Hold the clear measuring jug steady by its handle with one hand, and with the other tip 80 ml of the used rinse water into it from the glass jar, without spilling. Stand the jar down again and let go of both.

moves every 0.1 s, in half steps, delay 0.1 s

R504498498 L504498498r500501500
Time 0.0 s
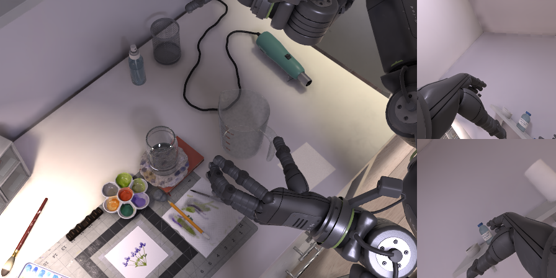C558 R490649414404499472474465590081t513490603i518589604m503590605r489590602l476588586e581684461 L513654341448494585579533551081t513510603i518411604m503411605r489410602l476412586e551708255

R504502498t500506501i500494501m500494500r500494500l500496502 L503502499t500494501i500506501m500506500r500506500l500504502
R504506500501498498500t500511501i500489501m500488500r500488500l500491504 L504508500500502500500t500489501i500511501m500512500r500512500l500509504
R507524504505492496500t500511501i500488501m500488500r500488500 L507528507498508499500t500488501i500512501m500512500r500512500
R511546509509484489500t500512500i500489500m500488500r500489500l500495503 L510552514496514495500t500497500i500503500m500499500r500506500l500504502
R514570516512478484500t500505500i500498500m500499500r500495500l500495502 L513580520495522492500t500485500i500507500m500502500r500505500l500504502e517554480
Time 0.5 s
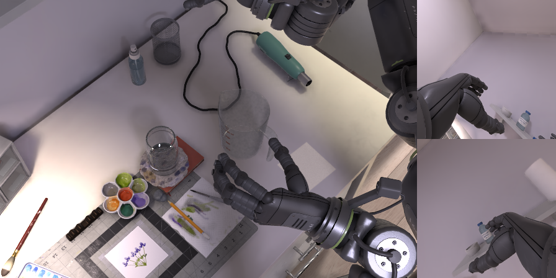C558 R490651415404500471472464589068t513499605i518579606m503580605r490580602l476580589e583683462 L513655341449494586580533550067t513501605i518421606m503420605r489420602l476419589e551709254

R516590522514472478500t501521499i500490500m500494500r500494500l501494502e610506499 L516602527494528491500t500498500i500502500m500503500r500502500e524564477
R519604526515468476500t500503500i500497500l501494502e608516495 L516616531492530490500t500497500i500504500m500505500r500503500e529570473
R518610528516466475500t500513499i500493500e594528494 L516622534490532489500m500505500
R518612528516466475500t500494500i500501500e582526491 L516624534490534489500t501485499i500507500
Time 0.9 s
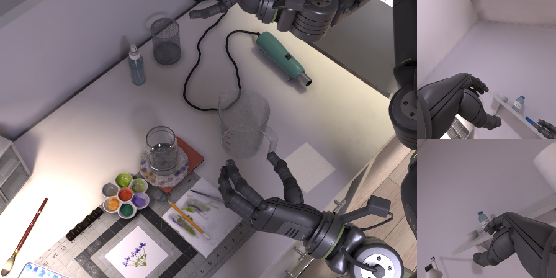C558 R493666418411514456454461580046t513513605i518570606m503572605r490572602l477574592e603684461 L516673346463500593588531536058t513495605i518426606m503423605r490425602l476423591e556722250

R517612525517466473500e567518488 L516624534490534489500t500501500i500500499
R516610522517466473500t500493500e556500486 L517624532490534489500t500502500i500499500
R516610522517466473500e543486485 L517624532490532489500
R516610522518464476500e528476487 L517624532490532489500
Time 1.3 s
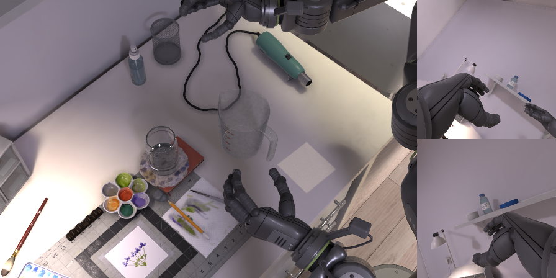C558 R495683421423529444437462567049t513509605i518570606m503571605r490571602l477573592e612687460 L518691352478506597594527519052t513492605i518428605m503426605r490425602l476423591e560730248

R515610524518464476500 L516624534490532489500
R515612524519464474500 L515624536491534487500
R515612524519466474500 L515626536491534487500
R515612524519466474500 L516624534491534487500
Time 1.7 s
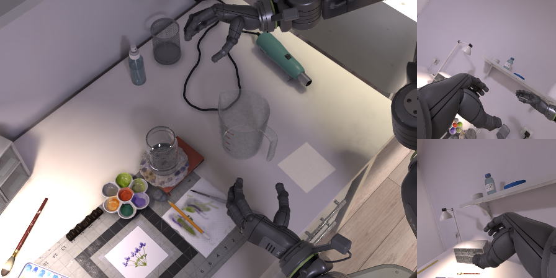C558 R497702425440544433420466549051t513508604i518571606m503571605r490571602l477573592e615684458 L521711358497512599598522501056t513495605i518426606m503426605r490425602l476423591e565736247

R515610521519466474500 L516624534490532489500
R515610521519466474500 L516624534492532490500
R515610521519466474500 L515624536492532490500
R515612521518466476500 L515624536490532489500
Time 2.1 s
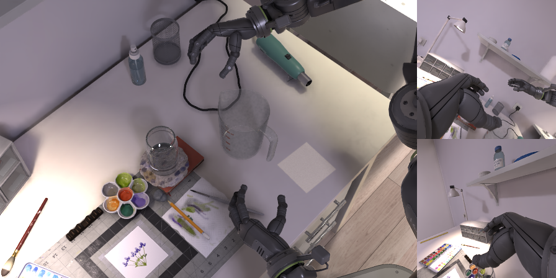C558 R500723429463560429407475527051t513508604i518571606m503571605r490571602l477573592e607680459 L524734365519516597597514479056t513495605i518426606m503426605r490425602l476423591e565739249

R515612521518466476500 L515624536490532489500
R513610520518466476500 L515624536489532491500
R513610520519466474500 L515624536489532491500e460486558
R513602518518468476500 L514614533489530491500e464492563
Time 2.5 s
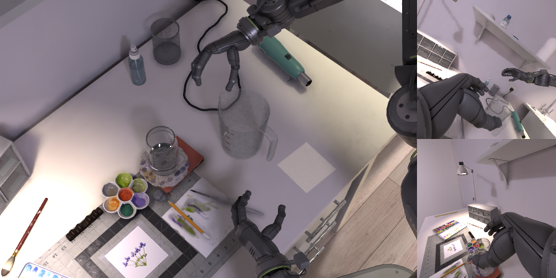C558 R503739432483569429401485509051t513508604i518571606m503571605r490571602l477573592e599680461 L527753370535518592593508463056t513495605i518426606m503426605r490425602l476423591e561737253

R512590515516472479500 L513600528491528492500
R510568511511478486500 L512576522493520493500
R507544507508486491500 L509548513495514497500
R505522503 L506526506
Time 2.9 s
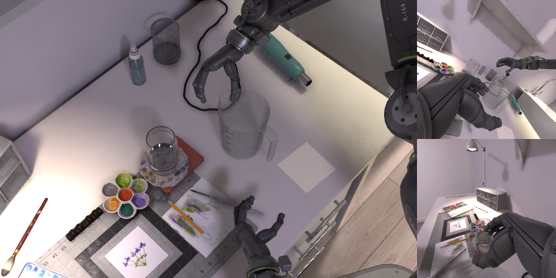C558 R505756435505576435400498491051t513508604i518571606m503571605r490571602l477573592e586683462 L529771375551520584585501448056t513495605i518426606m503426605r490425602l476423591e556737264

R504508500
hold
L503500499
R503498499500500500500
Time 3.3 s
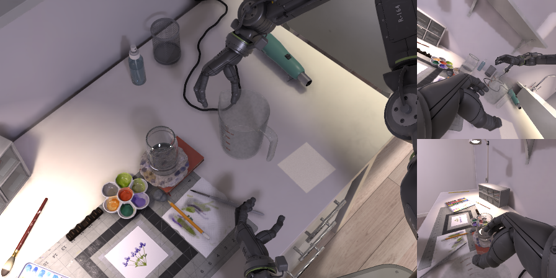C558 R505758436507577436401500489051t513508604i518571606m503571605r490571602l477573592e586684462 L530773376553521582584500446056t513495605i518426606m503426605r490425602l476423591e556737266

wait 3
R504496498 L504496498
hold
R504496498
L504498498
hold
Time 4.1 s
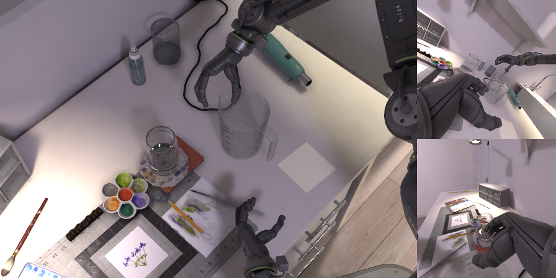C558 R505758436507577436401500489051t513508604i518571606m503571605r490571602l477573592e586683462 L530773376552521583584500446056t513495605i518426606m503426605r490425602l476423591e556737265

hold
Rt500501500i500501500l499501500
R503504499t500506500i500496500m500495500r500495500l499497500
R503514499
R503528502500502500500m500495500r500495500
R503542502t500504500i500495500m500495500r500495500l500498499
R502550501t500504500i500495500m500495500r500495500l500497499
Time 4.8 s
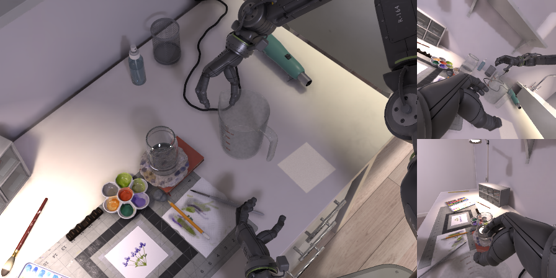C558 R506760436507576436401500489042t513513604i518567606m503566605r490567602l477570592e585684462 L530773376552521583584500446056t513495605i518426606m503426605r490425602l476423591e556737265

R503554499500502500500i500495500m500495500r500495500l500497500
R504550498t500504500i500494500m500495500r500495500l500495500
R503542499t500504500i500493500m500495500r500495500l500494500
R503528499i500494500m500495500r500495500
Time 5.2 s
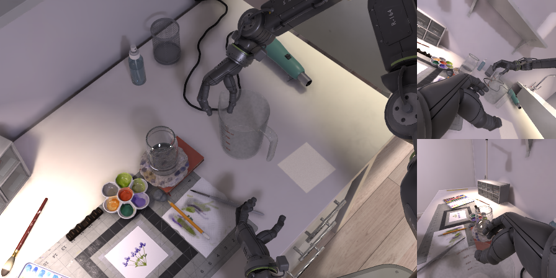C558 R506769436506576436401500490030t513517604i518560606m503560605r490560602l477565592e582690463 L530773376552521583584500446056t513495605i518426606m503426605r490425602l476423591e556737265

R503516499t500504500i500493500m500495500r500495500l500495500
Rt500504500i500493500m500495500r500495500l500495500
Rt500504500i500493500m500495500r500495500l500495500
R501500498t500504500i500493500m500495500r500495500l500495500
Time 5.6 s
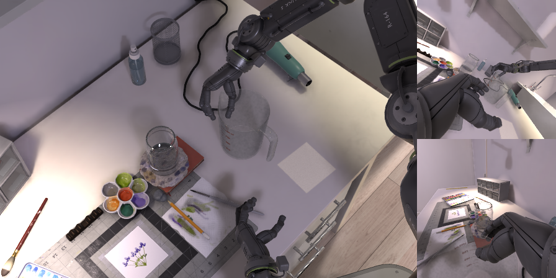C558 R506773436506576436401500490020t513521604i518553606m503555605r490555602l477559592e581691463 L530773376552521583584500446056t513495605i518426606m503426605r490425602l476423591e556737265

Rt499504500i500493499m500495500r500495500l500495500
Rt499504500i500493499m500495500r500494500l500495500
Rt500505500m500494500r500494500l500495500
Rt500505500i500499500m500494500r500494500l500495500
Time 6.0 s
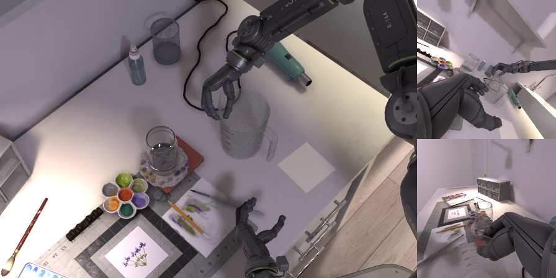C558 R505773436506576436400500490008t512526605i518545606m503548606r490548602l477552592e581691463 L530773376552521583584500446056t513495605i518426606m503426605r490425602l476423591e556737265

Rt500505500m500495500r500495500l500495500
Rt500505500i500501500l500495500
Rt500505500m500499499l500495500
Rt501506498i500496499m500497498r500496500l500493500
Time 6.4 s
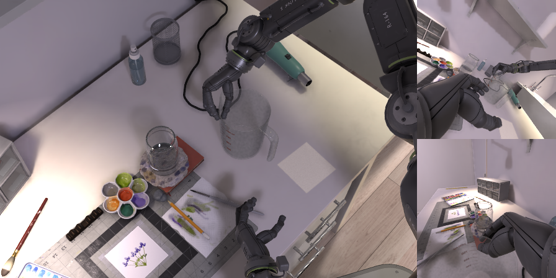C558 R505773436506576436401500490001t513530605i518545605m503544606r490542603l476546592e581691463 L530773376552521583584500446056t513495605i518426606m503426605r490425602l476423591e556737265

R504494498t502515494i499491497m500494497
R502488497t503524488i499486494m501491495r501495498l501496500
R505480484500498500500t503525487i499487493r501495497
R508472465500492500500t503525488i498486494m501491496
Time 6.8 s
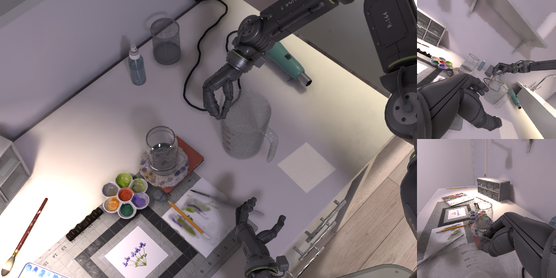C558 R506772436506576436401500490000t513532604i518543605m503543605r489540603l476541592e581691463 L530773376553521583584500446056t513495605i518426606m503426605r490425602l476423591e556737265

R513472439500488500500e507492500
R516478420500484500500t503525488r500498499
R516488408500482500500i501486493r500499500
R518496402500480500500
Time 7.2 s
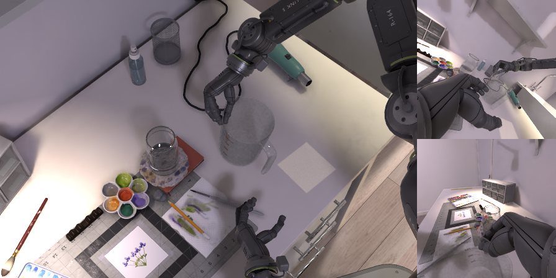C558 R507769428510577436401500485000t513532604i516542605m504542605r490538601l477540592e582689463 L530773376553521583584500446056t513495605i518426606m503426605r490425602l476423591e556737265

R519502408500480500500
R516506420500484500500
R513514439500488500500
R510520459
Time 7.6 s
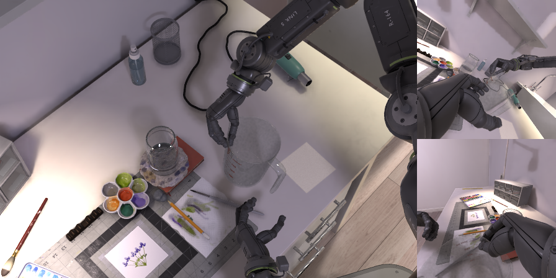C558 R509769414516577438403500474000t513532604i516542605m504542605r489539602l477540592e580689462 L530773376553521583584500446056t513495605i518426606m503426605r490425602l476423591e556737265

R508520477
R505516489
hold
hold
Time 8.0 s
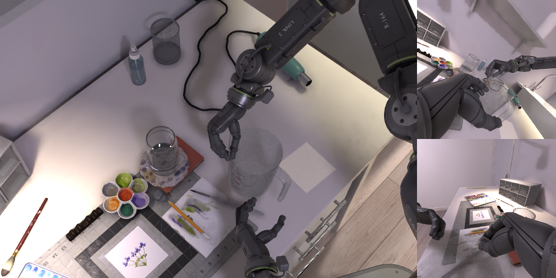C558 R510772408518577438404500471000t513532604i516542605m504542605r489538602l477540592e577692462 L530773376552521583584500446056t513495605i518426606m503426605r490425602l476423591e556737265

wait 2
Rt501514495i500493497m500496498
Rt500501500i500500501m500499500r500499500
R503496499t500499500i500501500m500501500r500501500l500501500
R503494499t500499500i500502500m500502500r500502500l500502500
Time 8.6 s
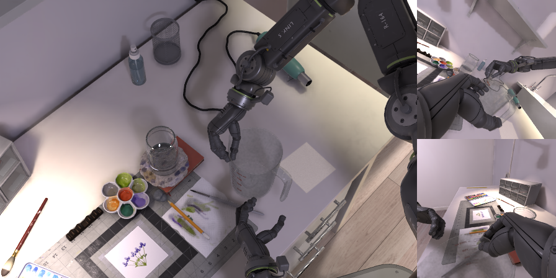C558 R510773408518577438404500471000t513531605i516543605m504542606r489538602l477540592e577692462 L530773376552521583584500446056t513495605i518426606m503426605r490425602l476423591e556737265

R503490499t500499499i500502499m500503499r500503500l500503500
R503484499t500498500i500503500m500503500r500504500l500504500
R502464501t500492500i500509500m500510500r500509500l499512500
R499446502497504501500t500487500i501515500m500513500r500517501l499518500
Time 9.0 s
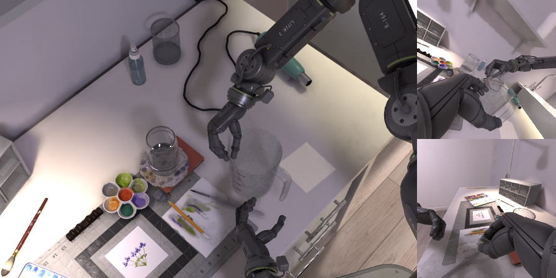C558 R511771409518577438404500471005t513529604i516546605m504546605r489542602l477543592e577691462 L530773376552521583584500446056t513495605i518426606m503426605r490425602l476423591e556737265

R496438507492514502500t500484500i501518500m500518500r500519501l500518500
R491442513487526501500t500482500i501519500m500518500r501519500l500518501
R485452524483534504500t500481500i501518500m499520500r501519500l499518499
R479464529481540504500t500481500i501518500m499519500r500522499l500517497
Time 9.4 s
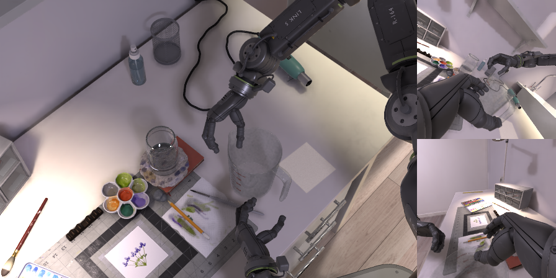C558 R509762410512574434402498480043t512511605i517567605m504566606r490563603l476566593e582687462 L530773376553521583584500446056t513495605i518426606m503426605r490425602l476423591e556737265

R471480534481542504500t500482498i501518499m500519499r500521500l501514496
R469492537481542504500i501514499m500515499r500515499l501511495
R465502539482542505500i500508499r500508499l500508496
R465510539482542505500m500504500r500505499l500506497
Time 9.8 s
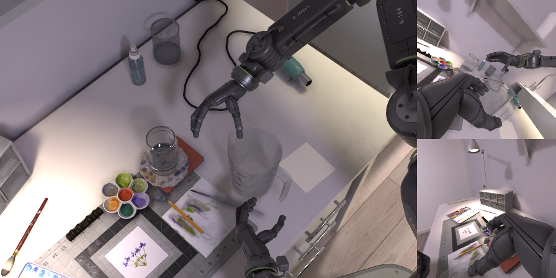C558 R503759416492565425400495506081t512491603i518589604m503589605r490587602l477584587e589690463 L530773376552521583584500446056t513495605i518426606m503426605r490425602l476423591e556737265

R468514539482540505500r500503500l500502499
R469518537482540505500l500501500
R469522537482542505500l500501500
R470526535481542504500
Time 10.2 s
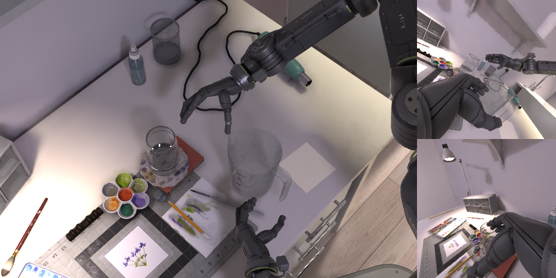C558 R497761422475558423404493527081t512490603i517589604m503590605r490590602l477587586e592698464 L530773376552521583584500446056t513495605i518426606m503426605r490425602l476423591e556737265

R469528533481542504500
R471530531481542504500
R473530528481540504500
R474532526482538505500
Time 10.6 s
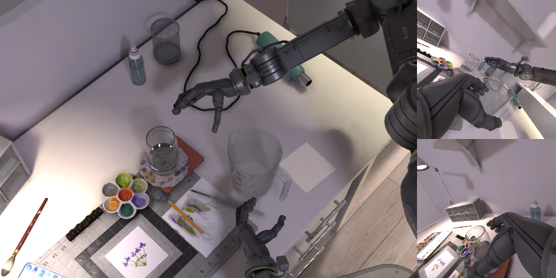C558 R491766429453548426415496552081t512490603i517589604m503590605r490590602l477587586e599718462 L530773376552521583584500446056t513495605i518426606m503426605r490425602l476423591e556737265

R478528519485532505500
R483522520489530502500
R487516513492522502500e522604447
R491510506494514501500e519594448
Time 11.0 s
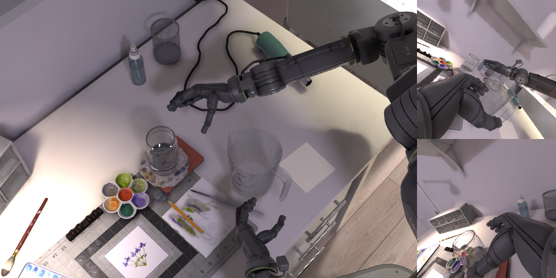C558 R487770433439541432425499566081t512490603i517589604m503590605r490590602l477587586e603735455 L530773376552521583584500446056t513495605i518426606m503426605r490425602l476423591e556737265

R497508498494508501500e512572455
Re505540474
hold
hold
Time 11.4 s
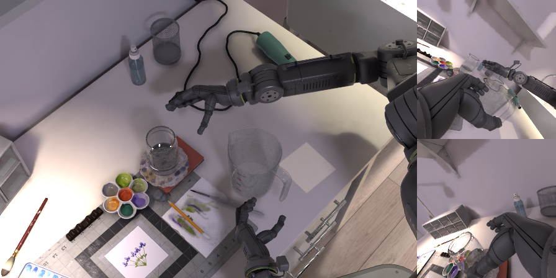C558 R486771433437539433427500569081t512490603i517589604m503590605r490590602l477587586e605744450 L530773376552521583584500446056t513495605i518426606m503426605r490425602l476423591e556737265

hold
hold
hold
hold
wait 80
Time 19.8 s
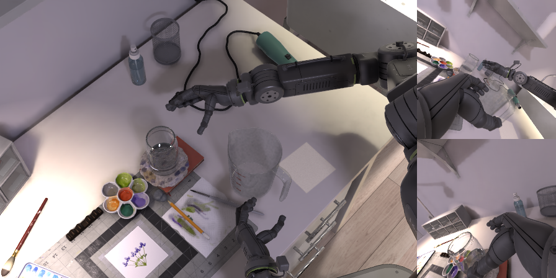C558 R486771433437540433427500569081t512490603i517589604m503590605r490590602l477587586e605745450 L530773376552521583584500446056t513495605i518426606m503426605r490425602l476423591e556737265

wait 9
R503498502
R506498513503500499500
R510496533504502500500
R514494552507504500500
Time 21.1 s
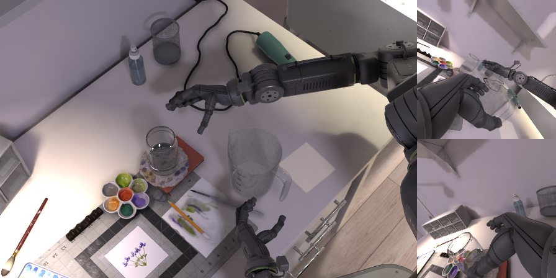C558 R486771434437540434427500569081t512490603i517589604m503590605r490590602l477587586e605743451 L530773376552521583584500446056t513495605i518426606m503426605r490425602l476423591e556737265

R515490569512504500500
R515484581514504500500
R509476582516500501500
R502470575515496503500
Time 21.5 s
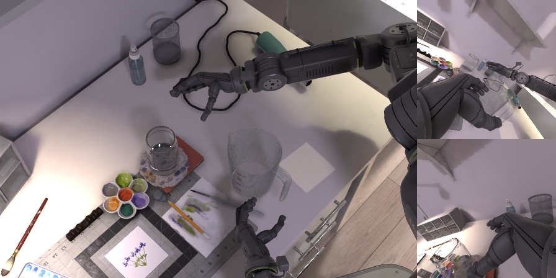C558 R488771444436544437429496570081t512490603i517589604m503590605r490590602l477587586e605734456 L530773376553521583584500446056t513495605i518426606m503426605r490425602l476423591e556737265

R488468559514492504500
R476470537510486506500
R466480512506482506500e410408518
R461494487498478506500e395424508
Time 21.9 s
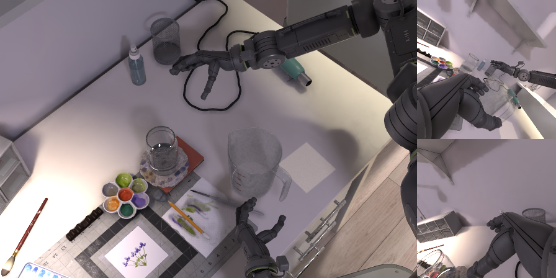C558 R486766456438547438425489566081t512490603i517589604m503590605r490590602l477587586e594711464 L530773376552521583584500446056t513495605i518426606m503426605r490425602l476423591e556737265

R460512462492474505500e382444498
R465530444486474503500e385470490
R474546433481474500500e389496484
R484558428479478499500e403514481
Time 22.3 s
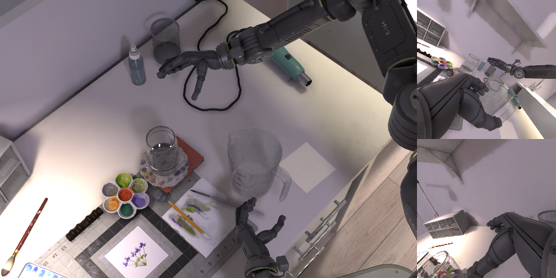C558 R481767451445544429418489556081t512490603i517589604m503590605r490590602l477587586e580704463 L530773376552521583584500446056t513495605i518426606m503426605r490425602l476423591e556737265

R497562431478482498500
R504560438478486498500
R511552450481488497500
R510540462485492497500
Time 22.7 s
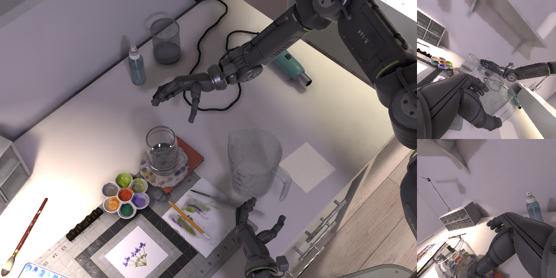C558 R479776440454535418412496547081t512490603i517589604m503590605r490590602l477587586e566707460 L530773376552521583584500446056t513495605i518426606m503426605r490425602l476423591e556737265

R508524477489496498500
R506512487
hold
hold
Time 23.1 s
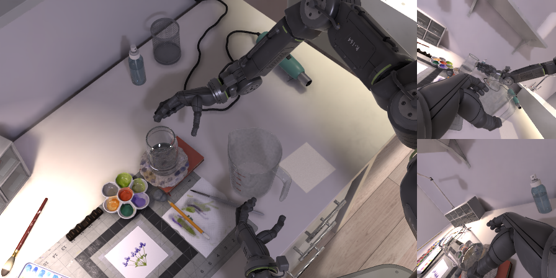C558 R480781435458529414410500544081t512490603i517589604m503590605r490590602l477587586e561710458 L530773376552521583584500446056t513495605i518426606m503426605r490425602l476423591e556737265

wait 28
R502500494 L504504505500502500500t500497500i500503500m500504500r500504500l501506501
R500502488503502499500 L508508510500506500500i500504500m500505500r500505500l501507501
R497506479506504499500 L511518519500510500500t500497500m500505500r500505500l500506500
R492510471507506497500 L518524528500514500500t500497500i500504500m500505500r500505500l500504500
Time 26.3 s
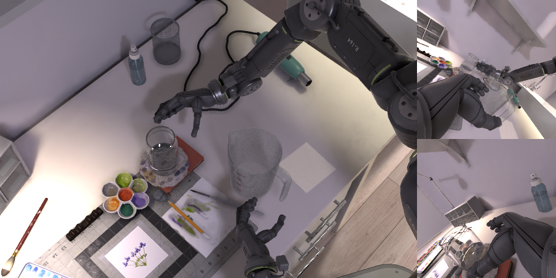C558 R480782434457530415411500545081t512490603i517589604m503590605r490590602l477587586e561710458 L530774377554521582583500445051t513493605i518429606m503430605r490429602l477429592e555737267

R488512466507506497500 L521530535500516500500t500497500i500504500m500505500r500505500l500504500
R488514464508508495500 L525532540500518500500t500497500i500504500m500505500r500505500l500505500
R488512464508508495500 L525530540500516500500t500496500i500505500m500505500r500505500e501520558
R488512464508508495500 L529528540500516500500t500496500i500505500m500505500r500505500l500504500e507526552
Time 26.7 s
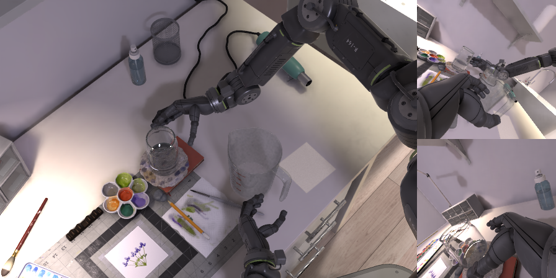C558 R478784429454534418413500548081t512490603i517589604m503590605r490590602l477587586e560711457 L534779382561520576578500437043t513490605i518433606m503435605r490435602l477435592e554739276

R486510463507506497500 L530524538t500496500i500506500m500505500r500505500l500504500e514532545
R486510463506504499500 L530522538t500495500i500506500m500505500r500505500l500505500e517534537
R486508467 L529518536t500495500i500506500m500505500r500505500l500504500e519532529
R488506474 L528514530t500495500i500506500m500505500r500505500l500505500e518530524
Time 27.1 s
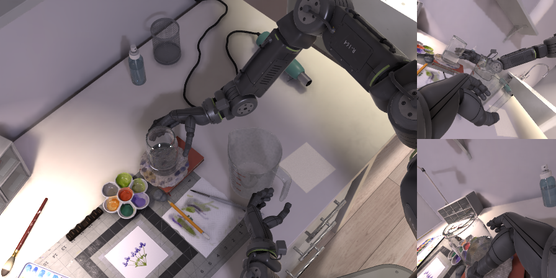C558 R475787423452538420414500551081t512490603i517589604m503590605r490590602l477587586e557712456 L538783389566520573574500433031t513485605i518440606m503441605r490441602l477440592e557744282

R491504477 L525508523t500495500i500506500m500505500r500505500l500505500e515524517
R494502484 L518506516t500494500i500506500m500505500r500505500l500505500e511518512
R498502489 L512502510t500494500i500506500m500505500r500505500l500505500e509514508
R500500493 Lt500494500i500507500m500506500r500505500l500505500e507510507
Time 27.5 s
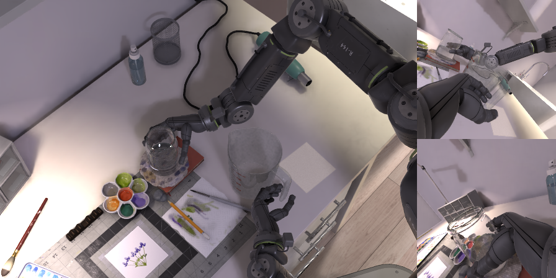C558 R473788420452538421414500552081t512490603i517589604m503590605r490590602l477587586e555713455 L541785393566520573574500433019t513479605i518447606m504447606r490447602l477445592e559748284

R500498496 Lt500494500i500507500m500506500r500505500l500505500
Lt499494500i500507500m500506500r500505500l500505500
L503500499t499494499i500501499m500506499r500505500l500506500
Lt500497499i500504499m500501499r500507500l500507500
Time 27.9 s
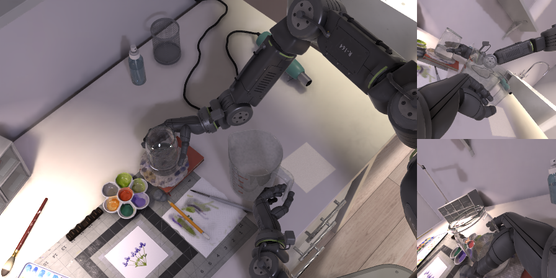C558 R473788420452538421414500552081t512490603i517589604m503590605r490590602l477587586e555713454 L542785393565520573574500433007t513473605i518453607m503453606r490453602l477451592e560748284

Lt501490497i500507497m500502498r500507500l500506500
Lt502484494i499510496m500504497r500502499
Lt502480492i499511495r501504498
Li499510496r501504498
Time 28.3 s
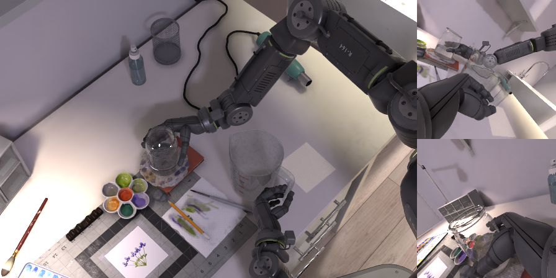C558 R473788420452538421414500552081t512490603i517589604m503590605r490590602l477587586e555713454 L542785393565521573574500433005t513472605i518455605m503454605r489456603l477458592e560748284

Lm500504499r501504498l500501500
hold
hold
hold
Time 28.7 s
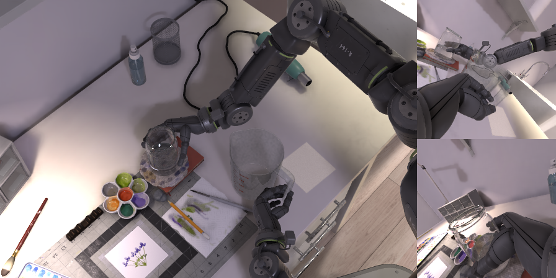C558 R473788420452538421414500552081t512490603i517589604m503590605r490590602l477587586e555713454 L542785393565521573574500433004t513472604i518455606m503454605r490456603l477459592e560748284

hold
hold
hold
hold
hold
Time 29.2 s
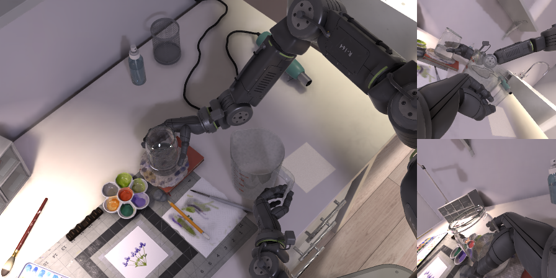C558 R473788420452538421414500552081t512490603i517589604m503590605r490590602l477587586e555713454 L542785393565521573574500433004t513472604i519455606m503454605r490455603l477459592e560748284

hold
hold
hold
hold
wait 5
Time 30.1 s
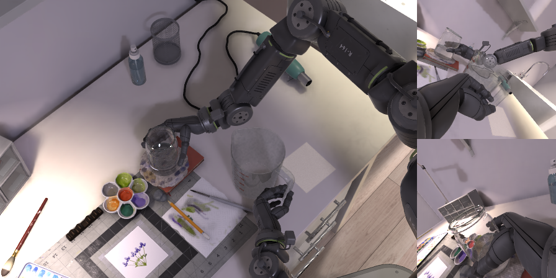C558 R473788420452538421414500552081t512490603i517589604m503590605r490590602l477587586e555713454 L542785393565521573574500433004t513472604i519455606m503454605r490455603l477459592e560748284

hold
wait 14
Lt501482494i498511496m501505498r501505497
hold
hold
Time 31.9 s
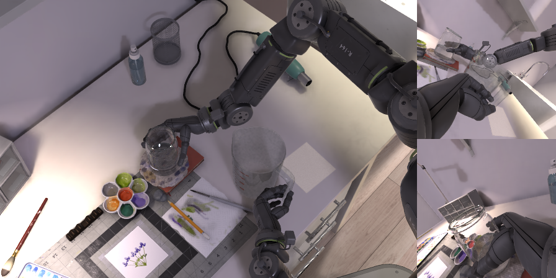C558 R473788420452538421414500552081t512490603i517589604m503590605r490590602l477587586e555713454 L542785393565520573574500433004t513472604i518455606m503454605r490455602l477459592e560748284

hold
Lt502481493m500504498r500503498
hold
hold
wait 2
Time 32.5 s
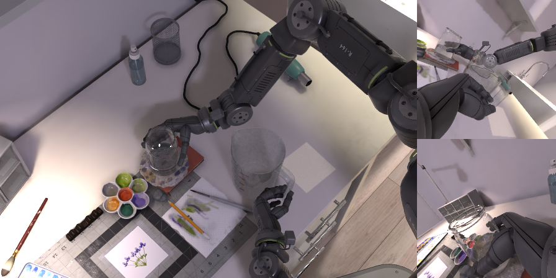C558 R473788420452538421414500552081t512490603i517589604m503590605r490590602l477587586e555713454 L542785393565520573574500433004t513472605i517455606m503454605r490456601l477459592e560748284

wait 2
Rt500510502i500496501m500496500r500496500l500497502
Rt500511502i500491501m500490500r500491500l500492504
Ri500488501m500488500r500488500l500490505 Lr500502499
Rt500506500i500488500m500488500r500488500l500491504
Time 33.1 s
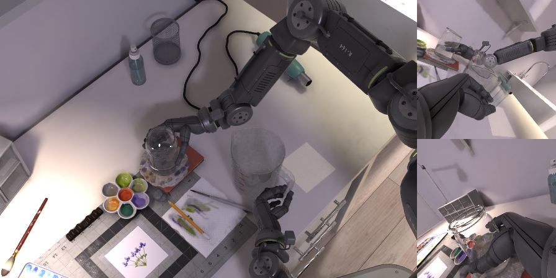C558 R473788420452538421414500552071t512498605i517581605m504582605r490582602l477580590e555713454 L542785393565520573574500433004t513472605i517455606m503454605r490456601l477459592e560748284

Rt500510501i500498501m500501500r500497500l500499500
Rt501526500i500494502m500499500r500498500
Rt502541496i500487502m500496500
Ri500481501m500492500r500495500
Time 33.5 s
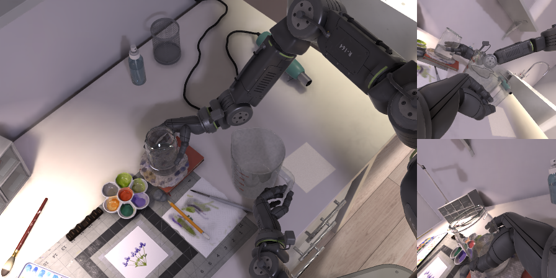C558 R473788419452538421414500552068t513501605i517582606m503582605r489580602l477577591e555713454 L542785393565520573574500433004t513472605i517455606m503454605r489455601l477459592e560748284

R501496498t502537494i500478500m500489500l499501500
R501490498r500493501
R504476498502500501500
R506452499506496506500i499480501
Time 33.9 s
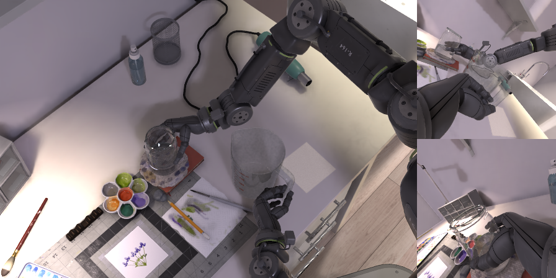C558 R473787419452538421414500552067t513502605i518580605m503581605r489580602l477577591e556713455 L542785393565520573574500433004t513472605i517455606m503454605r489455602l477459592e560748284

R511434498510490514500
R517428499515482521500
R523432498518478528500
R530440498520476532500
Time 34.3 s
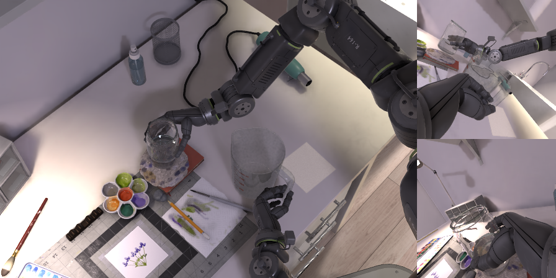C558 R474778419454539420412490546067t513502605i517580605m503581605r489580602l476578591e560709457 L542785393565520573574500433004t513472605i517455606m503454605r489455602l477459592e560748284

R535448497522474533500
R541452495522472533500
R544454495522472533500
R547458494522474533500
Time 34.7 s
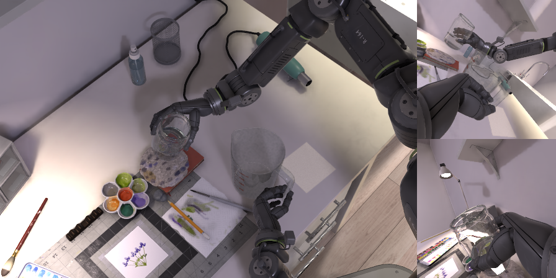C558 R479770419459541419410469531067t513502605i517580605m503581605r489580602l476578591e565706460 L542785393565520573574500433004t513472605i517455606m503454605r489455602l477459592e560748284

R548460495522474533500
R551464495522474533500t501537495r501494500
R553466496522472533500
R554468494522472533500
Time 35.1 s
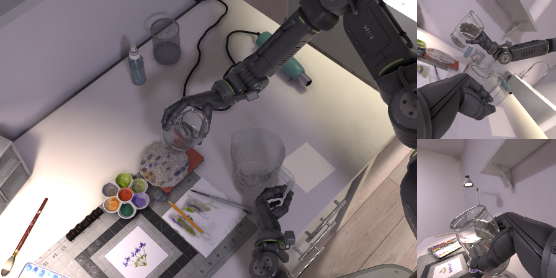C558 R488764418463545419415448510067t512501605i517580605m503581605r489580602l476578591e572703462 L542785393565520573574500433004t513472605i517455606m503454605r489455602l477459592e560748284

R554468494522472533500
R555470492522474533500e528490508
R555472492522474533500e529494507
R556474491520474532500
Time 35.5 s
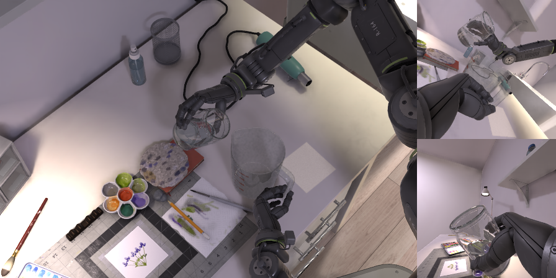C558 R496760417466548419424435493067t512501605i517580606m503581605r489580602l476578591e575701463 L542785393565520573574500433004t513472605i517455606m503454605r489455602l477459592e560748284

R554478490520474532500
R549482491518476528500
R541486491515480524500 Lt501481493m501505497r500501500
R530490493511486516500
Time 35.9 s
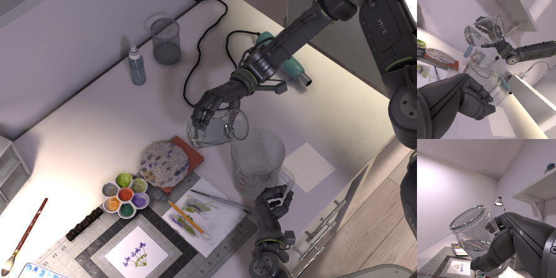C558 R504757416469552420438425475067t512501605i517580606m503581605r489580602l476578591e580700463 L542785393565520573574500433004t513472605i517455606m503454605r489455602l477459592e560749284

hold
R509496497502496504500
Lm500505498r501503499
hold
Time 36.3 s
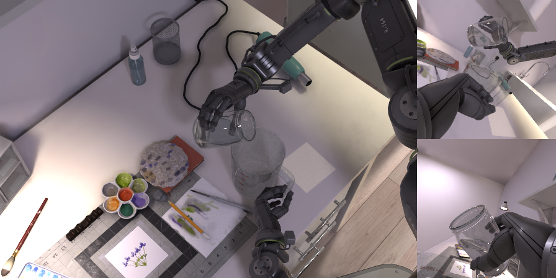C558 R507756415470553421444423470067t512501605i517580606m503581605r489580602l476578591e581699464 L542785393565520573574500433004t513472605i517455606m504454605r489455602l477459592e560749284

hold
R503496499501500506500
R503496499502500508500
R503496499504500517500
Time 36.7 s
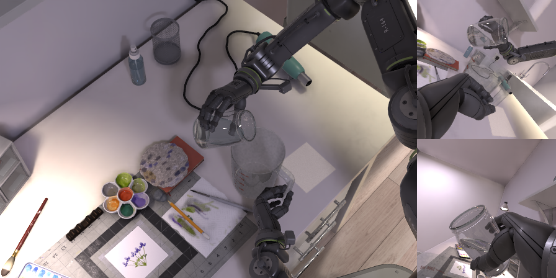C558 R507756415469553421445422470067t512501605i517580606m503581605r489580602l476578591e581699464 L542785393565520573574500433004t513472605i517455606m504454605r490455602l477459592e560749284

R504496498505500522500
R504496498505500525500
R506496499505500525500
R506496499506500520500
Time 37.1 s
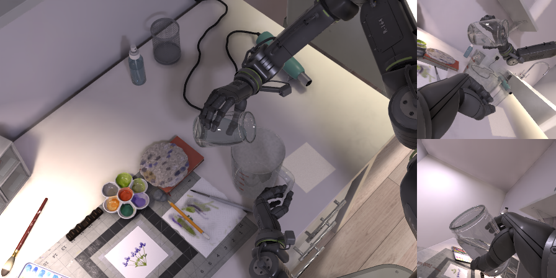C558 R507756415463551422454417468067t512501605i517580606m503581605r489580602l476578591e581700463 L542785393565520573574500433004t513472605i517455606m504454605r490455602l477459592e560749284

R504496498504500517500t503539493i500480500
R504496498503500514500
R504498498504500512500
R506498499504500512500
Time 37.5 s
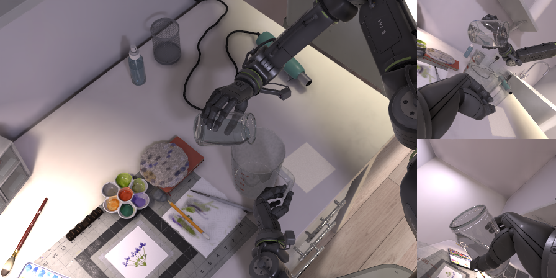C558 R507756415458549423463414465067t513501604i517579605m503581605r489580602l476578591e580700463 L542785393565520573574500433004t513472605i517455606m504454605r490455602l477459592e560749284

R506498499504500512500t502540493i500479500m500489499l500499500 Lt502482493r500502499
R506496499501500513500
R504496498501500513500
R504498498502500511500t502541492m500488499l500499501
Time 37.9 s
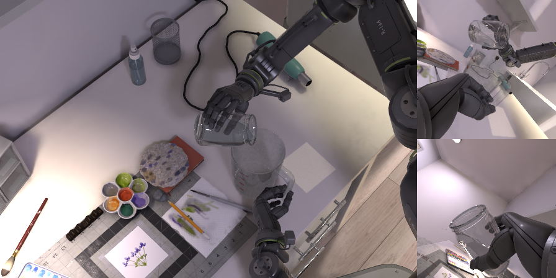C558 R507756415455547424469412464066t513501604i517579605m503580605r489579602l477576591e580701463 L542785393565520573574500433004t513471604i517455606m504454605r490455602l477459592e560749284

R504498498504500512500
R506498499504500512500
R506498499504500512500
R506498499502500511500
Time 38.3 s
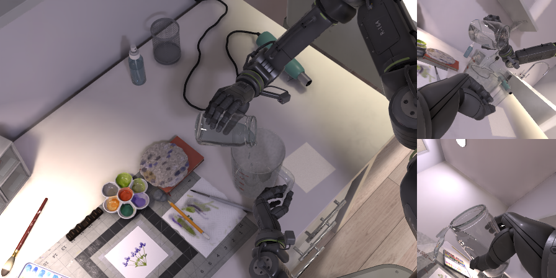C558 R507756415452545425475411462066t514501604i517579605m503580605r489579602l477575592e579701463 L542785393565520573574500433004t513471604i517455606m504454605r490455602l477459592e560749284

R506498499502500511500
R507498497501500513500
R507498497503500514500
R507498497503500514500
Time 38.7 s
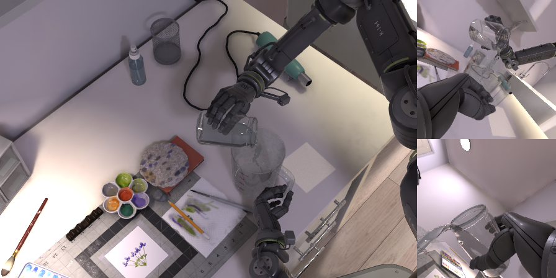C558 R508756415449543426480410462066t514501604i517579605m503580605r489579602l477575592e579701463 L542785393565520573574500433004t513471604i517455606m504454605r490455602l477459592e560749284

R506500499502500511500
R506500499503500509500
R504498498502500508500
R504498498
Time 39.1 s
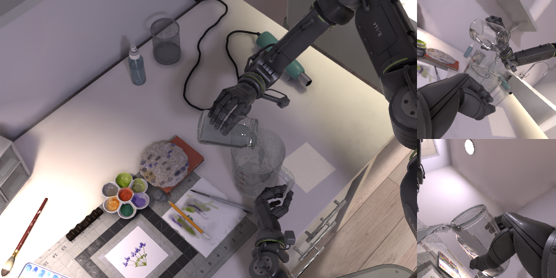C558 R508756415446541426486409460066t514501604i517579605m503580605r489579602l477575592e578702463 L542785393565520573574500433004t513471604i517455606m504454605r490455602l477459592e560749284

hold
hold
hold
hold
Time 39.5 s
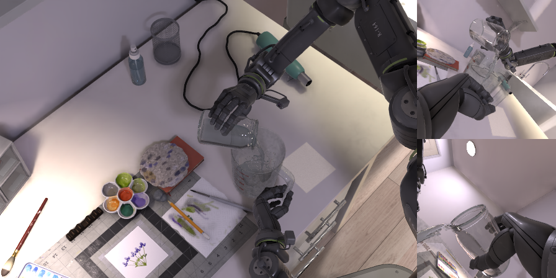C558 R508756415446540426487409460066t514501604i517579605m503580605r489579602l477575592e578702463 L542785393565520573574500433004t513471604i517455606m504454605r490455602l477459592e560749284

hold
hold
hold
R501496498499500494500
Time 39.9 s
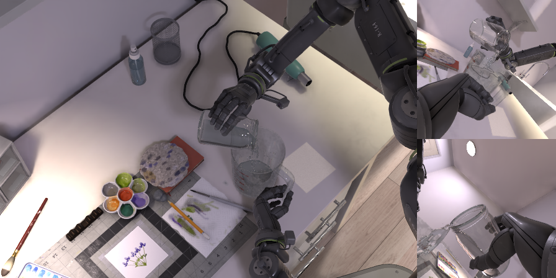C558 R508756415446540426487409460066t514501604i517579605m503580605r489579602l477575592e578702463 L542785393565520573574500433004t513471604i517455606m504454605r490455602l477459592e560749284

R500494500499500487500
R497494501495500478500
R497492501494500472500
R496494500492500469500
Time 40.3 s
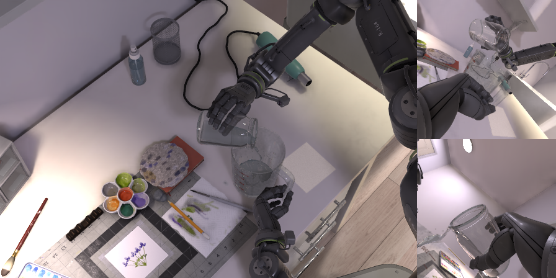C558 R508756415449543426480410461066t514501604i517579605m503580605r489579602l477575592e578702463 L542785393565520573574500433004t513471604i517455606m504454605r490455602l477459592e560749284

R497494501493500470500
R497496501495500475500
R500496500496500483500
R500496500498500489500
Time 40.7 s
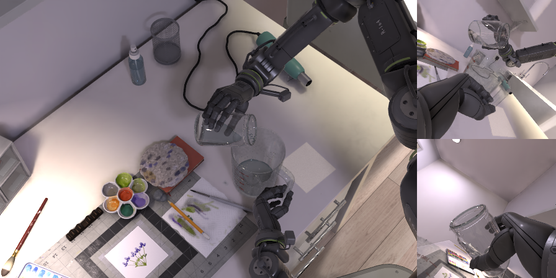C558 R507756415457548424466413465066t514501604i517579605m503580605r489579602l477575592e580700463 L542785393565520573574500433004t513471604i517455606m504454605r490455602l477459592e560749284

Lt503482494i500512495
hold
hold
hold
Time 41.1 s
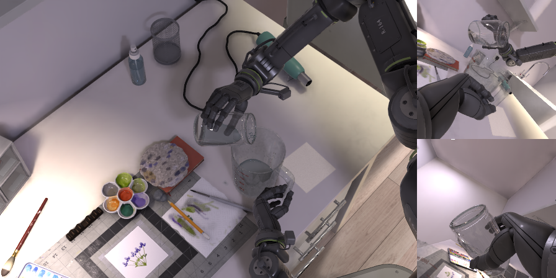C558 R507756415458549423462414465066t514501604i517579605m503580605r489579602l477575592e580700463 L542785393565521573574500433004t514472605i519455606m504454605r490455602l477459592e560749284

hold
hold
hold
hold
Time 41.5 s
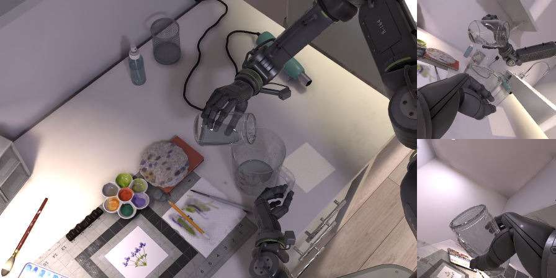C558 R507756415458549423462414465066t514501604i517579605m503580605r489579602l477575592e580700463 L542785393565521573574500433004t514472605i520455606m504454605r490456602l477459592e560749284

hold
hold
hold
hold
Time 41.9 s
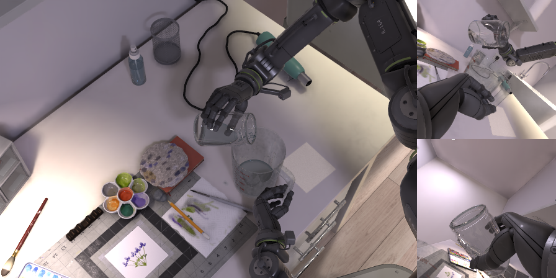C558 R507756415458549423462414465066t514501604i517579605m503580605r489579602l477575592e580700463 L542785393565521573574500433004t514472605i520455606m504454605r490456602l477459592e560749284

hold
hold
hold
hold
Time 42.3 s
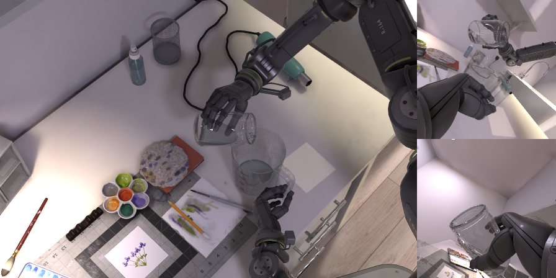C558 R507756415458549423462414465066t514501604i517579605m503580605r489579602l477575592e580700463 L542785393565521573574500433004t514472605i520455606m504454605r490456602l477459592e560749284

hold
hold
hold
hold
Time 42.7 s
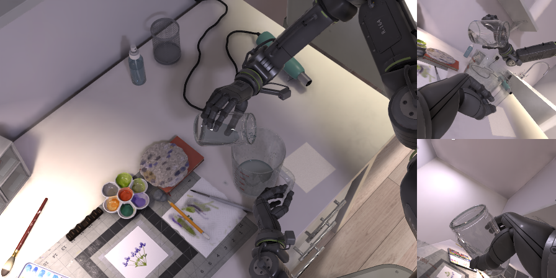C558 R507756415458549423462414465066t514501604i517579605m503580605r489579602l477575592e580700463 L542785393565521573574500433004t514472605i520455606m504454605r490456602l477459592e560749284

hold
Lt502481492i497511495m499504498
hold
hold
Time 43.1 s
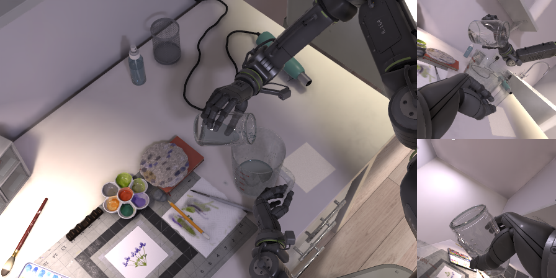C558 R507756415458549423462414465066t514501604i517579605m503580605r489579602l477575592e580700463 L542785393565520573574500433004t513472605i518455606m503454605r490455602l477459592e560749284

hold
hold
hold
hold
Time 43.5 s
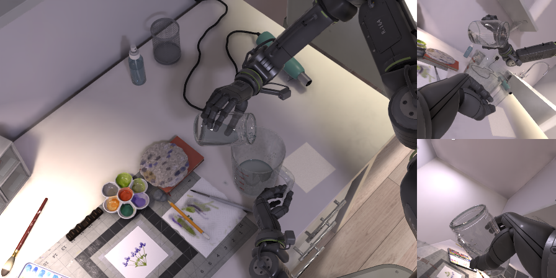C558 R507756415458549423462414465066t514501604i517579605m503580605r489579602l477575592e580700463 L542785393565520573574500433004t513471604i517455606m503454605r490455602l477459592e560749284

hold
hold
hold
hold
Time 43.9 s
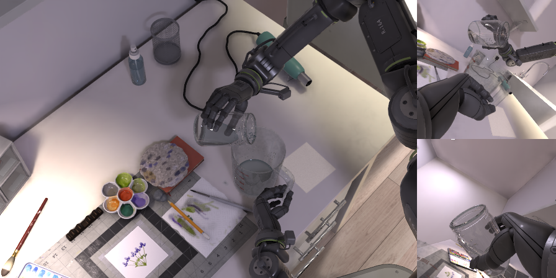C558 R507756415458549423462414465066t514501604i517579605m503580605r489579602l477575592e580700463 L542785393565520573574500433004t513471604i517455606m503454605r490455602l477459592e560749284

hold
hold
hold
hold
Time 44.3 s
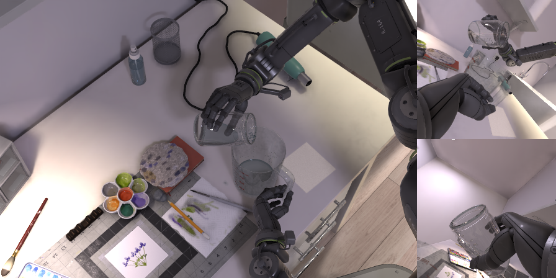C558 R507756415458549423462414465066t514501604i517579605m503580605r489579602l477575592e580700463 L542785393565521573574500433004t513471604i517455606m503454605r490455602l477459592e560749284

hold
hold
hold
hold
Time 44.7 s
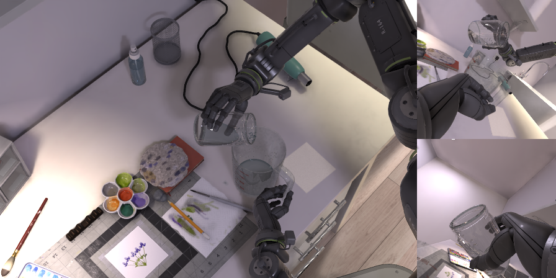C558 R507756415458549423462414465066t514501604i517579605m503580605r489579602l477575592e580700463 L542785393565521573574500433004t513471604i517455606m503454605r489455602l477459592e560749284

Lt502482494m501505498
hold
hold
hold
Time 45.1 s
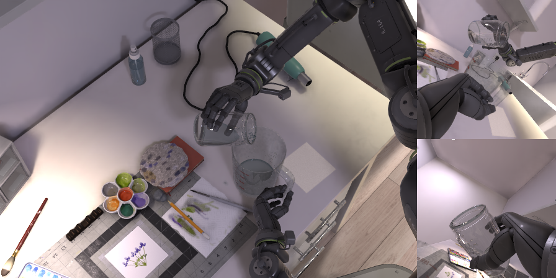C558 R507756415458549423462414465066t514501604i517579605m503580605r489579602l477575592e580700463 L542785393565520573574500433004t513471605i517455606m503454606r489455602l477459592e560749284

hold
hold
hold
hold
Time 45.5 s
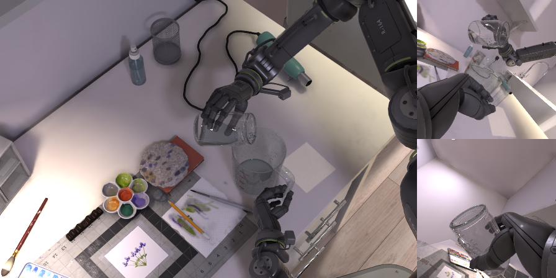C558 R507756415458549423462414465066t514501604i517579605m503580605r489579602l477575592e580700463 L542785393565520573574500433004t513471605i517455606m503454606r489455602l477459592e560749284

hold
hold
hold
hold
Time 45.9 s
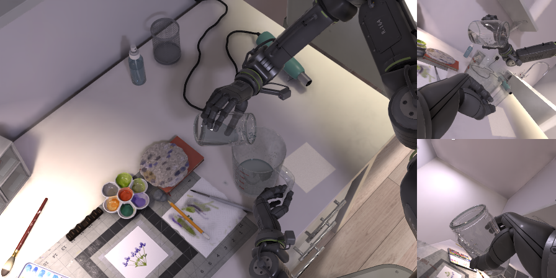C558 R507756415458549423462414465066t514501604i517579605m503580605r489579602l477575592e580700463 L542785393565520573574500433004t513471605i517455606m503454606r489455602l477459592e560749284

hold
hold
hold
hold
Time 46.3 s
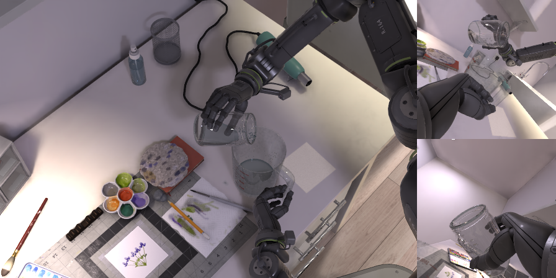C558 R507756415458549423462414465066t514501604i517579605m503580605r489579602l477575592e580700463 L542785393565520573574500433004t513471605i517455606m503454606r489455602l477459592e560749284

hold
hold
hold
hold
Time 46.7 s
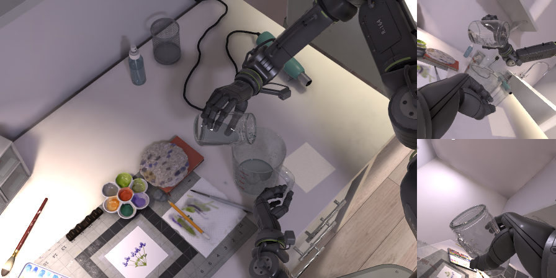C558 R507756415458549423462414465066t514501604i517579605m503580605r489579602l477575592e580700463 L542785393565520573574500433004t513471605i517455606m503454606r489455602l477459592e560749284

hold
hold
hold
hold
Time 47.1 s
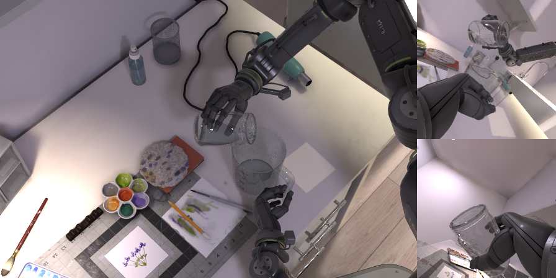C558 R507756415458549423462414465066t514501604i517579605m503580605r489579602l477575592e580700463 L542785393565520573574500433004t513471605i517455606m503454606r489455602l477459592e560749284

hold
hold
Lt501482493r500501500
hold
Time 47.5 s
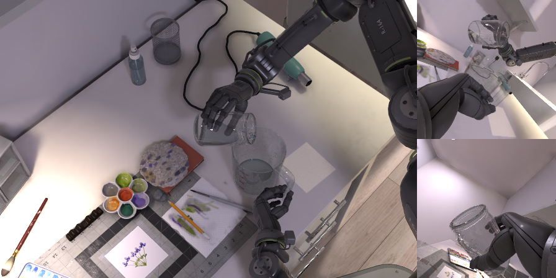C558 R507756415458549423462414465066t514501604i517579605m503580605r489579602l477575592e580700463 L542785393565520573574500433004t513471605i517455606m503454606r489455602l477459592e560749284

hold
hold
Lm501506497r500503499
hold
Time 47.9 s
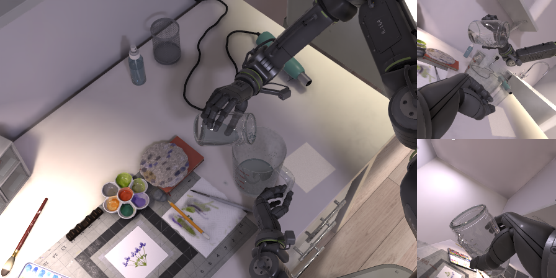C558 R507756415458549423462414465066t514501604i517579605m503580605r489579602l477575592e580700463 L542785393565521573574500433004t513471604i517455606m503454606r489455602l477459592e560749284

hold
hold
hold
hold
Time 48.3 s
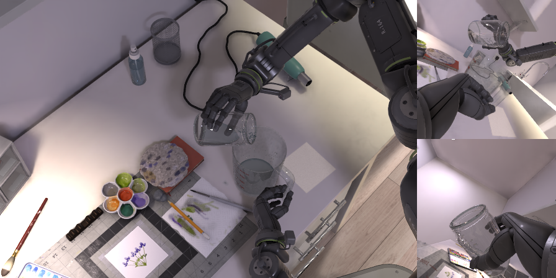C558 R507756415458549423462414465066t514501604i517579605m503580605r489579602l477575592e580700463 L542785393565521573574500433004t513471604i517455606m504454606r489455602l477459592e560749284

hold
hold
hold
hold
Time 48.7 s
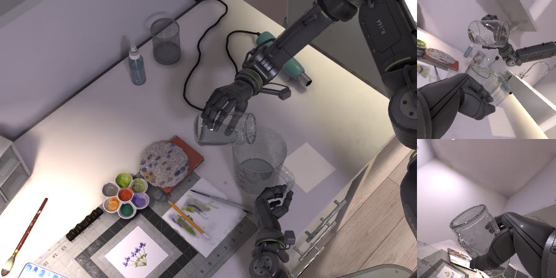C558 R507756415458549423462414465066t514501604i517579605m503580605r489579602l477575592e580700463 L542785393565521573574500433004t513471604i517455606m504454606r489455602l477459592e560749284

hold
hold
hold
hold
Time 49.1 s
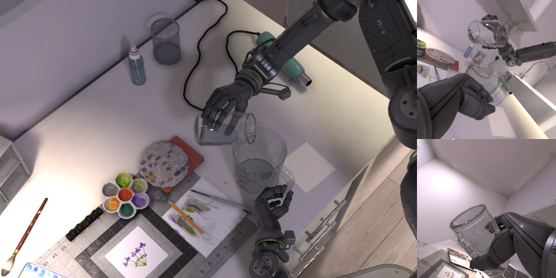C558 R507756415458549423462414465066t514501604i517579605m503580605r489579602l477575592e580700463 L542785393565521573574500433004t513471604i517455606m504454606r489455602l477459592e560749284

hold
hold
hold
hold
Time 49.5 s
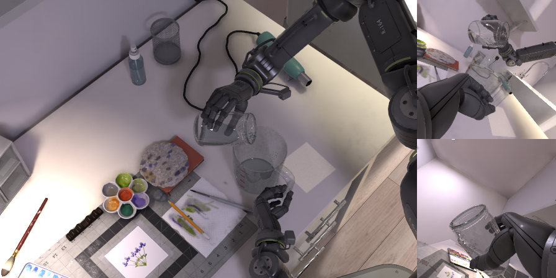C558 R507756415458549423462414465066t514501604i517579605m503580605r489579602l477575592e580700463 L542785393565521573574500433004t513471604i517455606m504454606r489455602l477459592e560749284

hold
hold
hold
hold
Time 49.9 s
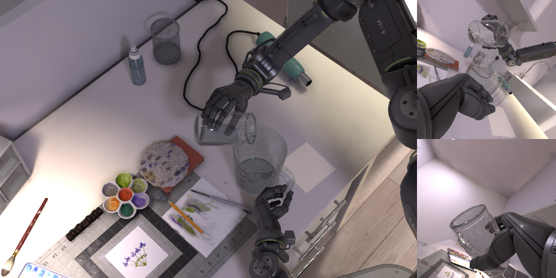C558 R507756415458549423462414465066t514501604i517579605m503580605r489579602l477575592e580700463 L542785393565521573574500433004t513471604i517455606m504454606r489455602l477459592e560749284

hold
hold
Lr501504498
hold
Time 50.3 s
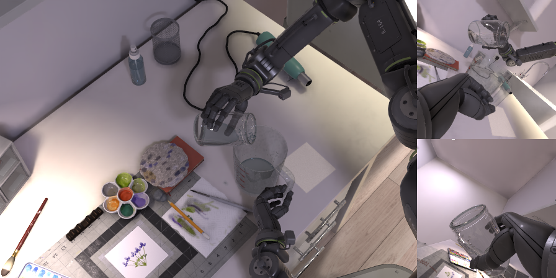C558 R507756415458549423462414465066t514501604i517579605m503580605r489579602l477575592e580700463 L542785393565521573574500433004t513471604i517455606m504454606r489455602l477459592e560749284

hold
hold
hold
hold
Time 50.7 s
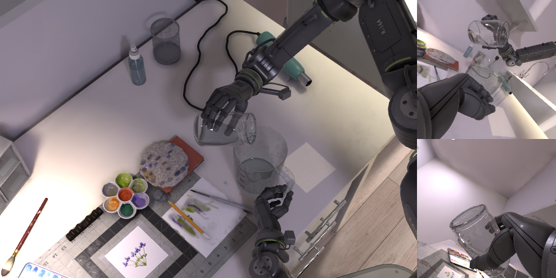C558 R507756415458549423462414465066t514501604i517579605m503580605r489579602l477575592e580700463 L542785393565520573574500433004t513471604i517455606m504454606r489455602l477459592e560749284

R500498500498502499500
R494498501496504495500
R482502503490510486500
R471506505485514479500
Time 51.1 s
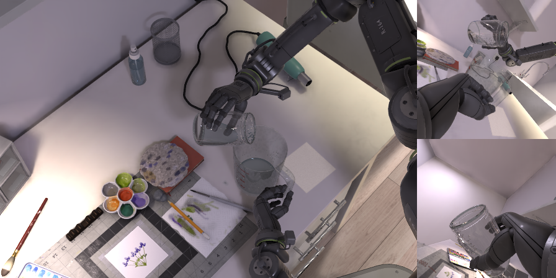C558 R505756416458549423459414468066t514501604i517579605m503580605r489579602l477575592e579700463 L542785393565521573574500433004t513471604i517455606m504454606r489455602l477459592e560749284

R462510504481518471500
R458512506478520467500
R456514505477522466500
R456518505477522466500
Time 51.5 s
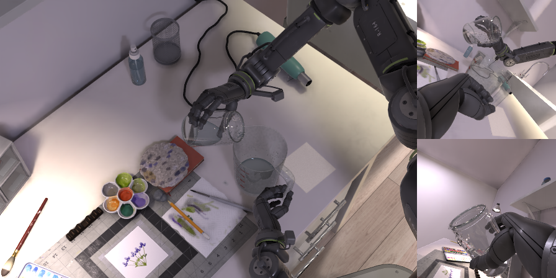C558 R499758417458547422445419481066t514501604i517579605m503580605r489579602l477575592e577701463 L542785393565520573574500433004t513471604i517455606m504454606r489455602l477459592e560749284

R456520505477522466500
R456520505477522466500
R457522504476522463500
R457522504476522463500
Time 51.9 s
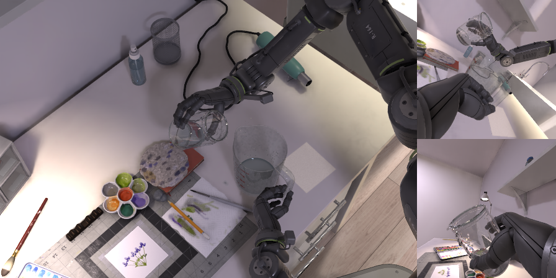C558 R492761418458544421429430499066t514501604i517579605m503580605r489579602l477575592e573703462 L542785393565521573574500433004t513471604i517455606m504454606r489455602l477459592e560749284

R458524502478524464500
R460526503477524466500
R461528501477524466500
R463530502477522466500
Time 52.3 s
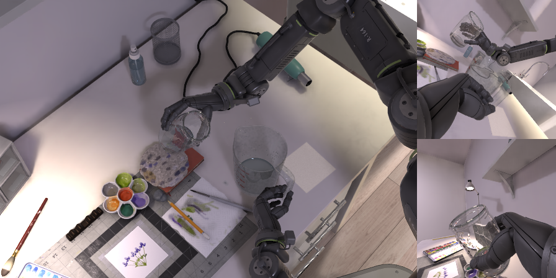C558 R485766418457542420417447517066t514501604i517580605m503580605r489579602l477575592e569705461 L542785393565521573574500433004t513471604i517455606m504454606r489455602l477459592e560749284

R464530501478522464500
R466532502478522464500 Lt503482494m499506497r501503499
R468536501477522466500
R473538502477522466500
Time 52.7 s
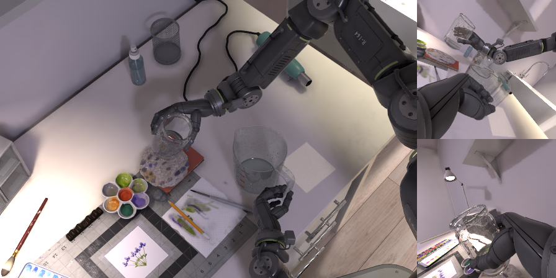C558 R477772419455540420411471536066t514501604i517580605m503581605r489579602l477575592e564708459 L542785393565521573574500433004t513471605i517455606m503454606r490455602l477459592e560749284

R478542500477522466500
R483546501477522466500i500478499 Lt502482493m501505497
R487550499481518471500e463514483
R490552501486514477500e462514481
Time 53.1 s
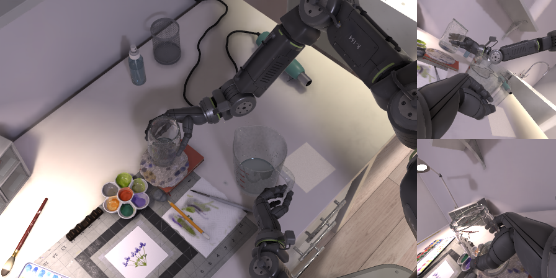C558 R474779419453538420412491547066t514501604i517580605m503581605r489580602l477575592e561709458 L542785393565521573574500433004t513471605i517455606m503454605r490455602l477459592e560749284

R494544498e467516481
R498536499497504493500
R503524499499502497500
R503514499
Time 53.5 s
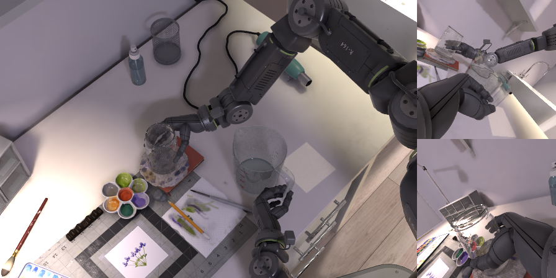C558 R473787419452538421414500551066t514502604i517580605m503581605r489580602l477575592e556712455 L542785393565520573574500433004t513471604i517455606m503454605r490455602l477459592e560748284

hold
hold
R503498499
hold
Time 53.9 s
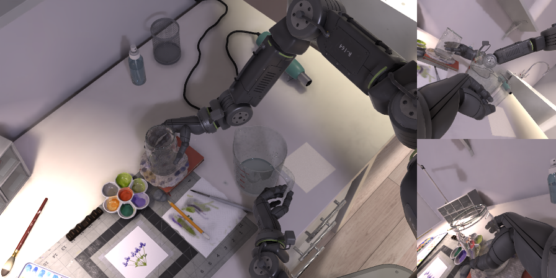C558 R473788419452538421414500552066t514502604i517580605m503581605r489580602l477575592e555713454 L542785393565521573574500433004t513471604i517455606m503454605r490455602l477459592e560748284

hold
R503500499t500521499i500489501m500493500r500497500 Lt501491497i500506498m500503499r500501499
Rt499500500i500500501m500499500r500500501 Lt500499500i500501500m500501500r500501500
R504500500t500499500i500501500m500501500r500501500l500501500 Lt500501500i500499500m500499500r500499500l500499500
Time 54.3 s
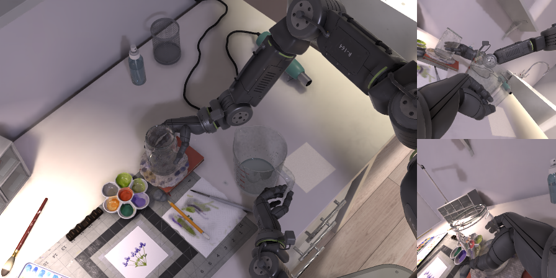C558 R473788419452538421414500552068t514501604i517581605m503581605r489580602l477575592e555713454 L542785393565520573574500433006t513472605i517454606m503453606r490455602l477459592e560748284

R503500502t500499500i500501500m500502500r500502500l500502499 L502498497t500501500i500498500m500498500r500498500l500498500
R505500503t500499500i500501500m500502500r500502500l500503499 L503498495t500502499i500498499m500497499r500497500l500497500
R505498503t500499500i500502500m500503500r500503500l500503499 Lt500503500i500497500m500497500r500497500l500496500
R507494507t499491499i500507499m500507500r500507500l500507497 L499496490t500508500i499489499m500492500r500491500l500488500
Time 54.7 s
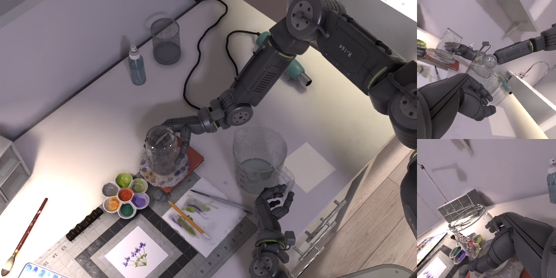C558 R473788420452538421414500552073t514498604i518583605m503584605r489583602l477577591e555713454 L542785393565521573574500433011t513474604i517451606m503450605r490452602l477456592e560748284

R512488515t499488497l500510495 L494494484t500512500i500485499m500487500r500490500l500483500
R523472531t499492498m500504500r500506500l500509495 L478484467t500515500i500482499m500485500r500486500l500479500
R532454549t500498500 L465472451t500513500i501485500m500485500r500484500l500485500
R539432561r500501500 L456454439t500508500r500487500l500487500e483466453
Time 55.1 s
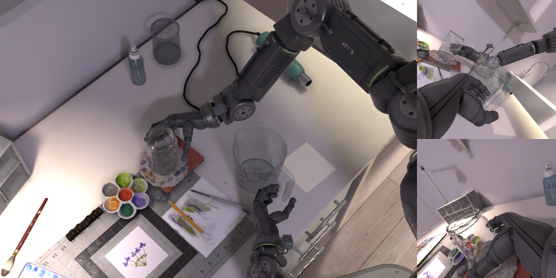C558 R475786423452538421415500552081t513488602i518589604m503590605r489590602l477585587e557712456 L540784390565521573574500433038t513486605i517435605m503437605r490440602l476438592e559748282

R543416566t500501501 L452438434e480456447
R540408559 L458426440i500499500l501495499e479450448
R536410552 L464424448
R526430538 L475440465r500499500
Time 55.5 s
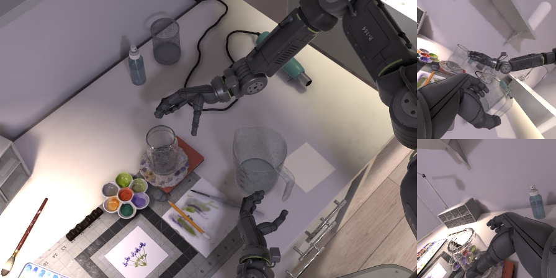C558 R482771434452538421415500552081t513489603i518589604m503590605r489590602l477585587e574703462 L532773379565521573574500433050t513492605i518429605m503430605r490430602l477428592e555739272

R515454524 L485458479l500499500
R509476513 L495478490
R505488503
hold
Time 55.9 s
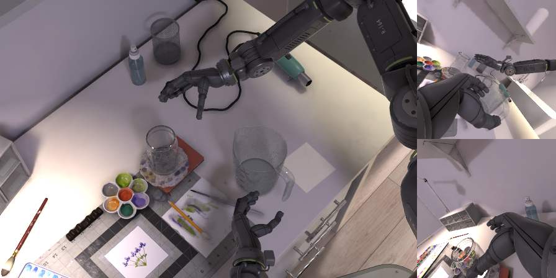C558 R484766438452538421415500552081t513489603i518589604m503590605r489590602l477585587e579700463 L529768376565521573574500433050t513492605i518429605m503430605r490429602l477427592e554735269

hold
hold
hold
hold
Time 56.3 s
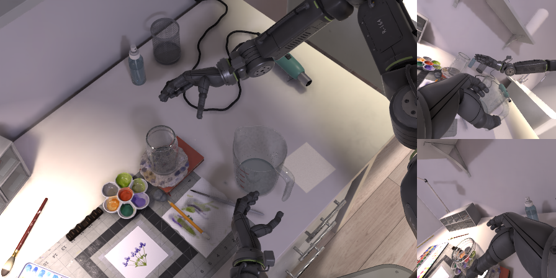C558 R484766438452538421414500552081t513489603i518589604m503590605r489590602l477585587e579700463 L529768376565521573574500433050t513492605i518429605m503430605r490429602l477427592e554735269

hold
hold
hold
hold
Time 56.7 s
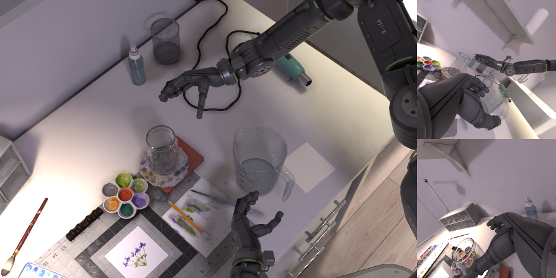C558 R484766438452538421414500552081t513489603i518589604m503590605r489590602l477585587e579700463 L529768376565520573574500433050t513492605i518429605m503430605r490429602l477427592e554735269

hold
hold
hold
hold
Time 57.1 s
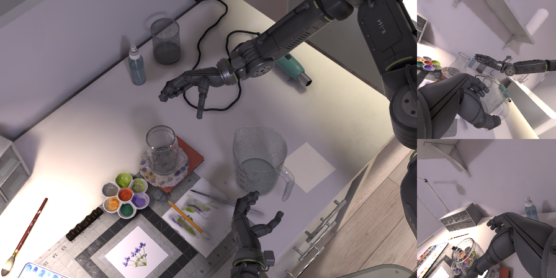C558 R484766438452538421414500552081t513489603i518589604m503590605r489590602l477585587e579700463 L529768376565520573574500433050t513492605i518429605m503430605r490429602l477427592e554735269

hold
hold
hold
hold
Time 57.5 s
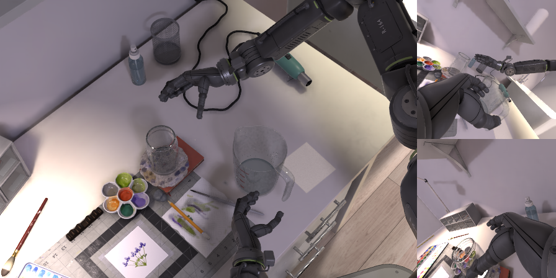C558 R484766438452538421414500552081t513489603i518589604m503590605r489590602l477585587e579700463 L529768376565520573574500433050t513492605i518429605m503430605r490429602l477427592e554735269

done
